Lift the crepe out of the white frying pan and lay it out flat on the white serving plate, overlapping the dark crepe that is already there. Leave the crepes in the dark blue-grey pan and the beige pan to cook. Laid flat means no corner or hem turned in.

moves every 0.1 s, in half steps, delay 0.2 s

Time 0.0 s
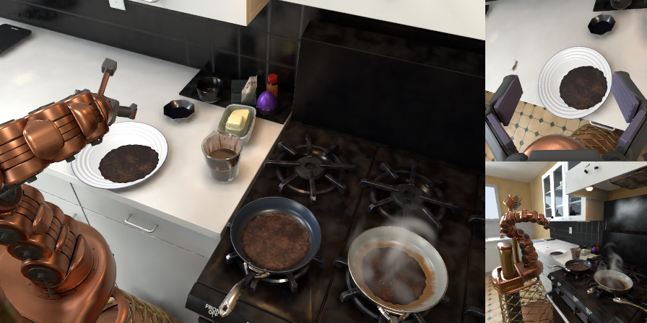C546 R420651449493550586595531490096e379620357

hold
R512500496500502500500
R531500488499504498500
R553502480499506498500
R569504475499508498500
R584506468498510497500
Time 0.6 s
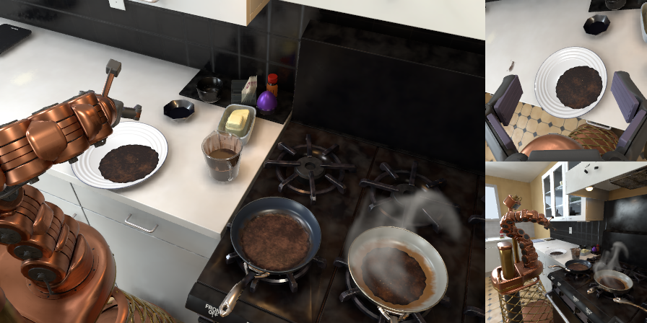C546 R423651448494550586595530489096e380620356

R596506461496512495500
R602510459496512495500e556498490
R602512459496512495500
R602514459498512494500
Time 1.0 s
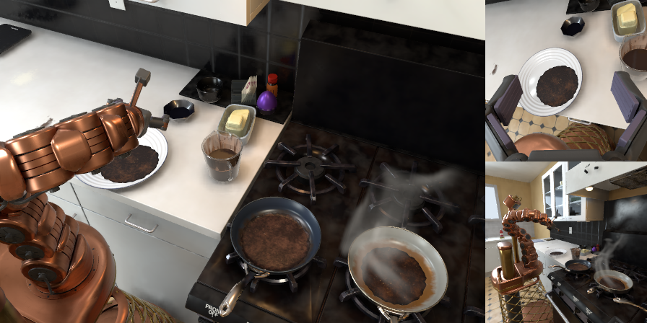C546 R442653440501552585594528481096e390618355

R601516461496512495500
R602516459496514495500
R602520459496514495500
R600520459498514494500
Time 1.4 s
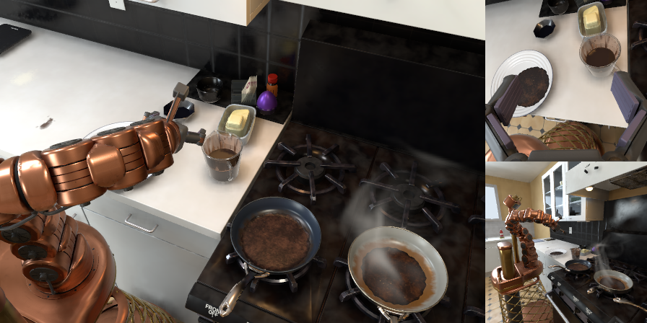C546 R461655432508553585593526475096e402619353

R600522459498514494500
R601524461496512495500
R602524459496512495500
R601526461496514495500
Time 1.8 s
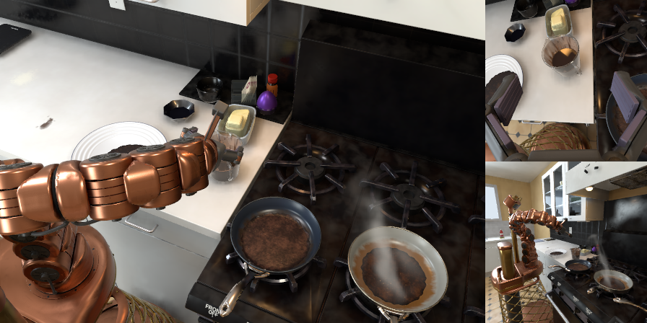C546 R482659424517554583591523467096e415620353

R600526459498516494500
R598530460497514492500
R600532459495514494482
R599534462496514495500
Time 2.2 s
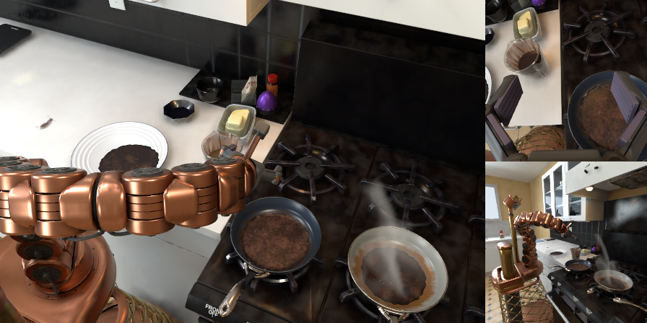C546 R505665414526555579589519458096e429623353

R599534462498514494500
R598536460498516494500
R600536459495516494500
R598540463495516494500
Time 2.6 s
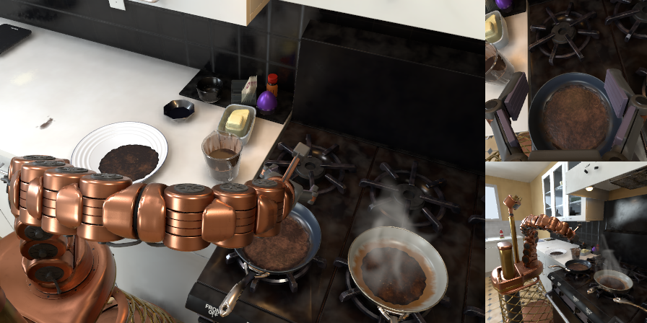C546 R526673405534556576585515450080e444629355

R596544464495516494500
R595542463498516494500
R594546465498516494500
R594550465497518492500e565556523
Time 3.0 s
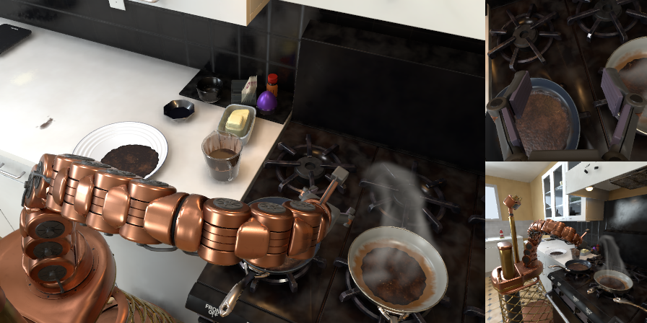C546 R543680398542556571581512442078e458638360

R590550466495518494500e561548514
R589552465497518492500e556552507
R588556468497520492500e554560511
R584560471497520492500
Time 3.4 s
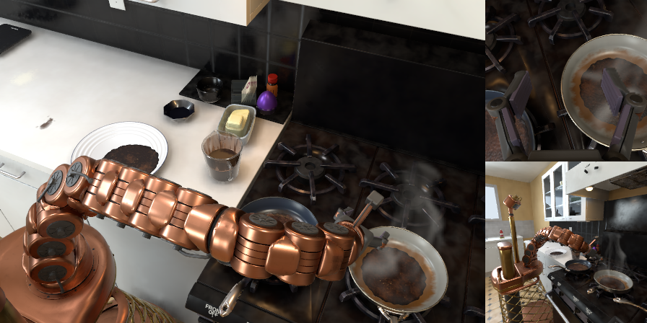C546 R562690390551556565575508434078e473650365

R573554477496520491500
R556548485497518492500
R540536490498514494500
R525520493499510496500
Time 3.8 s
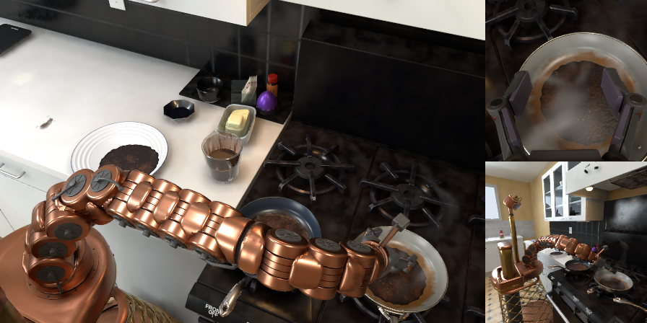C546 R581704384562556555566502425078e485664368

R510508497
hold
R500498500499502498500
hold
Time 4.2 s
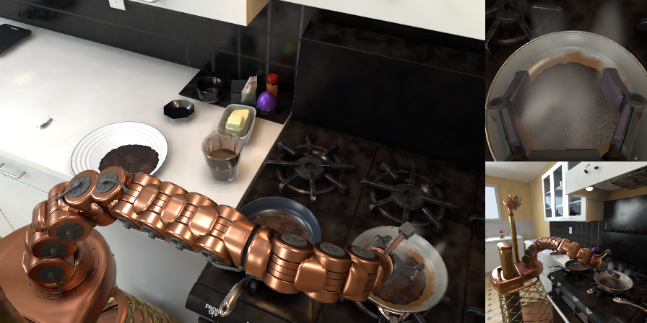C546 R585708383566555552561501421078e487668369

hold
R520502513
R542504528
R557506542
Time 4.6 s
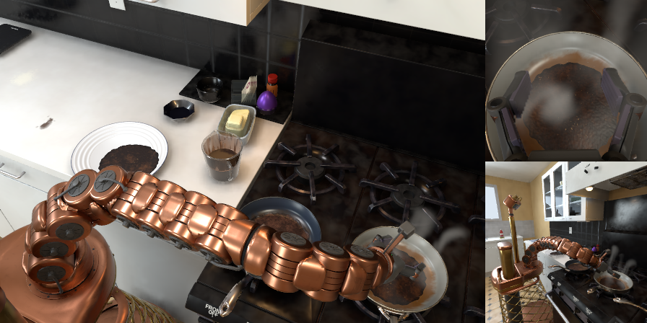C546 R585707383567554551561500421078e487668370

R555506539
R527518519
R496530498
R495536496
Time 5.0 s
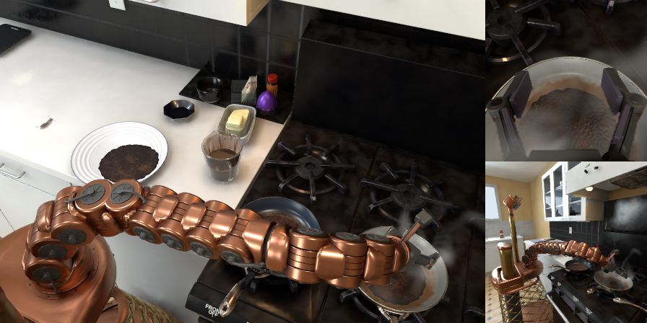C546 R595709390566555551561500421078e496677373

R509548508
R513548510
R506534505
R501526502e502526506
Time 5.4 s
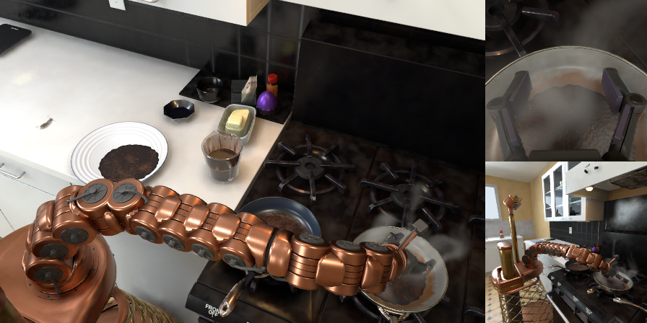C546 R597718391566555551561500421078e497681374

R498522501500500500488e499520506
R495512496
R492504493500500500475
R490502493
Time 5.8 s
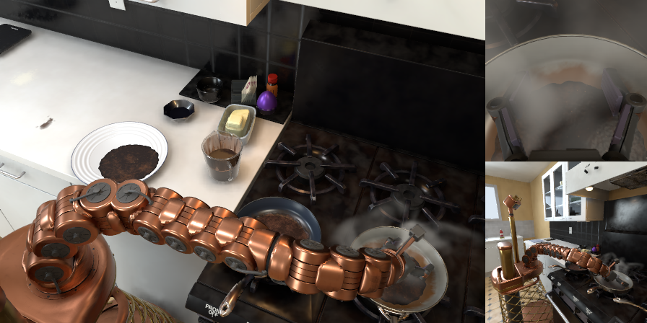C546 R597723392567554551561500421078e498686375

R490504493498500501490
R490504493498500501490
R492506493498500501490
R495504494498500501490
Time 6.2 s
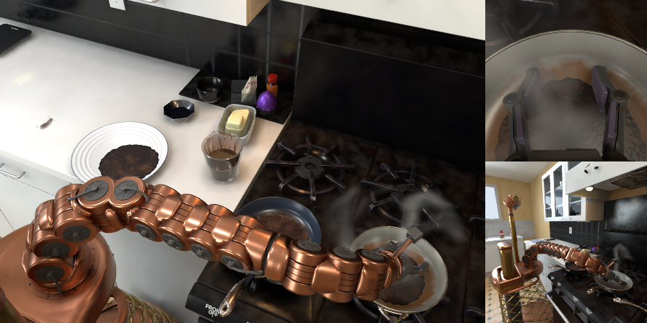C546 R595722390567554551561500421059e496685375

R496504495498500501490
R499506498498500501490
R499506498498500501490
R502506499498500501490
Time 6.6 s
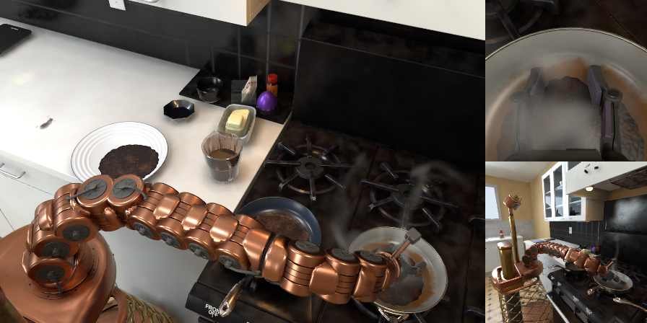C546 R594722389567554551561500420046e495684375

R500506500498500501490
hold
R501508502498498501496
hold
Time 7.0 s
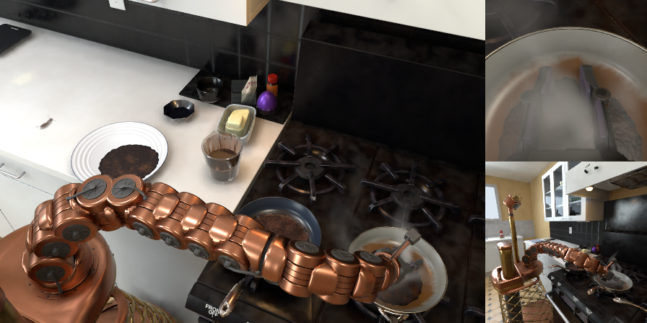C546 R594722389567553551561500420030e495683374

hold
R503508500498500501490
hold
hold
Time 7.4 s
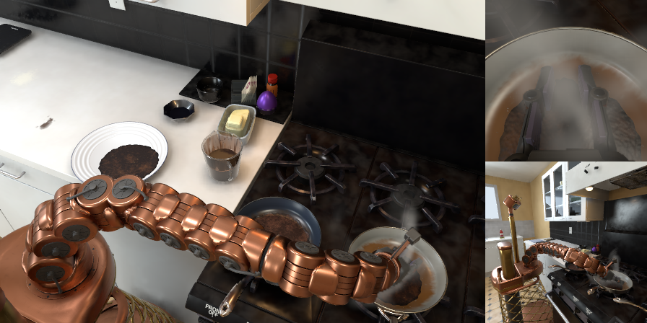C546 R594722389567553552561500421027e495684374

R501508502498500501495
hold
hold
R503508500498500501492
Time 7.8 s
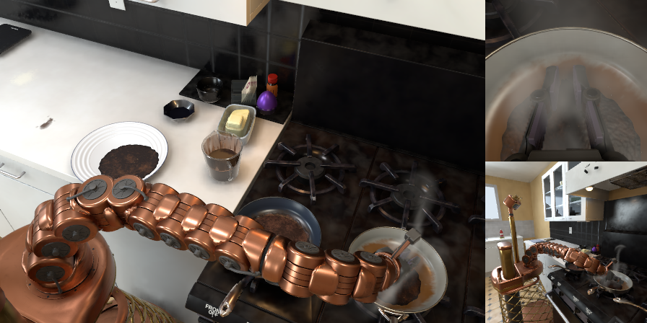C546 R594722389567553552561500421016e495684374

R503508500498500501492
R503508500498500501494
hold
hold
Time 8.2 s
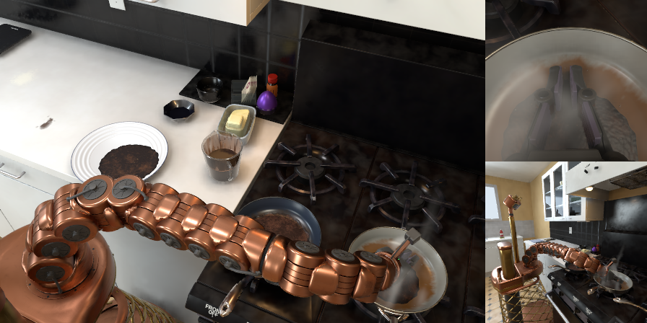C546 R594722389567554552561500421008e495684374

hold
hold
hold
hold
hold
hold
R502508499
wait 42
R502506499
R502504499
R502502499
R502500499
hold
R501496502
R501490504
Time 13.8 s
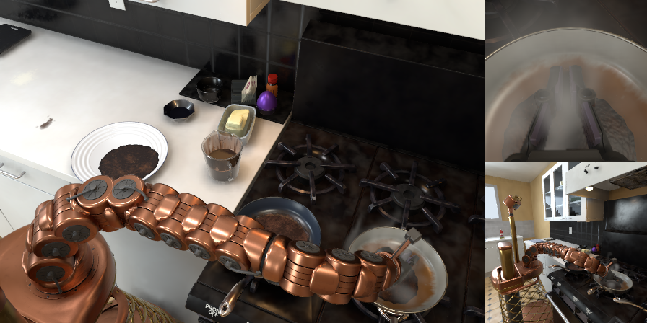C546 R594722389567554551561500421008e495684374

R502482509
R502470519
R502464529
R504472538
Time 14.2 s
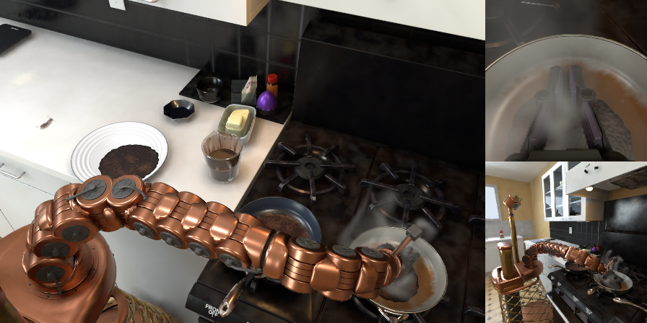C546 R594719391567554551561500421008e495682375

R504488538
R503498533
R499500526
R501502514
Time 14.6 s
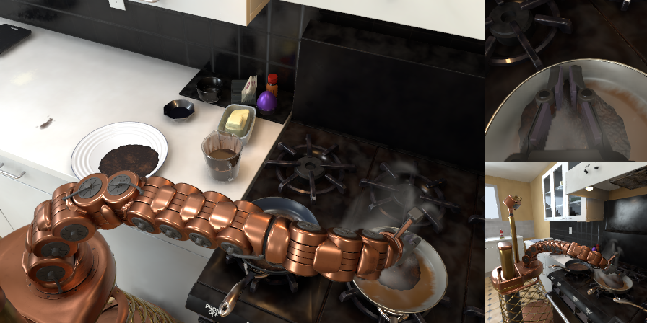C546 R595715397567554551561500421007e495677379

hold
hold
hold
R498502501500500500510
hold
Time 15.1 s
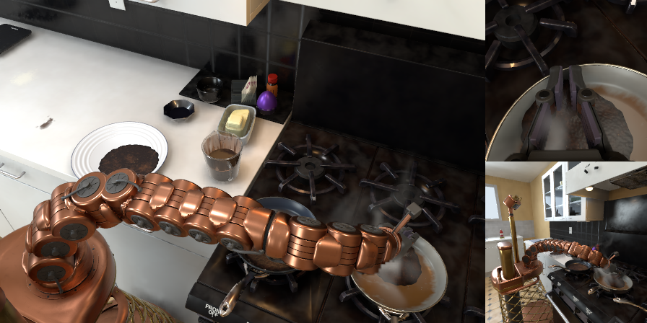C546 R595715400567554551561500421007e495676381

hold
hold
hold
hold
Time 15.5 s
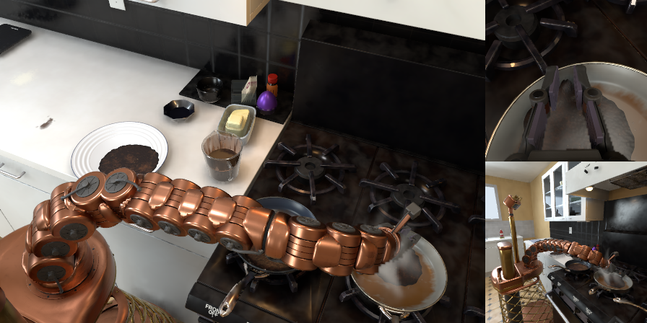C546 R595715400567554551561500421017e495675381

R499492498
R498476497500502500500
R496462495502510496500
R496462495506518491500
R496466498509526488540
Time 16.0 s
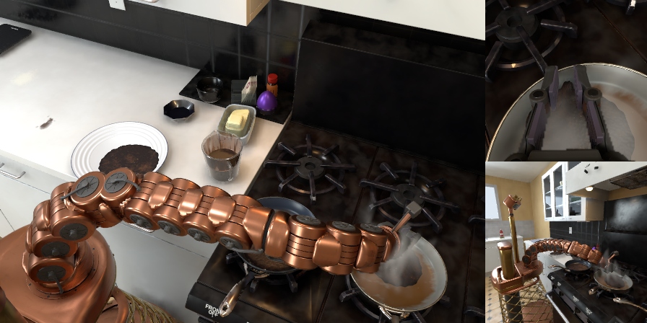C546 R595713400567554551561500421018e494674381

R498472497509530486540
R497474502506534485540
R498482501506536488540
R500484503504536489500
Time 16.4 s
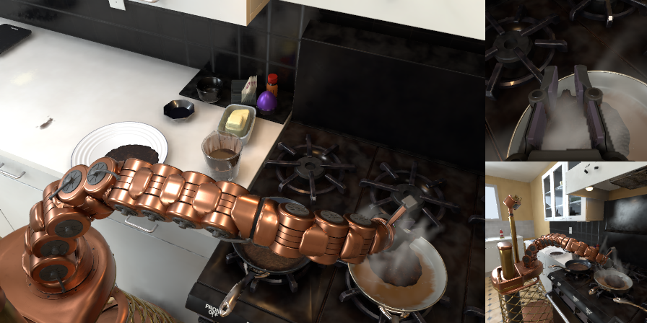C546 R595705399579545542547500412021e487664382

R503488500501538492500
R501494504501540494500
R504496502500540497500
R504500505499540498500
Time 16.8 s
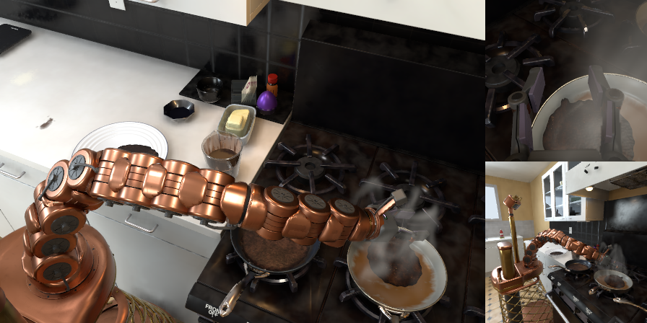C546 R594702399589538525526501404050e480659387

R505502504497540500500
R505506504500540503500
R503512498501540504500
R502514499500536507500
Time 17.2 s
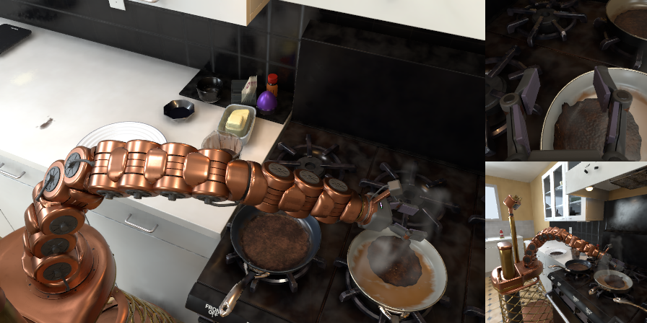C546 R595701400593536496496500400061e481656398

R500516503501530512500
R501512502504524515500
R501512504506522518500
R501510502509524521500
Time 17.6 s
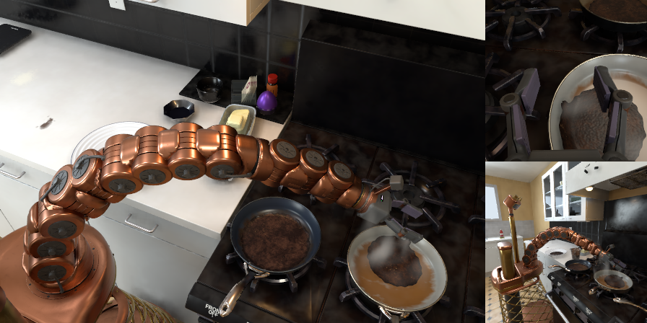C546 R596704400589539476473500404061e486655412

R500516503510524523500
R500516507509520521500
R501508504508516517500
R501508502507512512500
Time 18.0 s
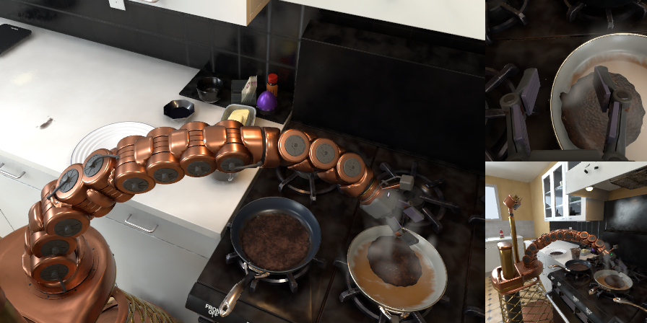C546 R596707400575555463456500410061e490659419

R500502500505508506500
hold
hold
hold
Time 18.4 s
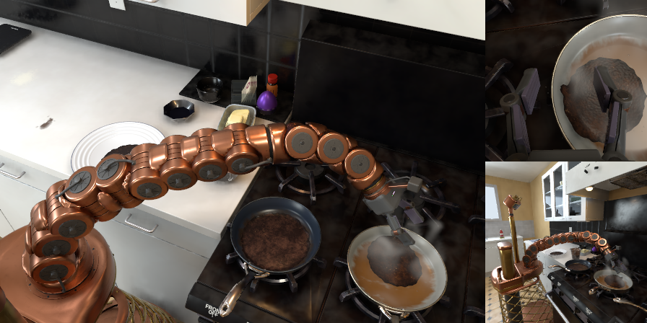C546 R596709401566564460448500414061e494664423

R500500500
R500500500501498502489
R495504506501490504500
R489508511501480504500
R483510518502472506500
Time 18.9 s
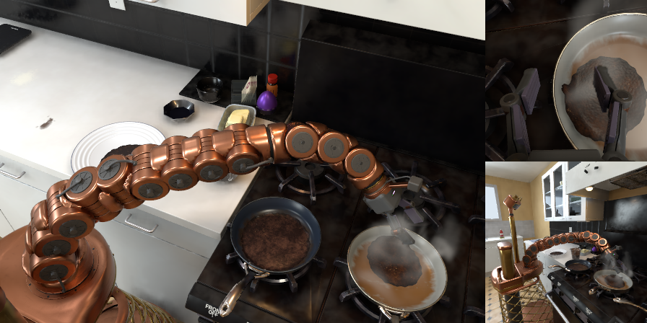C546 R596709401566564461448500414061e495664423

R481514517505472506493
R484522509504480505500
R490540500
R499540496
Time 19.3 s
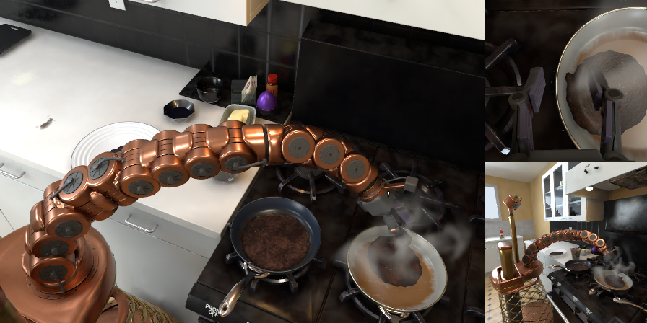C546 R593711404569567473463500407047e491657418

R499536498
R497530500
R498520501
R500510500
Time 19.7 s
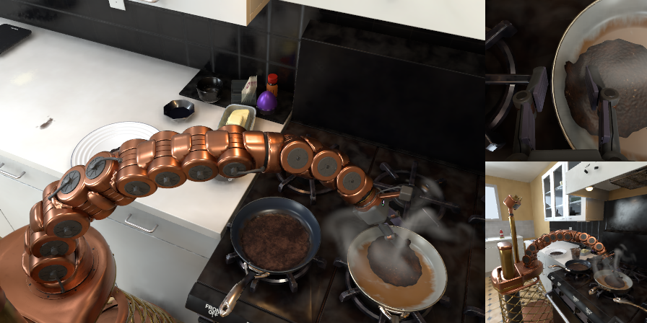C546 R592719404569568476467500406043e491659416

hold
hold
R502504503
R504502505502500499492
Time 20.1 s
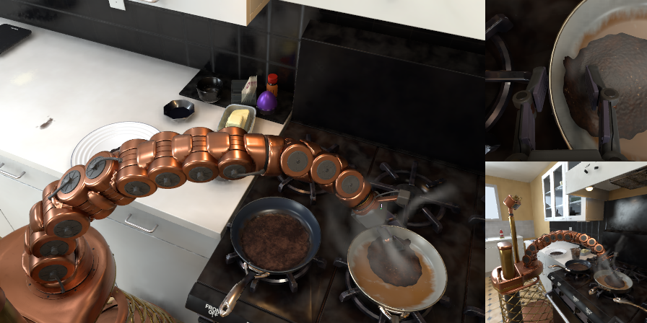C546 R591721404569568475467499406043e491660416

hold
hold
R501504502
hold
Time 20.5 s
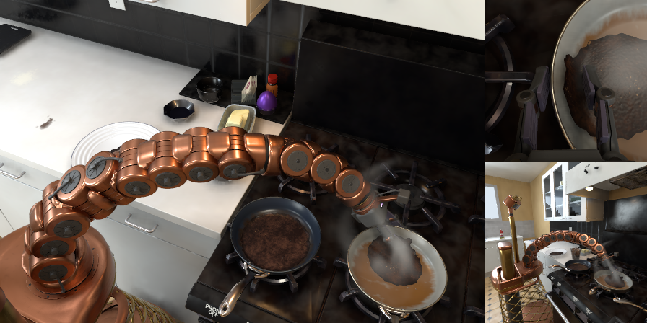C546 R592721404569568475467500406036e491660416

R503502510
R506500518
R507490522509500498500
R507480520518500494500
R506470521524500492500
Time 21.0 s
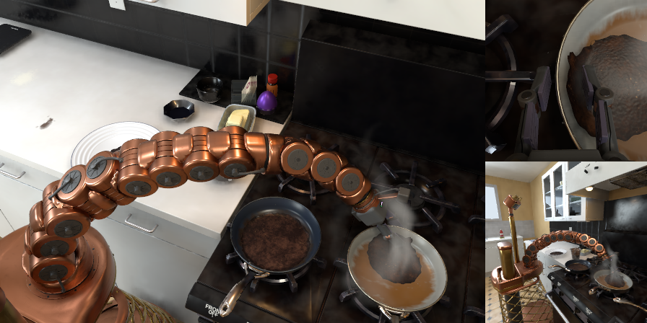C546 R592721406569568476467500406036e491661417

R507464520526500491500
R505466516524500492500
R504474512522500493500
R502484509
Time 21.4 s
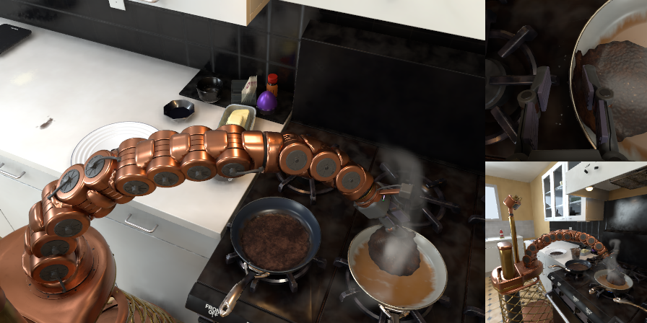C546 R594715410573567485467515407036e490658415

R501490504506498498500
hold
hold
R500500500
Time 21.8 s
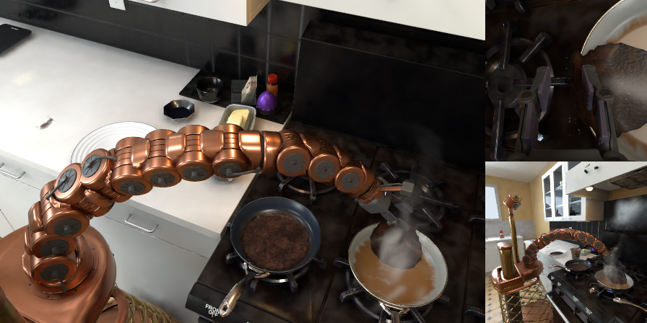C546 R594711412575566492468526409036e489656413

R500500500
hold
R500500500500500500464
hold
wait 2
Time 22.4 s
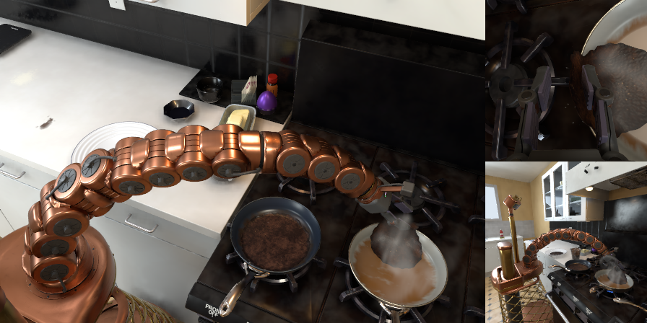C546 R594711412575566493468526409035e489656412

hold
R500502503500500500500
hold
hold
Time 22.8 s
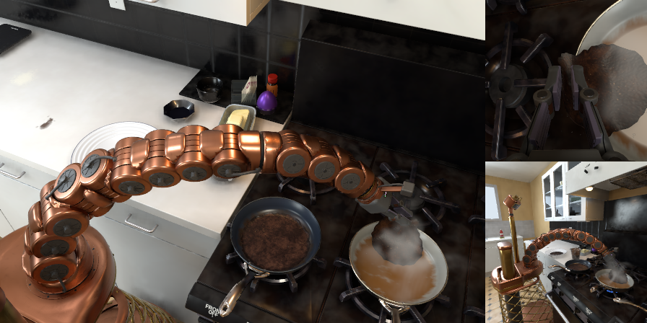C546 R594711412575566492468526409006e489656412

hold
hold
hold
hold
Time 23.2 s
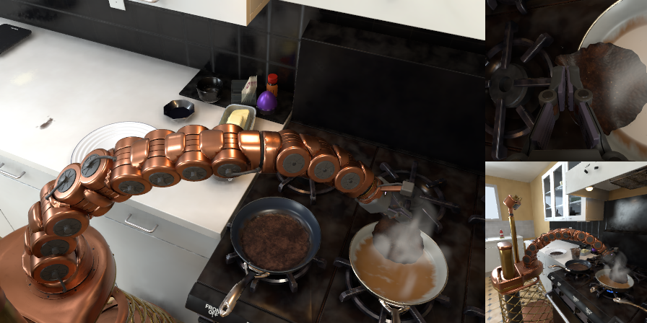C546 R594711412575566492468526409002e489655413

R499488496
R498474491
R495454486498500501500
R491442482497500502500
R489424479492500503500
R487412477490500503500
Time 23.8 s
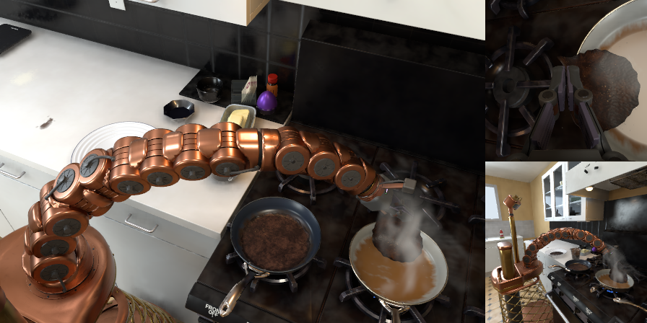C546 R594707410575566492468526409002e488653412

R482400476484498505500
R474396479478498507500
R465394487474496509500
R451398495474496509500
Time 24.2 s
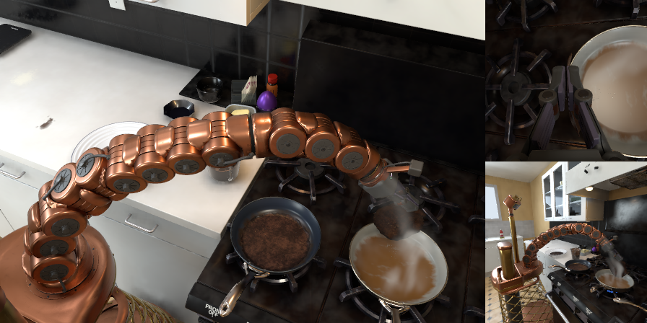C546 R590689405573567488468518407002e484645411

R437414503482496506500e448442517
R423428514491494504500e429438509
R419454519496492505500e425442494
R420472521498492504500e424444480
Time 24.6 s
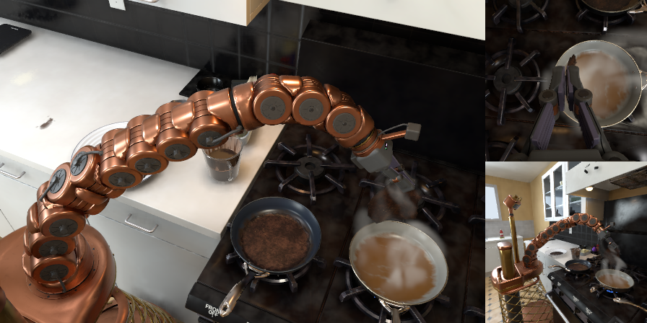C546 R581669404570568480471502404002e477633414

R421482525500492503500
R413488528501492504500
R409492529499490506500
R403494534499490506500
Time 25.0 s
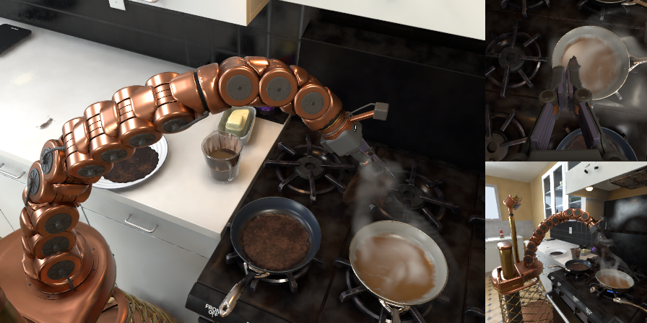C546 R566662407570569482475500403002e461621410

R397496536501490504500
R394498539502488506500
R393500541500488507500e416466486
R394500543500488507500e417470493
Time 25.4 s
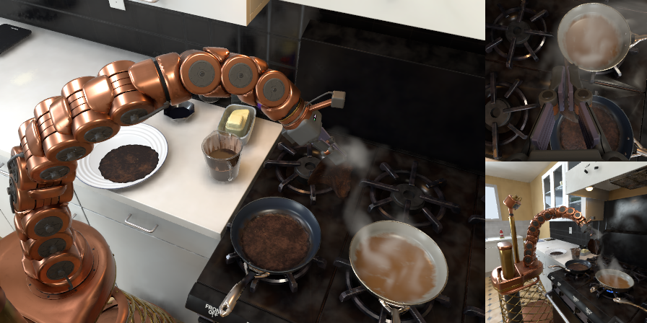C546 R547660414570570486482499402002e443611404

R393500541501488504500e418474495
R393502541502488506500
R393502541502488506500
R395502540501488504500
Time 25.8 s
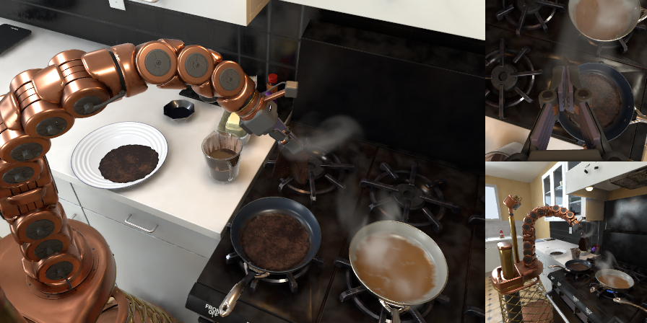C546 R522660423569572492490498400002e425605403

R392502540501488504500
R394502539502488506500e424490490
R392504537500488507500
R393506534499488506500
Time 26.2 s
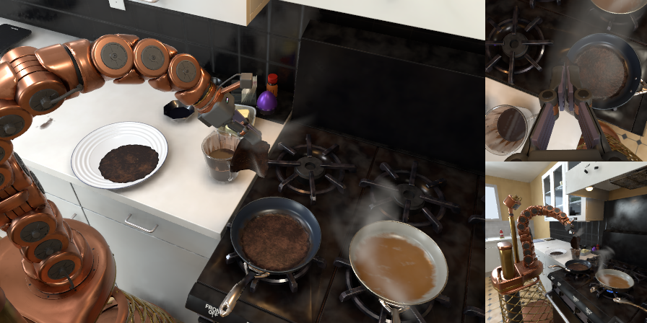C546 R499661431569573498498499400002e408602400

R390506531501488504500
R390510531499488506500
R390508531499488506500e446504469
R391514528500488507500e454506467
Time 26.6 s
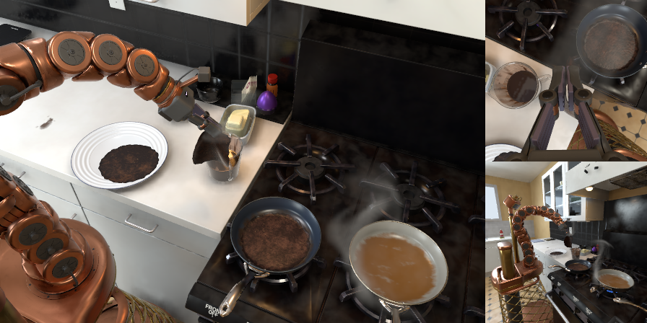C546 R477662438567574503506499400002e391601398

R392516527502488506500e453506471
R392520530501488504500
R392524527499490506500
R397530523499490506500
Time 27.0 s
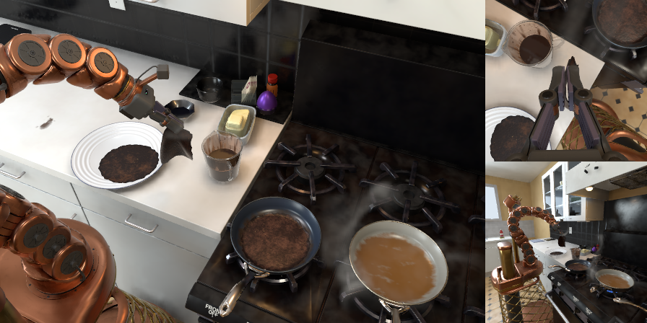C546 R457664443565576508514499401002e379603392

R405536525499490506500
R411538525499490506500
R415542524501490504500
R421546522501492504500
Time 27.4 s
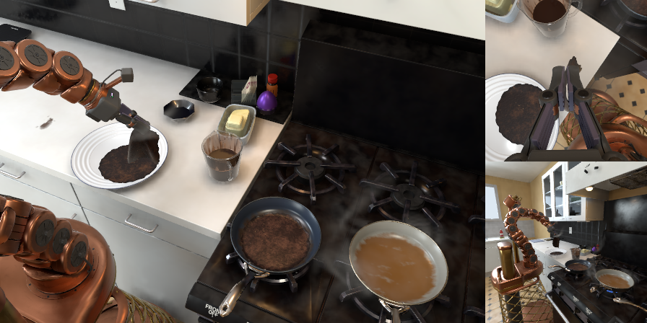C546 R436670449563577513521499402002e369605389

R432546519500492503500e501512504
R445542517500494503500e518504507
R455538514500494503500e521502511
R464532510e516502511
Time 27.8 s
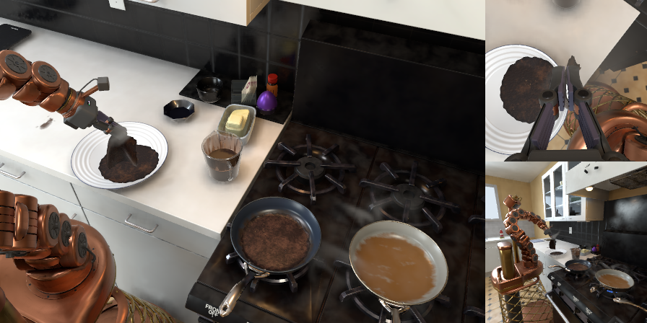C546 R419678453561578516526500404002e365609389

R476524505500498503500e513502510
R485514504e510500507
hold
hold
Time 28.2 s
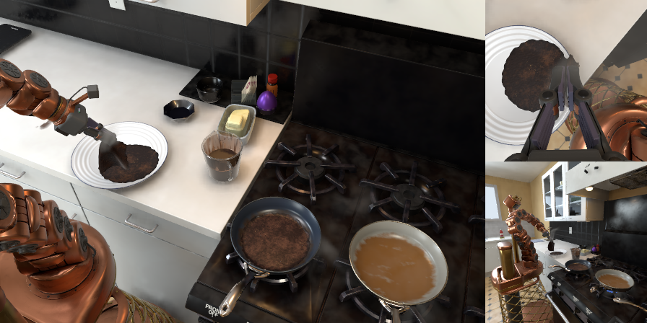C546 R410686456559578518530500404002e368609392

hold
hold
hold
hold
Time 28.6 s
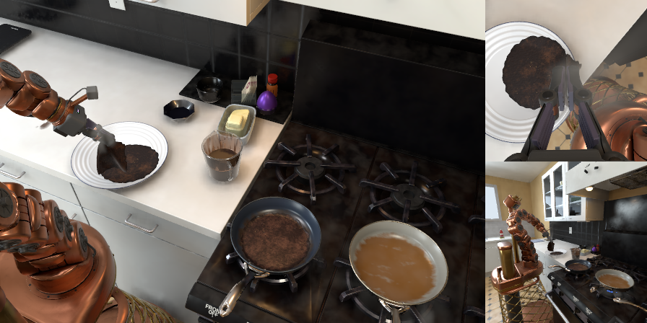C546 R409687457559579518530500405002e369609392

hold
hold
hold
hold
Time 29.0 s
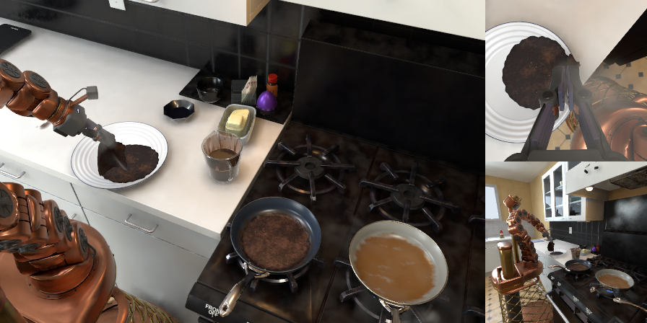C546 R409687456559579518530500405002e369609392

hold
hold
hold
hold
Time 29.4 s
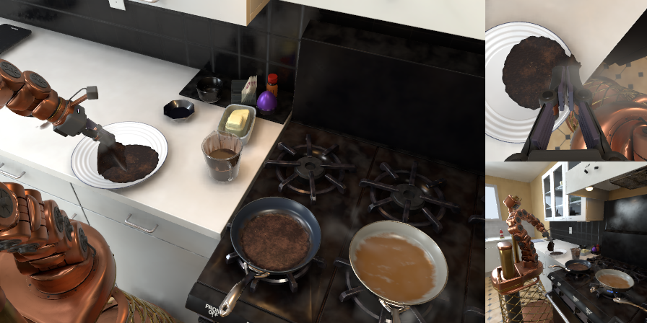C546 R409687456559579518530500405002e369609392

hold
hold
hold
hold
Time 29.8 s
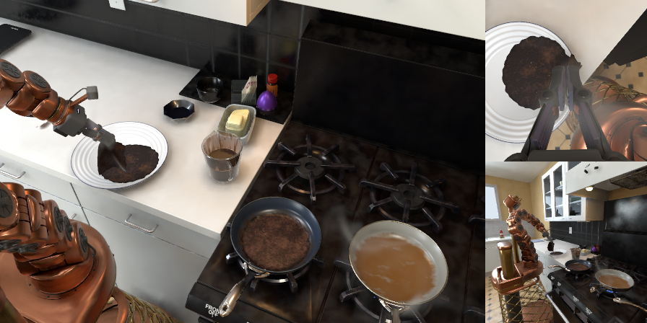C546 R409687456559579518530500405002e369609392

hold
hold
hold
hold
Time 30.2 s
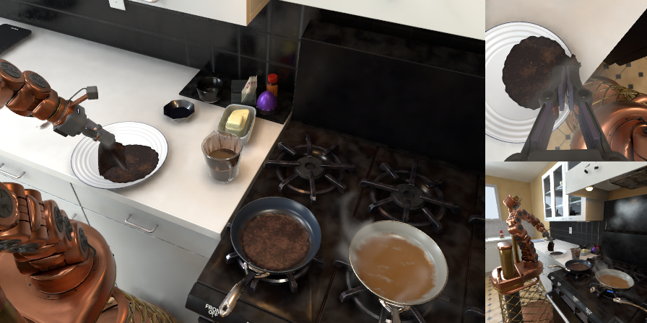C546 R409687456559579518530500405002e369609392

hold
hold
hold
R506516495496498498500e510500510
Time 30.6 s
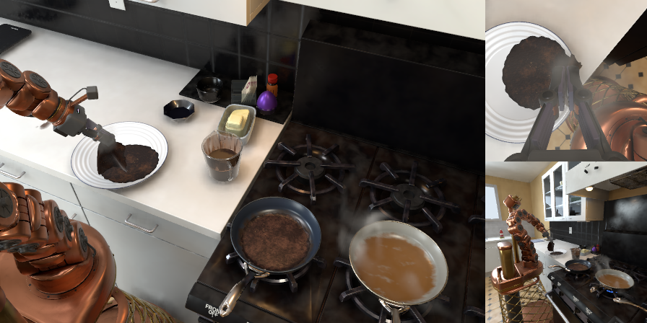C546 R409687456559579518530500405002e369609392

R512532493492498496500e520502523
R515542496488500497500e520504540
R511540504485500497500e517504558
R505538519481500495500e512502581
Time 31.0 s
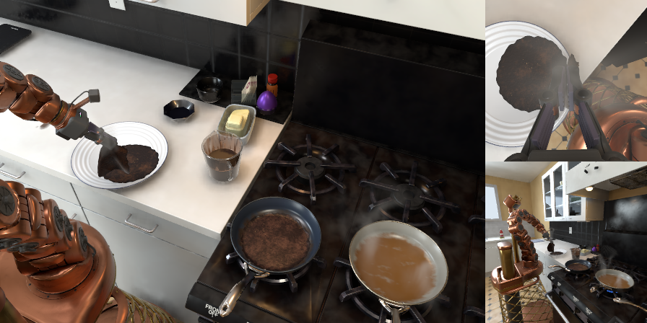C546 R410690456560578516530497405002e371609395

R500534533478500491500e507504601
R491528547480500493500
R484522555481498495500
R481522557482498493500
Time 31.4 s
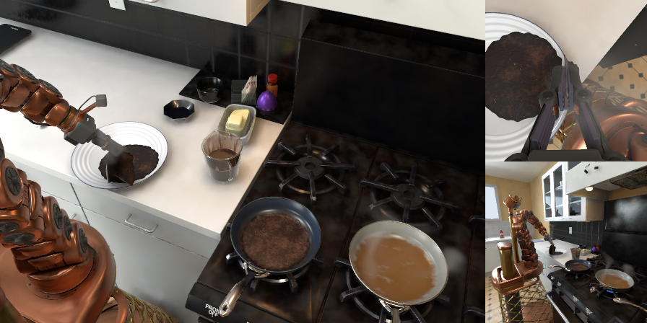C546 R412698459563577505529483406002e374610411

R481522557482498493500
R483522553484500495500
R487520545488500497500
R488514534493498498500
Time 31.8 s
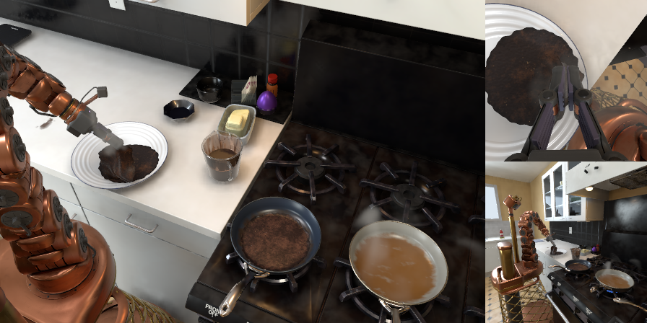C546 R408703469566575496528470409002e369613433

R493510520495498496500
hold
hold
hold
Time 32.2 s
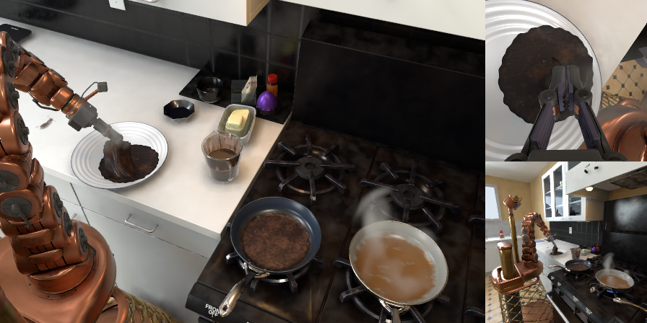C546 R406706479568573490528461412002e366617445

R500500500
hold
hold
hold
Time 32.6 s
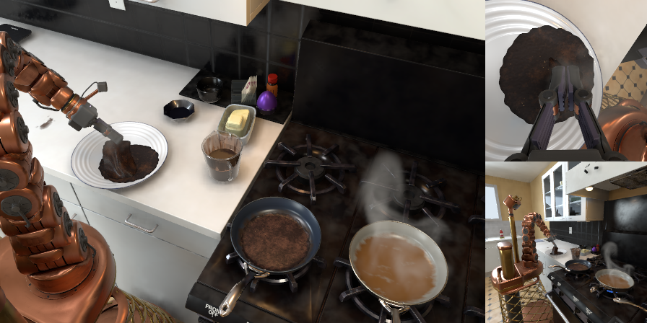C546 R406707479568572490528461412002e366617446

R500500500498500501500
hold
hold
hold
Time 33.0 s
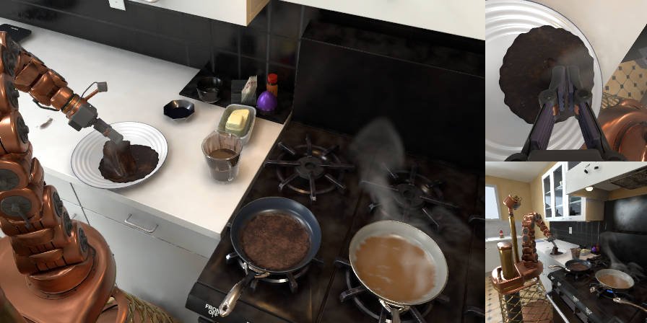C546 R405707479568572489528461412002e366617446

R497504510496500498500
R493510523493500498500
R488520537489500496500
R486526544486500495500
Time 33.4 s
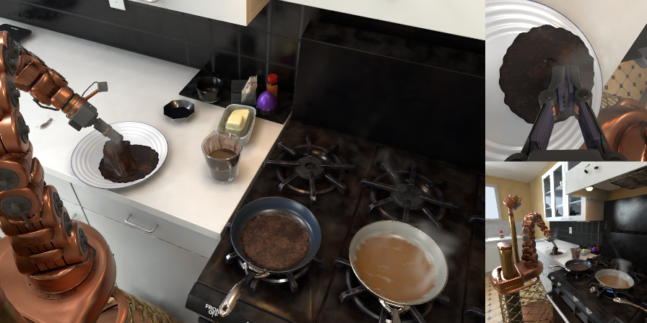C546 R406707479568573489528461412002e366617447

R485530549485500494500
R486534548484498495500
R485534547486498495500
R486536544486500495500
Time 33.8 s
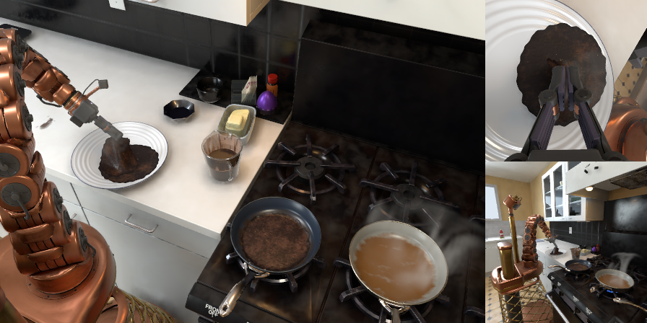C546 R403712488570569481526451417002e362624462

R486532541489500496500
R490532536490498497500
R492526526493498498500
R495522519
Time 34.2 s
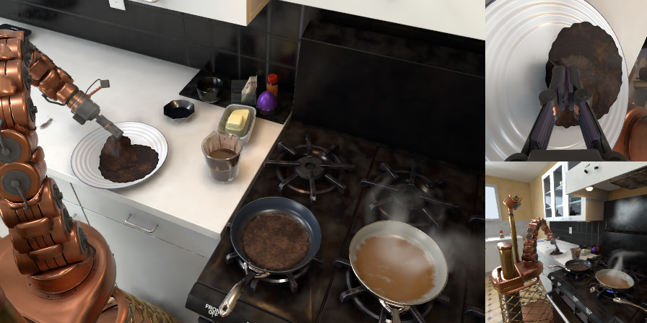C546 R399719498572564474524442422002e358633476

hold
hold
R500500500
R500500500497500500500
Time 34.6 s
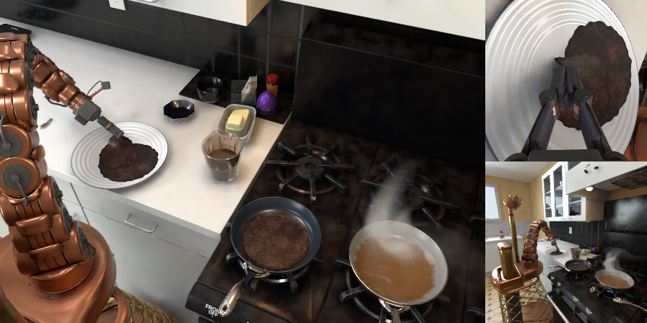C546 R398723502573562473524439424002e355639482

hold
hold
R500500500500500500518
hold
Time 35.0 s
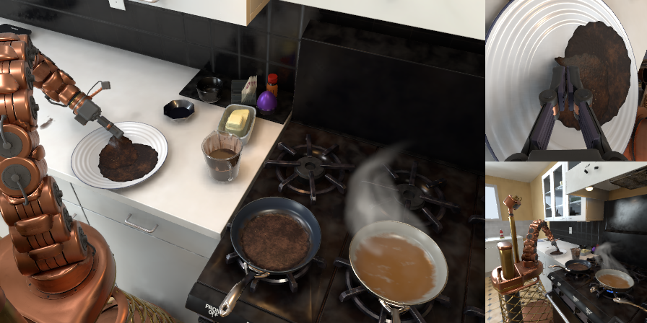C546 R398723502573562472524438425002e355639482

hold
hold
hold
hold
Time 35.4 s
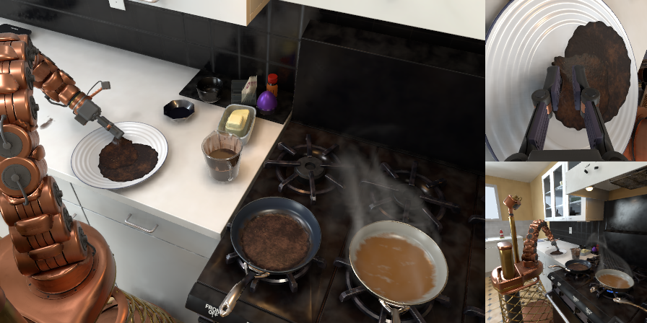C546 R398723502573562472524438425018e355639482

R499496506
R495490514
R491478522503500500500
R489464529507498500500
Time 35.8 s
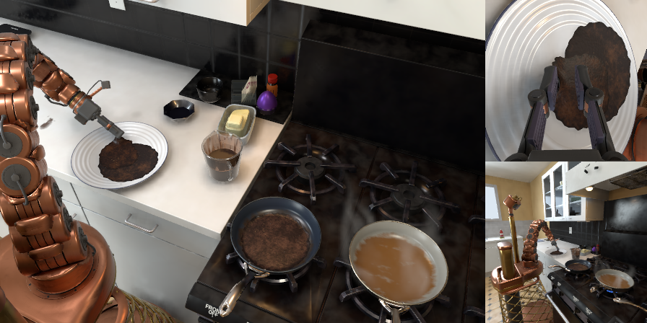C546 R398723503573562472524438425020e355639482

R488454524514498502540
R490452510524498505540
R496452495530498507540
R499458486533498507540e509444423
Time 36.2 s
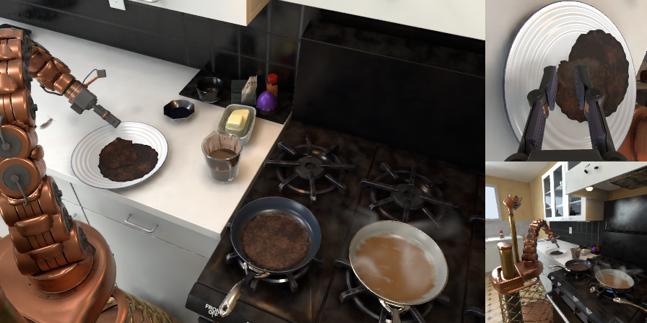C546 R396715508573565477525444421023e354635481

R501464482534500509540e508450418
R503468475534500509540e510454414
R505468471533500507540e514458409
R505472464533498507535e511464406
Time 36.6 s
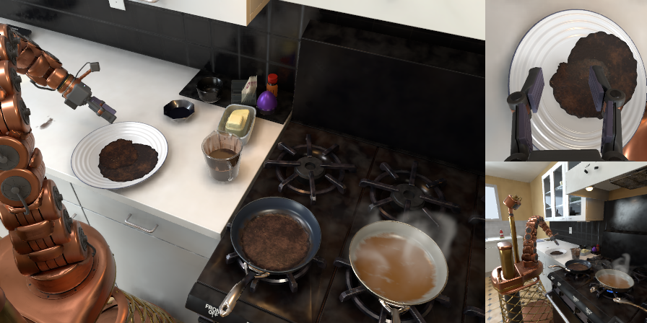C546 R395707505569572495528466410056e356624466

R506474462532500508500e514468406
R510480457526500508500e524474416
R508486461520500507500e527482429
R508490461515500503500e518488441
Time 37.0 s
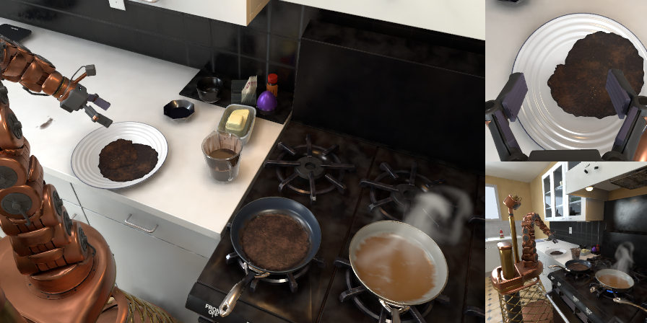C546 R397701497566574513530490405091e358616446

R507494472508502501500e508494461
Re502496483
hold
R500500500498500501500
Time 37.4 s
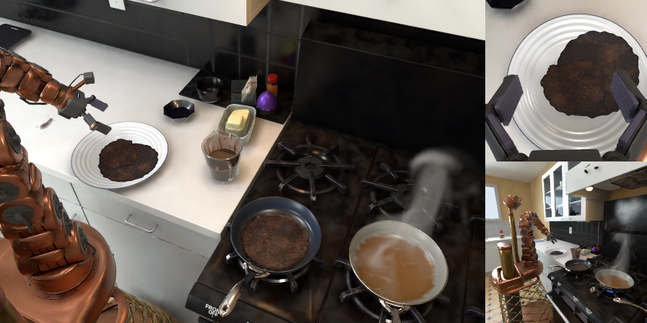C546 R398699490564574521530500405096e362613433

hold
R500500500500498500460
R501502504498492501460
R502504509497484502460
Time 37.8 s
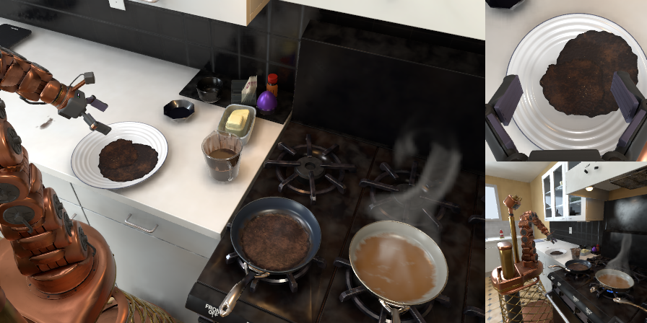C546 R398699490564574520530500405096e362613432

R504508512495476504460
R504512515494468505460
R505514516492464506500
R504516515492464506500
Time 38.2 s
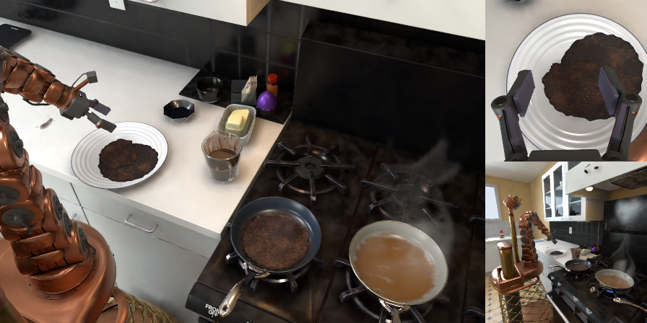C546 R398700492560576525540499408073e365613431

R504516515492462506500
R503518513493462508500
R503518513493464508500
R501520514493464508500
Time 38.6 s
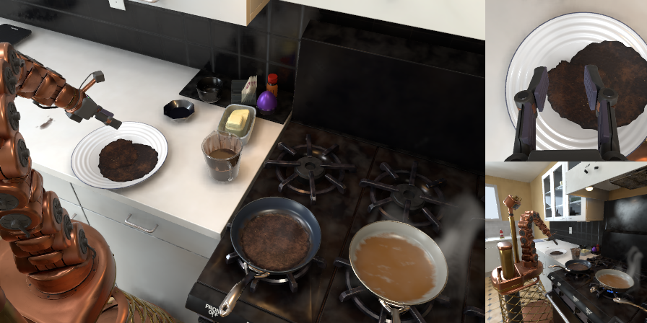C546 R399704495549580535563495422041e375613429

R503522510492462506500
R502524509492462506500
R502526509492464506500e558514501
R502526509492464506500e562518503
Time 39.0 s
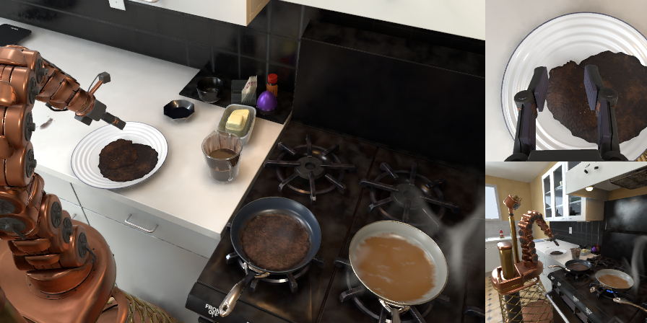C546 R400708498535584542581495442041e386614428

R502526509493462508500e570524502
R500528507493462508500e577532502
R500530507492464506500
R502528506494464505500
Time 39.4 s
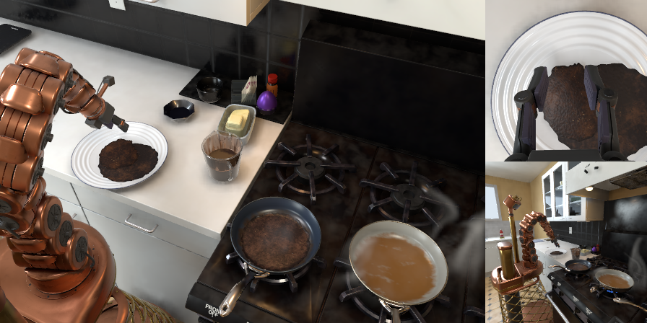C546 R400714500518588545595497469041e399618428

R501528504495468506500
R500530503496476505500
R500534503497486502500
R498536501
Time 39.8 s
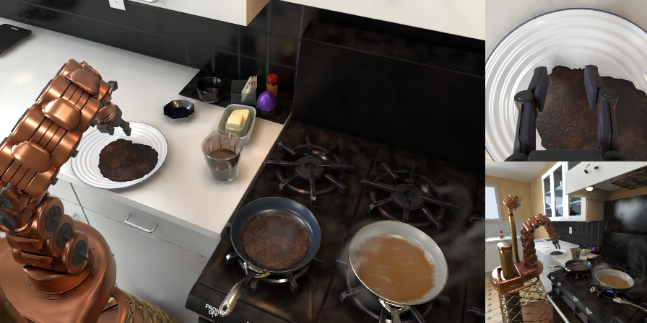C546 R400720501503590543600500493041e415627429

R500530500
R502522499
R501510502
hold
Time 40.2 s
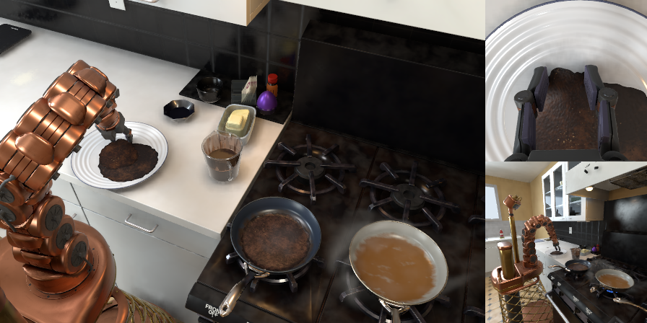C546 R400727501501591542600500497041e417630433

R500508500
hold
hold
R501508502500502500509
R501506502498502501518
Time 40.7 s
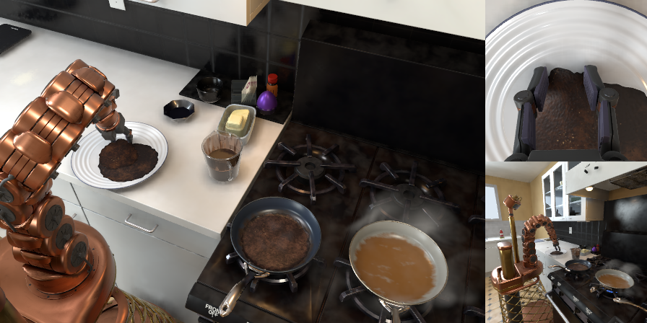C546 R400727501501590543600500498042e416630433

R504506502498500501500
R504506502500500500519
R504506502
R504506502500500500513
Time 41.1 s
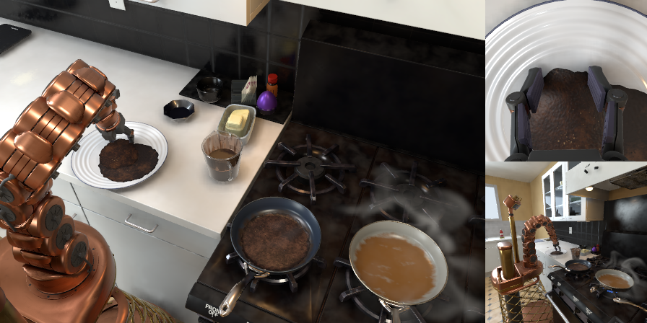C546 R400727501501591542600500497057e417630434

R505506504
R504508502
hold
R503502500
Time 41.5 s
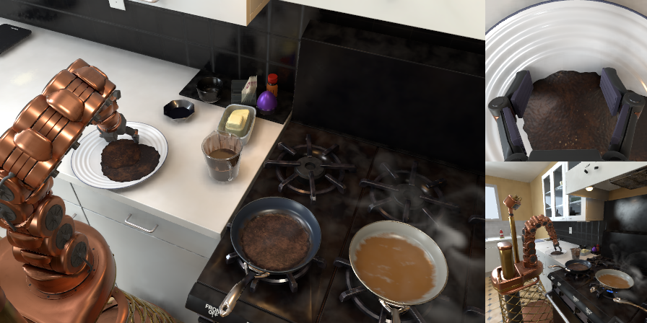C546 R401729502501591542600500498079e416630435

R501494502
R500486500
R500478493
R499468483500498500517
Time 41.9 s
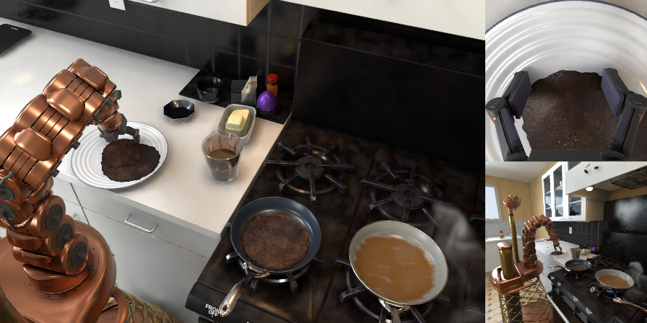C546 R401729502501591542600500498079e417630434

R498450471500496500500
R499438463500496500500
R497446467498496501500e517498439
R497460477
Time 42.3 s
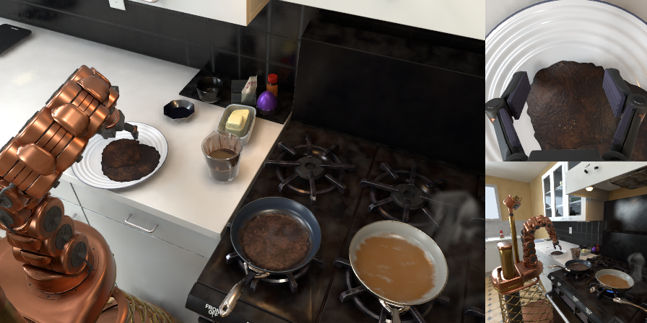C546 R401721498501591543600500499084e420630426

R497480487
R498494494500498500500
R499500498
hold
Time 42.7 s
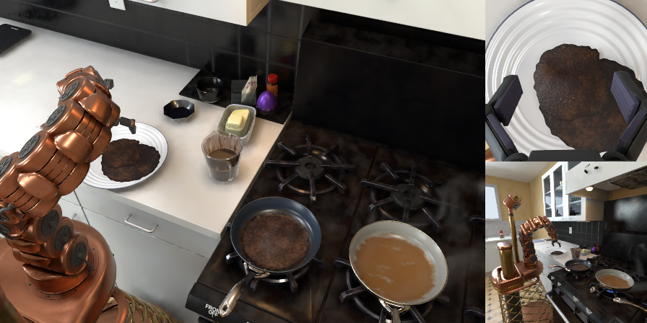C546 R401712493500591542600500500096e422630417

hold
R503506498500494500474
R506512495499486498500
R510520493497476500500e524522495
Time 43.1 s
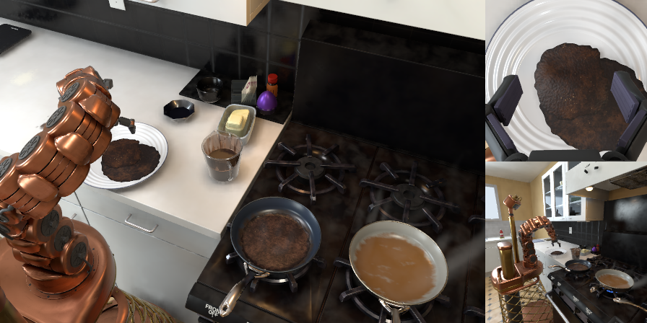C546 R400713493499591542600500502096e422630416

R511524491497470500500e526522498
R511528491497468500500e526520501
R508528491497468500500e524520505
R505526494497470500500e519514508
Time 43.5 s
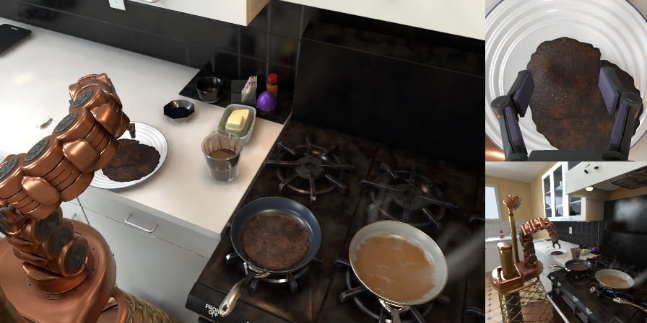C546 R402716492494591541599499517073e426634415

R504524495497476500500e513508510
R502528499498486501500e507504515
R500534500e502506516
R500532497e500506513
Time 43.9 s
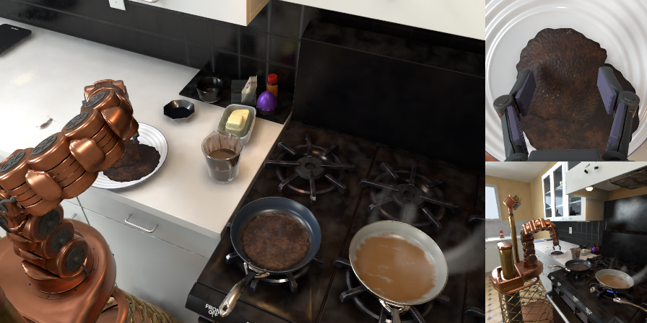C546 R404723490485592536592500538070e431637417

R500522500e500504513
R500510500e499500506
Re500500503
hold
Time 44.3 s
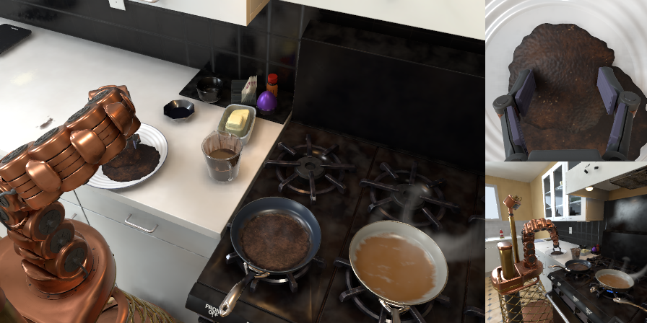C546 R403728490484592536592500539070e431638420

hold
R501508502500500500508
R502510503500500500517
R502514503
R502514503499502498519
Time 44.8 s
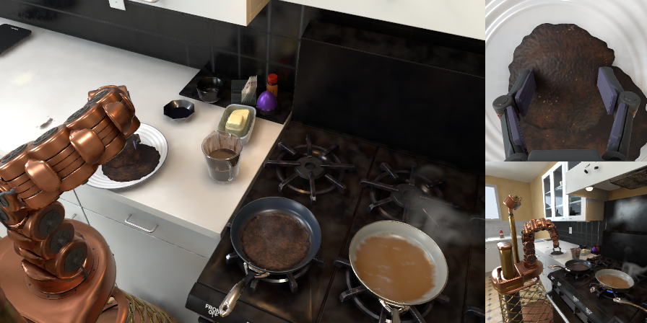C546 R403728490484592536592500539071e431638420

R502512503
R501510504500500500500
hold
hold
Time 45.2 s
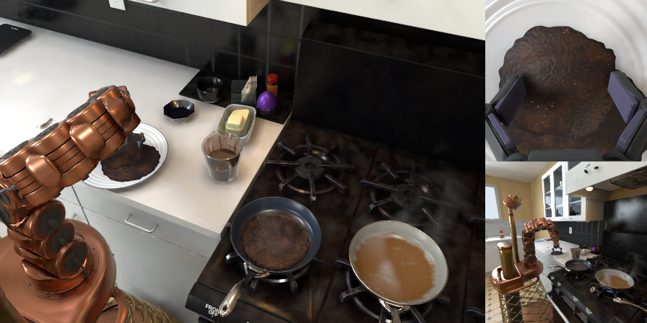C546 R404730491485592536592500539094e430638422

R500494503
R500486503
R498474501500504500500
R496464501500510500500
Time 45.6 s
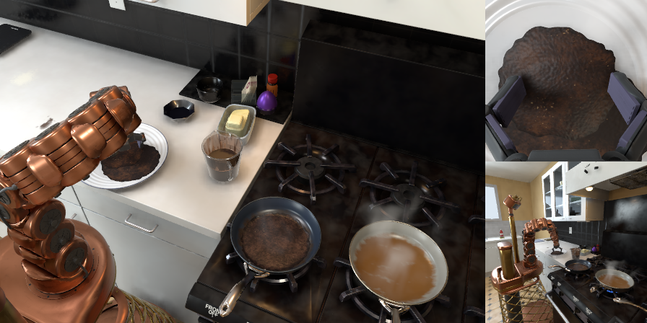C546 R404730491485592536592500539095e431638422

R492446503501516502500
R491434504503520500500
R490440503503518500500
R491456502500512500500
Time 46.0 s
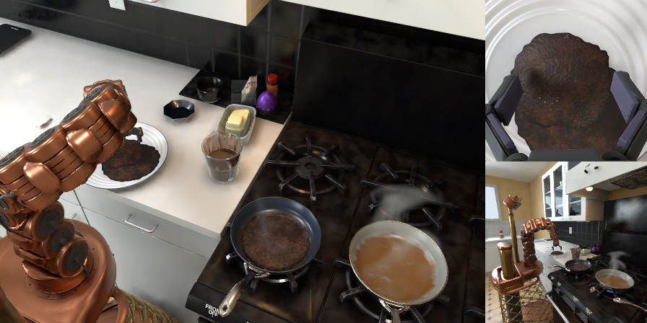C546 R403722492487592537594500533096e429635419

R496476501500506500500
hold
hold
hold
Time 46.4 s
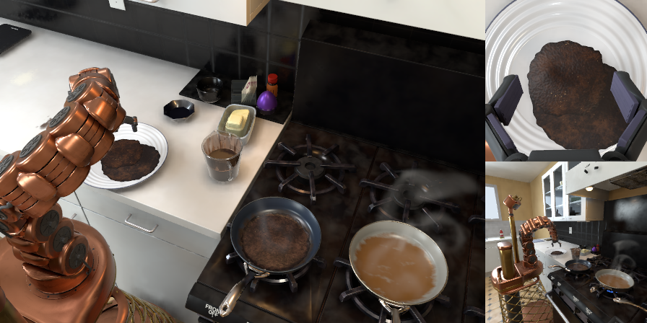C546 R401712492490591539597500524096e425630416

hold
R504504505500508500470
R506508508500514500500
R510514513500522500500e467474523
R514516515500530500500e456468531
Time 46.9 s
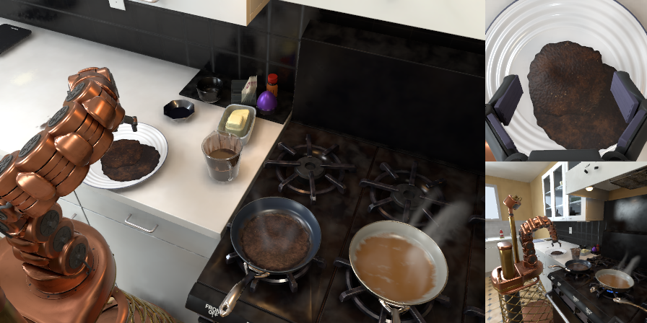C546 R401712492491591540597500523096e424629416

R512518516500532497500e451470535
R511516511500532497500e448474535
R509516511502532499500
R510516510502534499500
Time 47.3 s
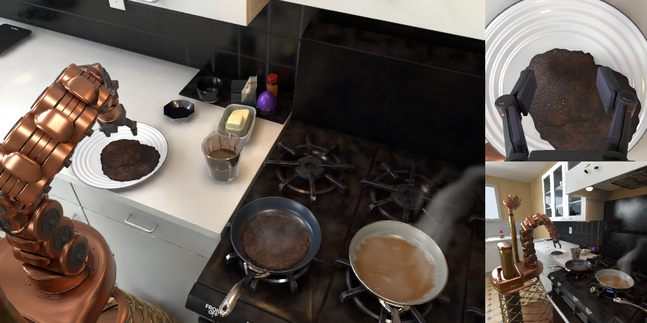C546 R404715495498592540600500505068e417624422

R509518508502532499500
R506518508500532497500
R506518505499528498500
R505518506500522500500
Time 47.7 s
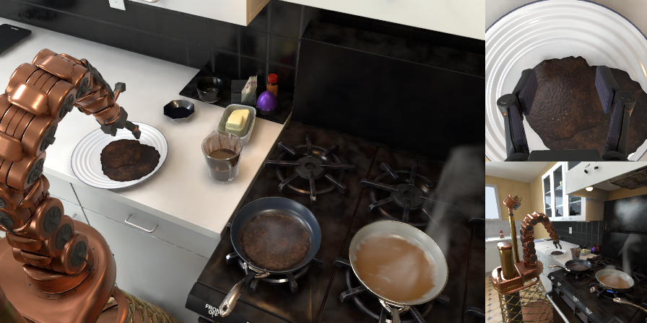C546 R406719498510591540598499479066e405620430

R504524502500514500500
R500530500
R500530497
R500522500
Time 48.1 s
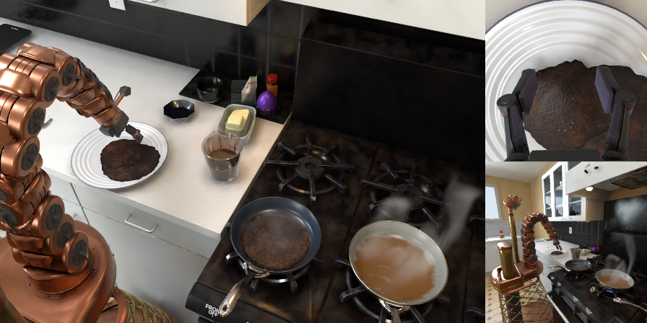C546 R407723499516591537593498464066e397620437

R501512502
R503510500500500500506
R501510502
R500512503500500500511
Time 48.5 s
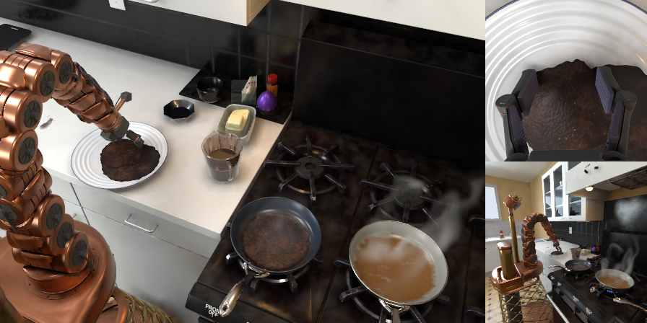C546 R407728499517591537593498463067e395622440

R495510504
R496510505500498500507
R496510505
R496510505500500500507
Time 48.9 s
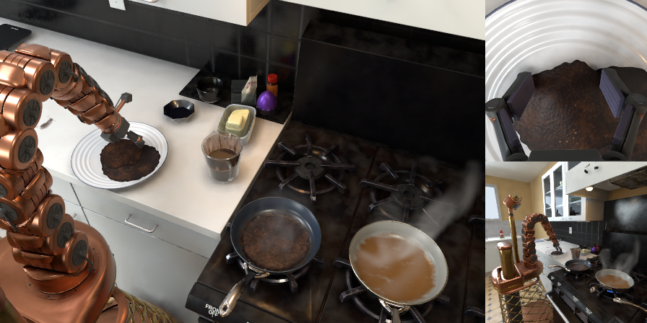C546 R407729499517591537593498462079e394622441

R496510505
R496510505
hold
R498506504
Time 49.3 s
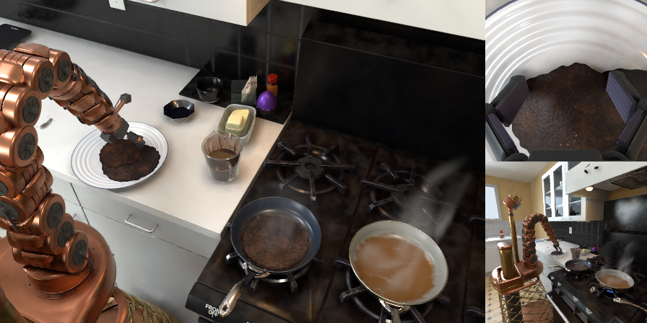C546 R406730500517591537593498463092e393623443

R500506503501500502496
hold
hold
hold
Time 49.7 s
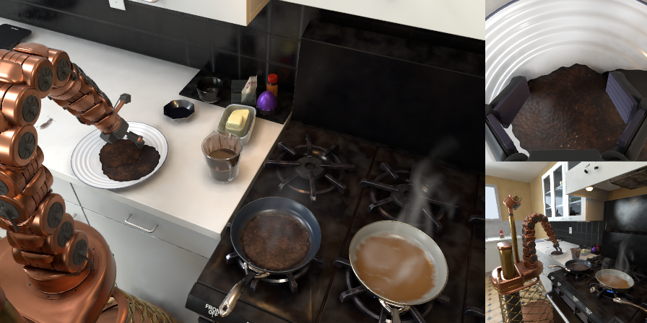C546 R406731500517591537593498463092e392623443

hold
R500496503
R500486503
R496476495501496502500
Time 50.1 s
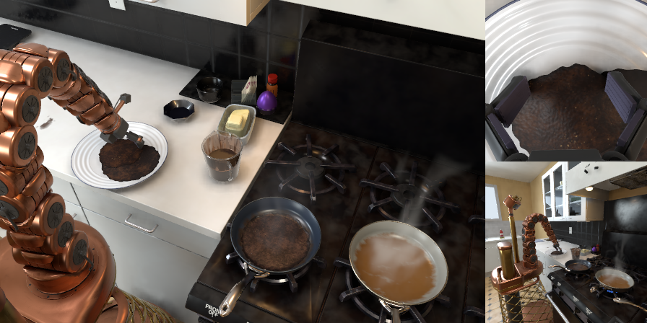C546 R406730500517591537593498462092e392623443

R493464485501492502504
R489446473501488502500
R487432467503484500500e537476414
R488438469501486502500e533482422
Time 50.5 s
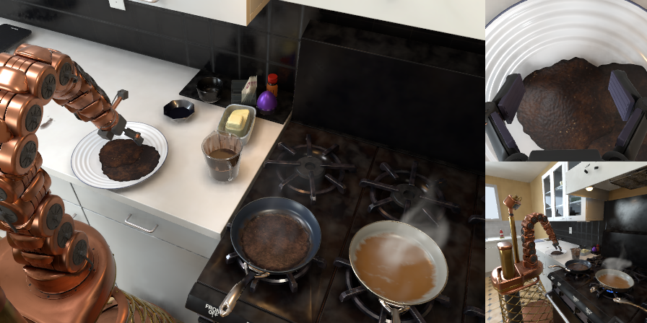C546 R404724498515591538594499466093e395621438

R491454479501490502500
R496476488500494500500
hold
hold
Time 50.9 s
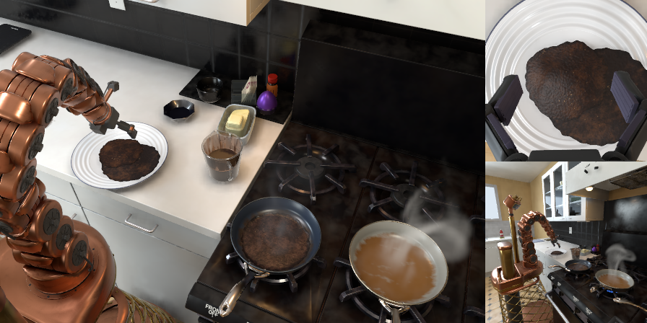C546 R402713492511591541597500474096e401617422

hold
hold
R501502502500508500477
R503504500500516500500
R503506500500526497500
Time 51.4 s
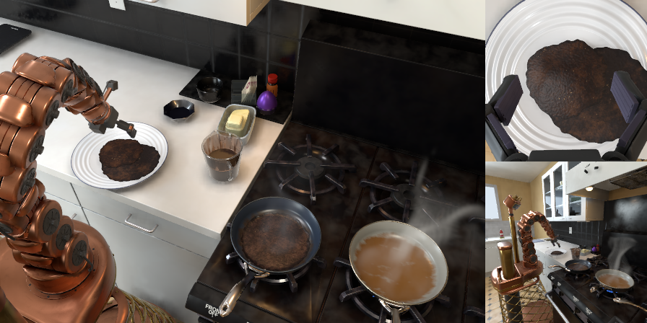C546 R402713492511591541597500475096e402617421

R504506499502534496500
R503508500502538496500
R504508499502538496500
R504508499502538496500e449502529
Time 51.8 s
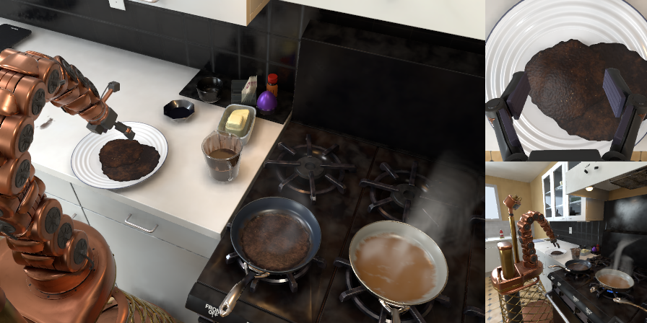C546 R403714492519590539591498459077e393615425

R504508499502538496500e462504529
R504508499500536497500e466506531
R503508500502536496500e467508533
R504508499502538496500e473508533
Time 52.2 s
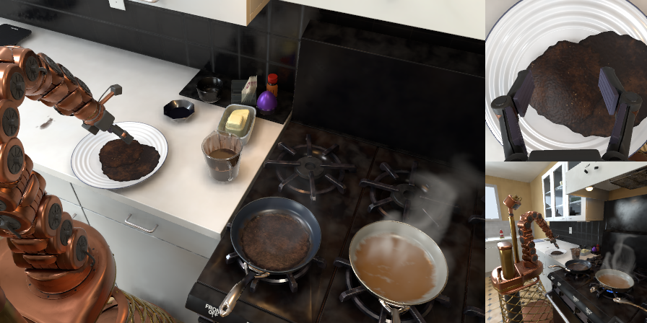C546 R403715492530589534578497438073e382615431

R503510498502538496500e471508535
R502510499500538497500e474510538
R503508500499538496500e482508539
R504506499501538494500e492510539
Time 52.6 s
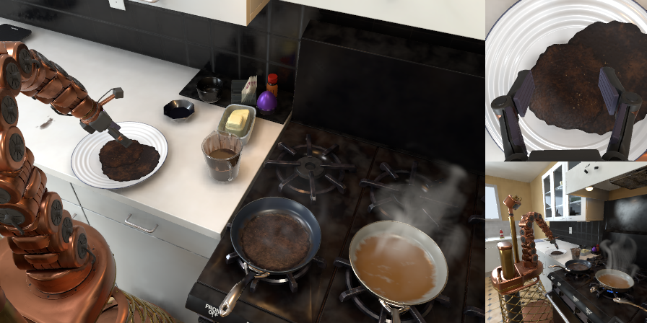C546 R404717492540588525559497419073e376617437

R503508500502536496500
R503510498502536496500e490512540
R502510499502538496500e496512541
R502508499502538496500e502512542
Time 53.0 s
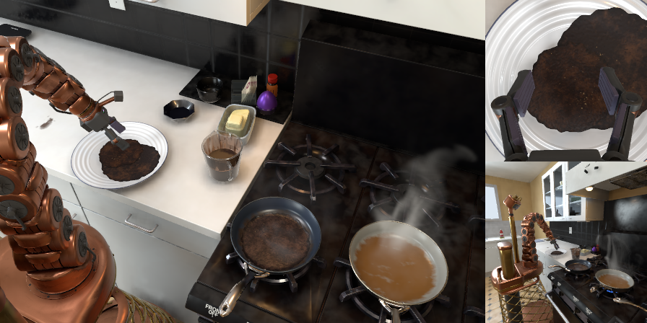C546 R405719492549587512531496405073e373619445

R500508500502538496500e500512543
R503508498499538496500e504514545
R502508499500536497500e510514540
R502508499502532496500e508514534
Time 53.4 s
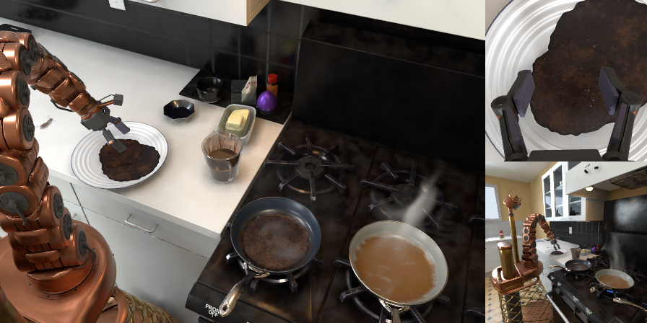C546 R405721492552585499504497400073e373621454

R502510499502526496500e500514530
R502522499
R502530499500504500500
R500532497
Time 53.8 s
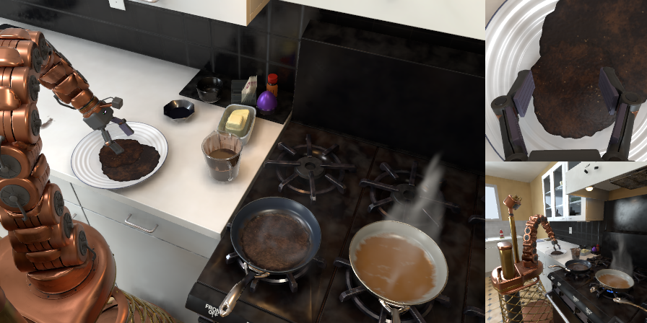C546 R405723491553584488480498402073e375624461

R500526497500500500500
R500516500
hold
hold
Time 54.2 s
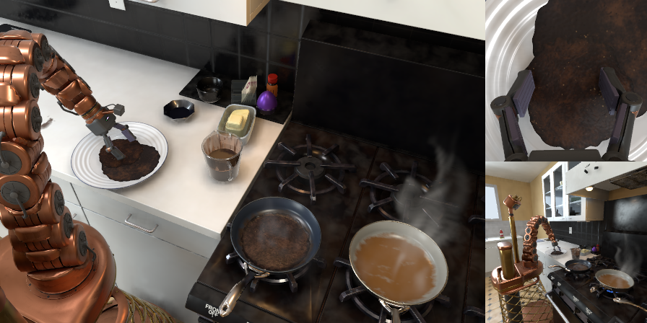C546 R406728491553584486478498402073e374627465

R501512502498500501506
R502512503
R502512503500500500507
R502510503501500502500
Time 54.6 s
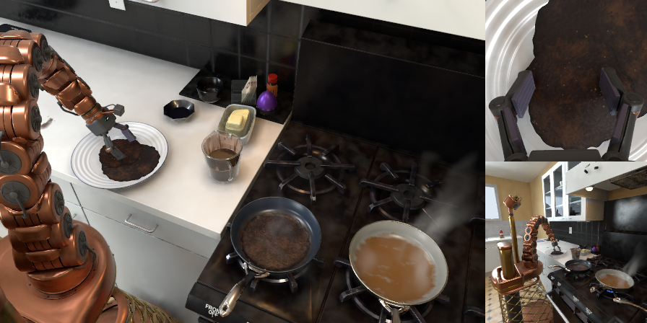C546 R406728491553584487478498402074e373627465

hold
R502510503
R502512503500500500506
R504512505
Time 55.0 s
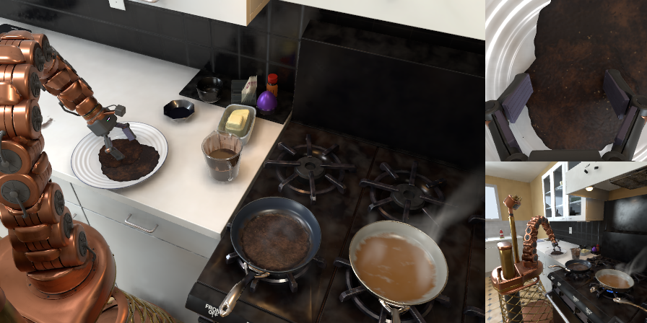C546 R406729492553584486478498403084e374628466

R504510502502500499504
R504510502
R502508503
R502508503501500502500
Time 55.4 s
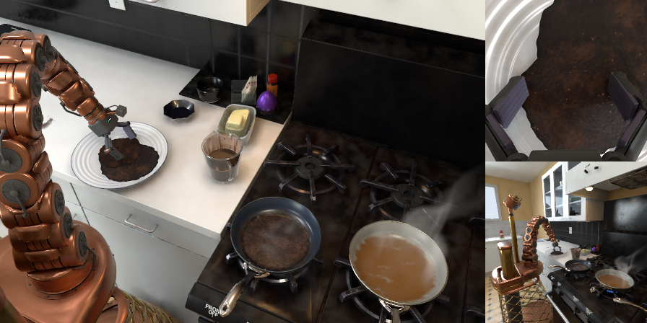C546 R407730492553584486478498403094e374629467

R503506500
R503496500
R501486502500498500500
R499474498500494497500
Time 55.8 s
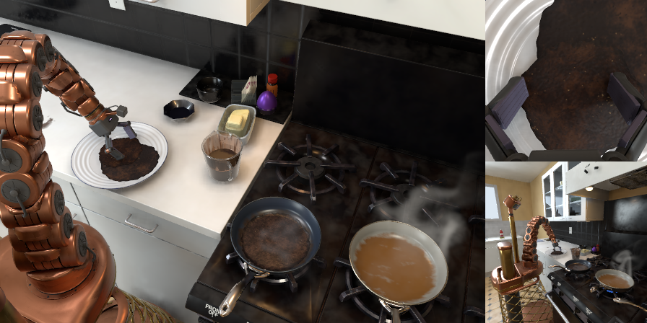C546 R407730492553584486478498403095e375629467

R494464495502486496500
R490446493501478494500
R488430491501472494500
R490436493501476494500
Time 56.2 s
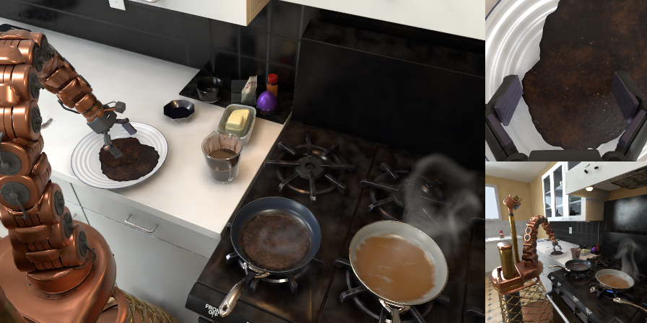C546 R407727492554583488481498402096e374626463

R492452493502482496500
R496476498500490497500
hold
hold
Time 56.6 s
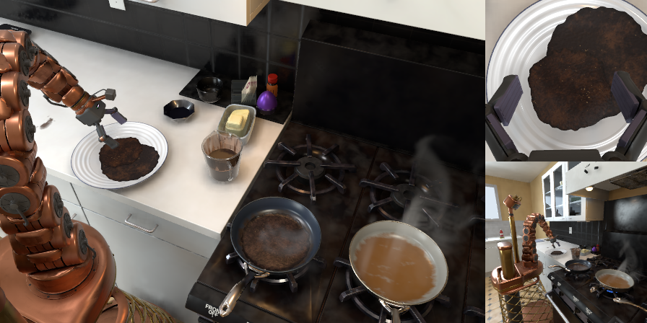C546 R404713490558581500500500400096e372618450

hold
R500506490500494500460
R500516480500488503460
R501526472499480506460
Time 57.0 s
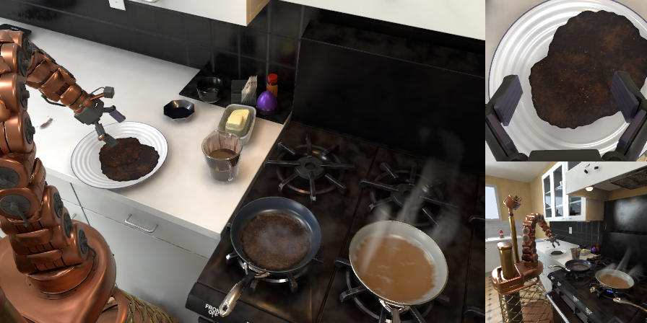C546 R404712490559581501501500400096e372618449

R500534470499474506460
R499534476499474506460
R499534483498480507467
R500532493499488506500
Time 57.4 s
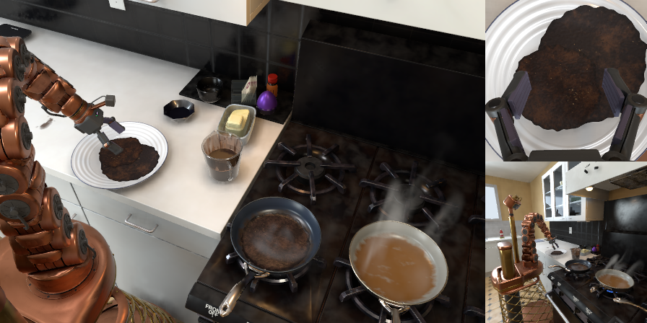C546 R404717485556582509515500401076e372618443

R501534494e479516511
R500532500e475518519
R500526500e483516518
R500516500e494510509
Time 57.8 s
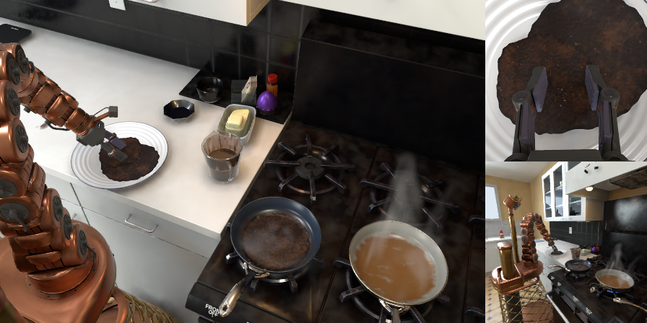C546 R404724483553584513525500403043e370621442

R500510500501500502503e498506504
R499510498
R500510497498500501507
R502510496
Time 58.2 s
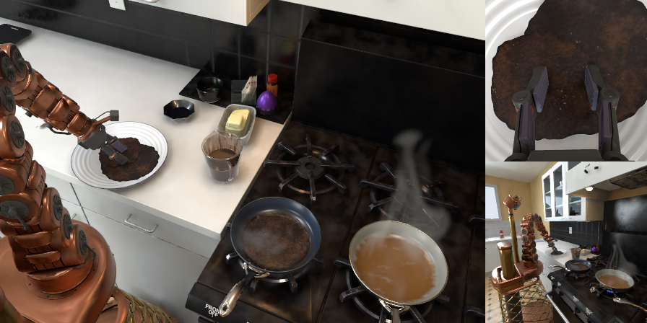C546 R404727483553584514524500403043e368623444

R502510496500500500504
R502508493
R502508493
hold
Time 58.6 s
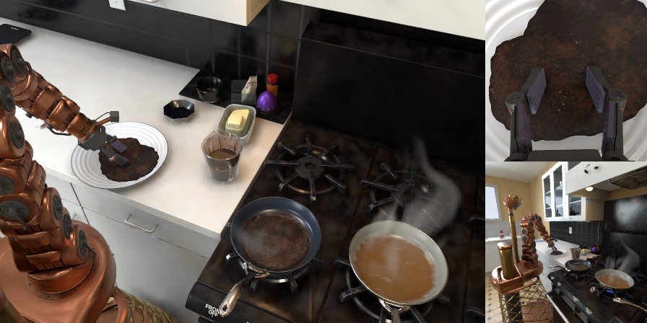C546 R404727482553584514524501403054e368623443

R502506496
R503496498
R503486498
R500480507
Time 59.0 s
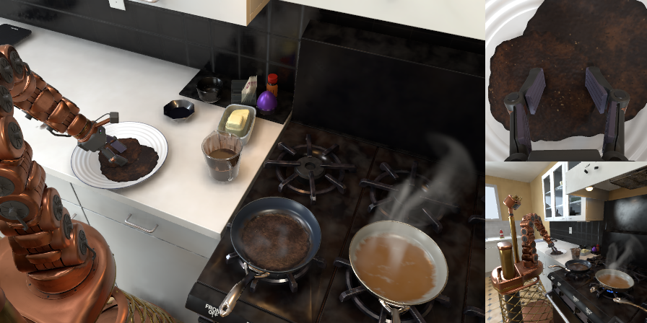C546 R404727482553583515525501403054e367623442

R496478518498500501500
R494482532497502500500
R496488541
R492500546497500500500
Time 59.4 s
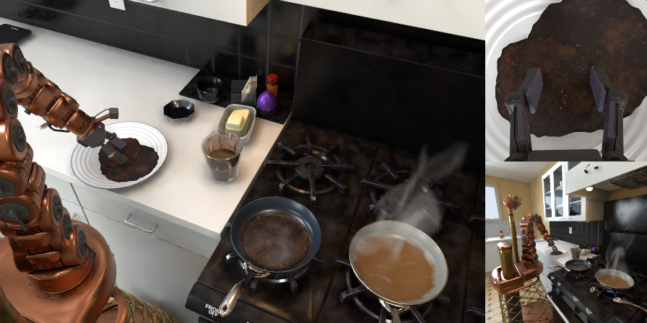C546 R404724483553584514525500403055e371621442

R493506543497500500500
R492514536499500498500
R495522524
R497526512
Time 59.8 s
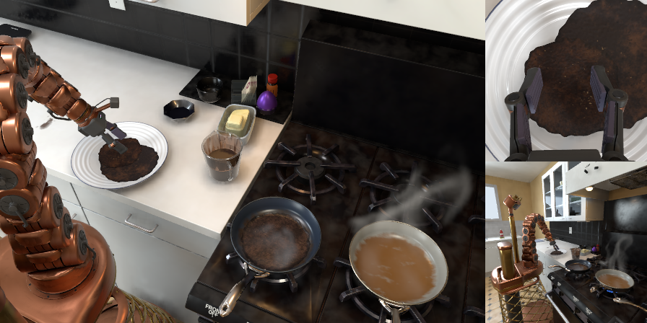C546 R403723491553584511524498403055e372622450

R501524504500498500500
R500516500
R502510499500500500504
R500510500
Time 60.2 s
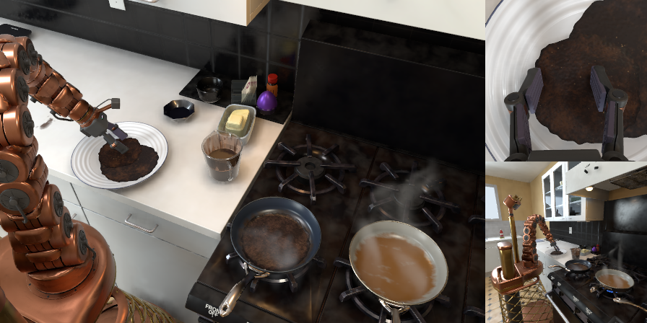C546 R402727496554584511524497403055e370625455

R500510503498500501505
R500510503
R501510504498500501503
R499510506501500502500
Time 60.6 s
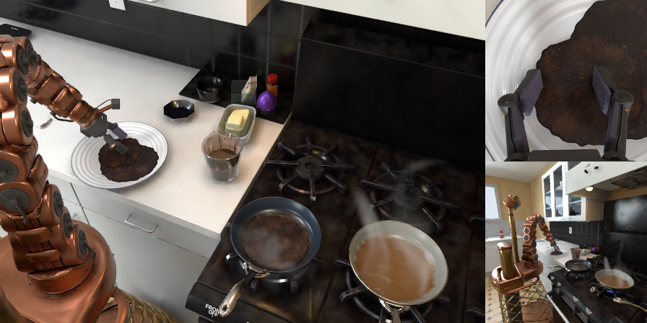C546 R402728496554583511524497403063e369625456

R501508504
R501508504
R501506504
R501498502501500502497
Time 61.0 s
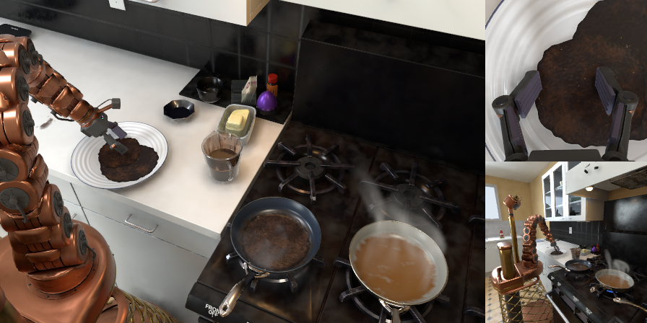C546 R402728497554584511524497403068e370626457

R501488502
R503480498503494500500
R502476493503488500529
R505468486501482502500
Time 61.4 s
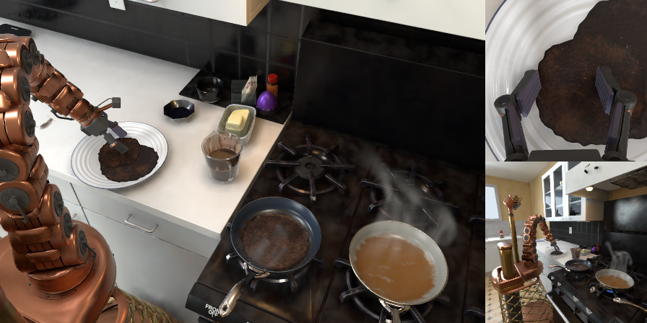C546 R402728497553584510524497403066e371625456

R505460484501478502500
R505456481501474502500
R504456482501474502500
R505464486500478503500
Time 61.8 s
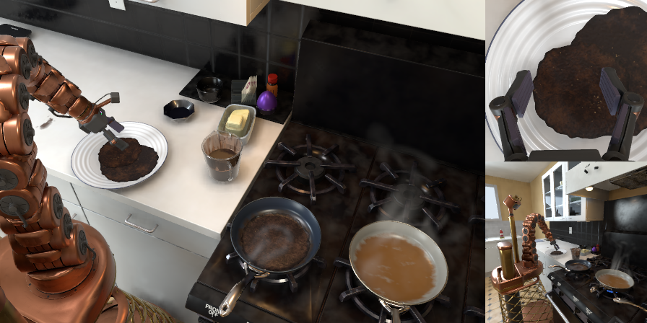C546 R403722495551584517533498406075e375620447

R503472490501484502500
hold
R502496499500498500500
hold
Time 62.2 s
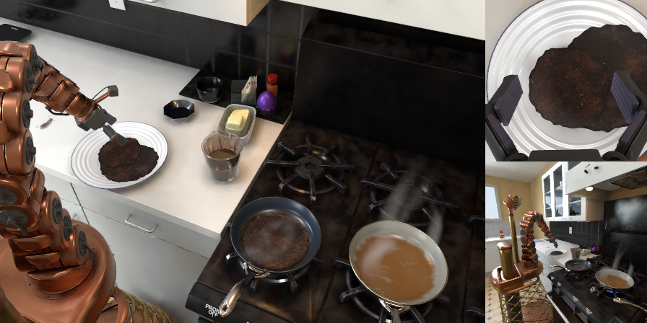C546 R404713492546585527550500414096e382616434

hold
hold
R500502500498494501460
R500506500497484502460
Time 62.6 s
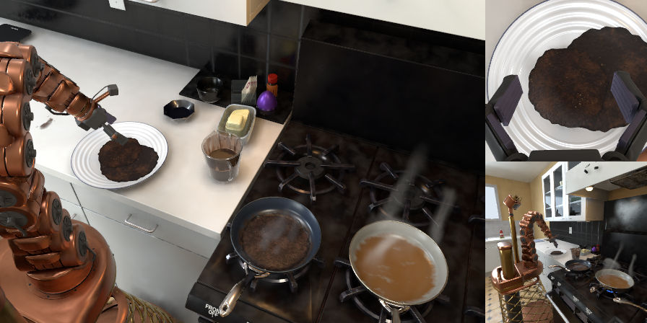C546 R404712491546585527551500414096e382615434

R497510500494474502460
R497512500492466503500
R497512500491462504500e541506484
R499512498491462504500e546508485
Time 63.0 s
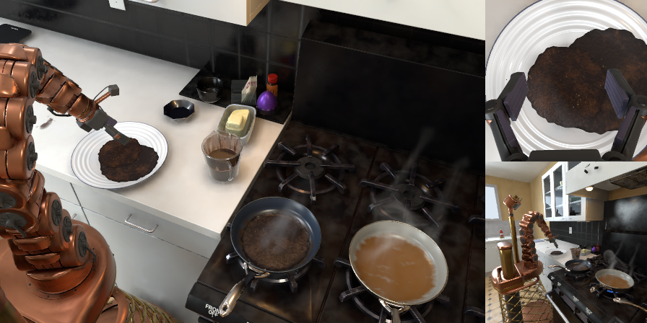C546 R404713492542586530560499420081e385616432

R498512501491462504500e550512487
R498514501491462504500e556516487
R498514501492464503500e559520488
R497512500492464503500e560522489
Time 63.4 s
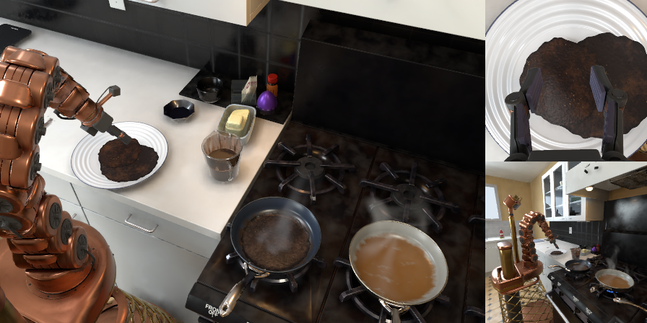C546 R403716491531589534579496439055e395617429

R497512500491462504500e560524489
R498512501491462504500e561528491
R498514501492464503500
R497514500492464503500
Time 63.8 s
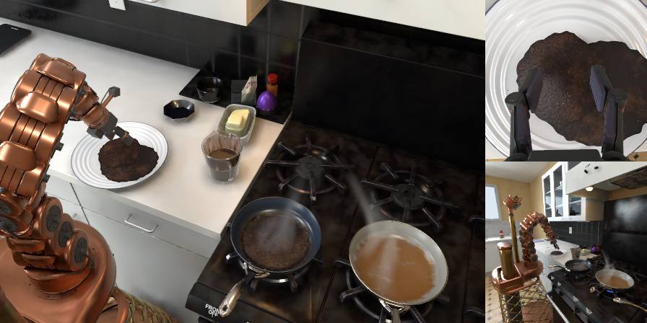C546 R403719491519592535593495463055e407622427

R499512498492468503500
R500512500495474504500
R497522500497484502500
R499530498
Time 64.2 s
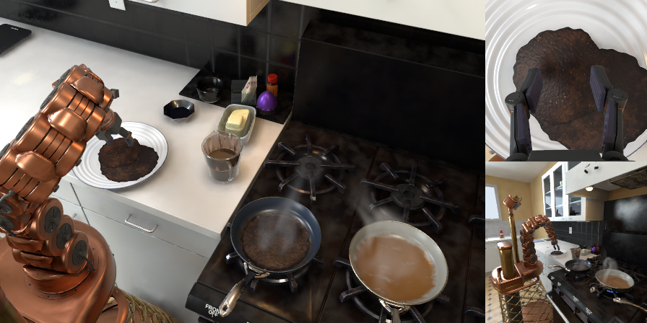C546 R402721491508594533599496488055e418629425

R500530500
R500526500
R502516499
R502512499499500498505
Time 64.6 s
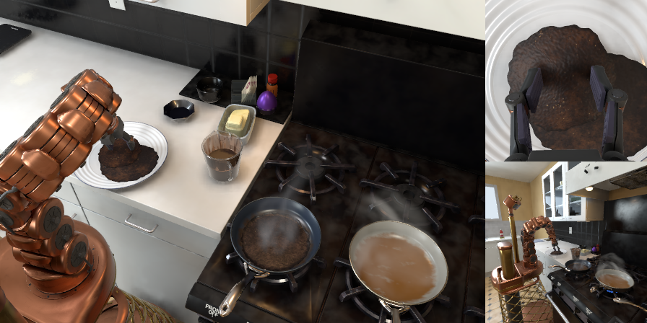C546 R402726491505594533600497496055e420632428

R503510500499500498500
R503512500499500498512
R501510502500500500500
R501510502500500500508
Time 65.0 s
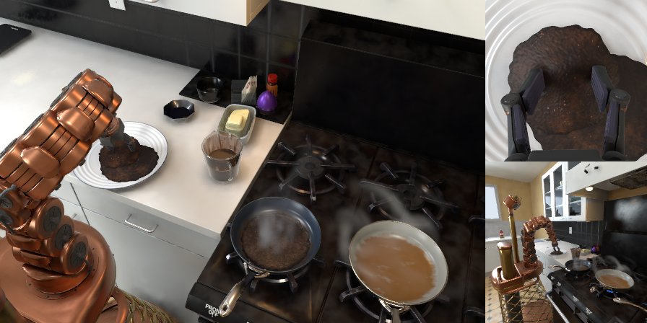C546 R402728492504594533600497496060e420632428

hold
R498508501500500500507
R498508501
R500508503500500500507
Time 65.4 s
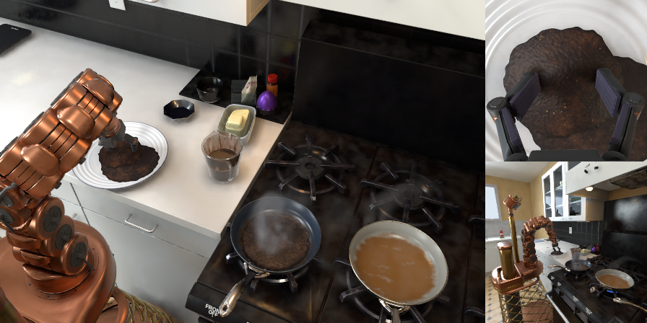C546 R402729492504594532600497496073e420632429

R500508503
R500508503501500502507
R500508503
R501508502
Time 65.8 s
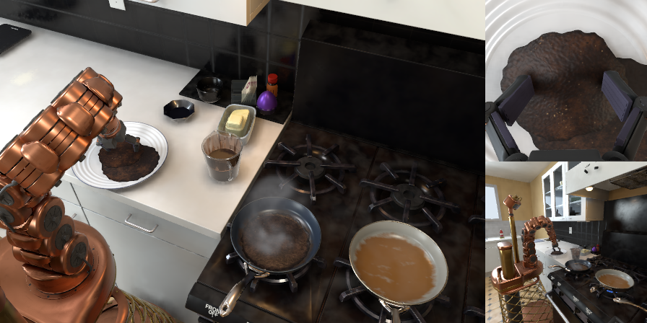C546 R402730492504595532600497496087e420632430

hold
hold
R500496500
R500486500
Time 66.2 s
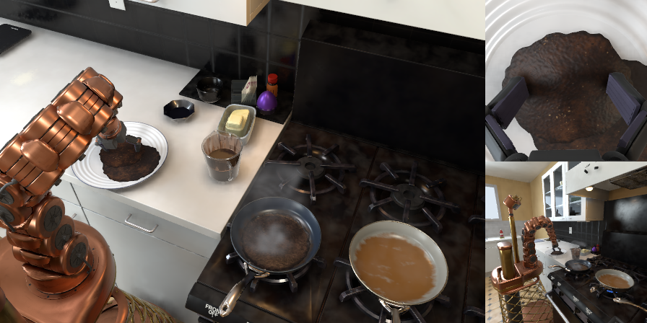C546 R402731493504594533600498496095e420633431

R500474500
R497462500504500502500
R496444501507500502500e505488461
R494432499508500501500
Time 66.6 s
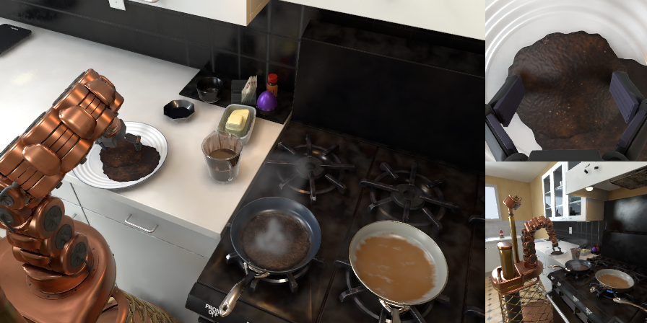C546 R402728492503594533600498496096e421633429

R494438502507500502500
R496454501506500501500
R497478500
R497492500
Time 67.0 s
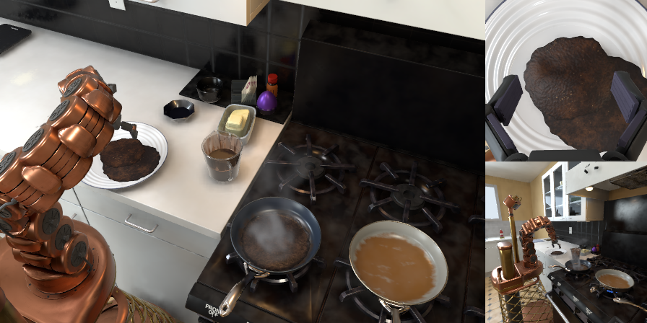C546 R401716492502592538600500495096e422631420

hold
hold
hold
R500478500503502500500
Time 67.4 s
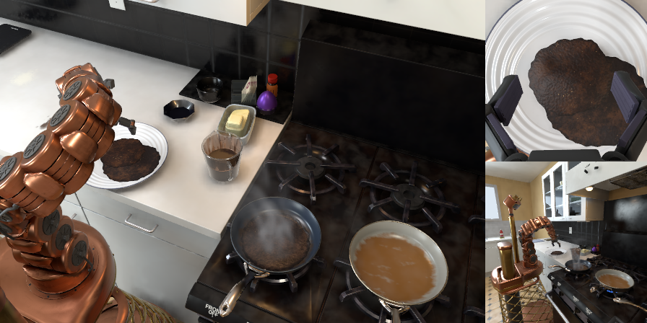C546 R401713493502592539600499496096e423630418

R500454497508504501500
R500426493513506500500
R500408487516510498500e487472440
R499400478519512498500e481468429
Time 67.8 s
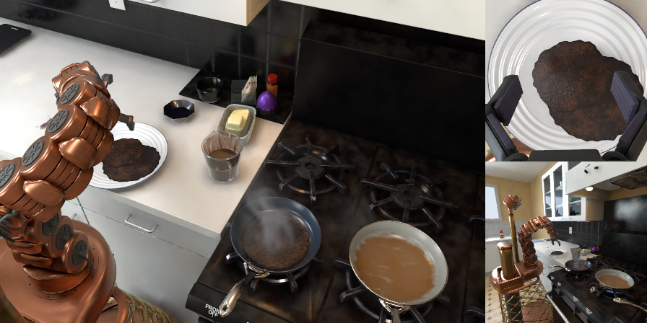C546 R401708492502591541600500494096e423629415

R498404468519512498500e482472423
R500424467516510498500
R498448471512506499500
R499474486506504498500
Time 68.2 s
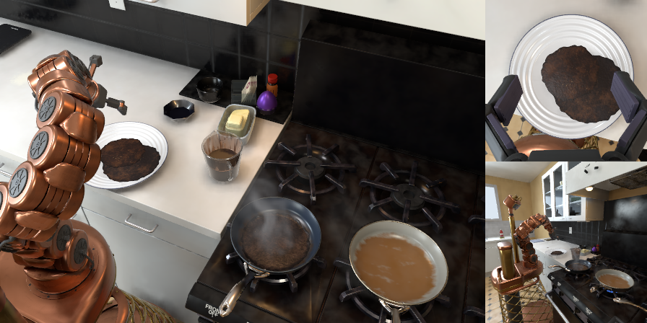C546 R401688488507585552599500487096e419624401

hold
R501502502500500500500
R502500499
hold
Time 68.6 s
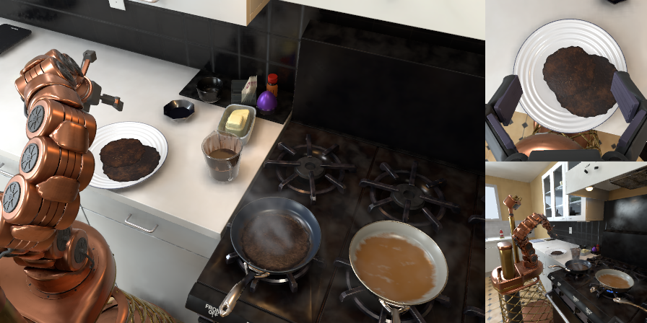C546 R400681484510582557599500483096e418622394

hold
hold
hold
hold
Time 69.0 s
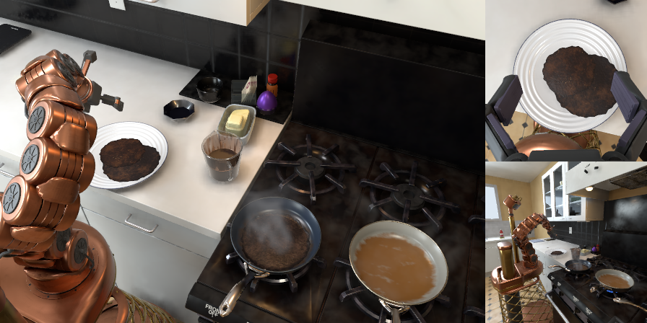C546 R400681484510582557599500484096e418623394

hold
hold
hold
hold
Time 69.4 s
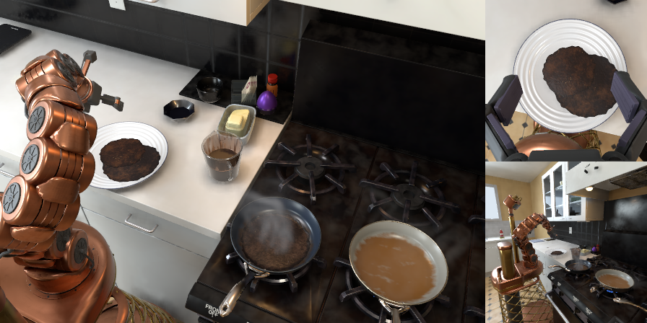C546 R400681484510582557599500484096e418623394

done
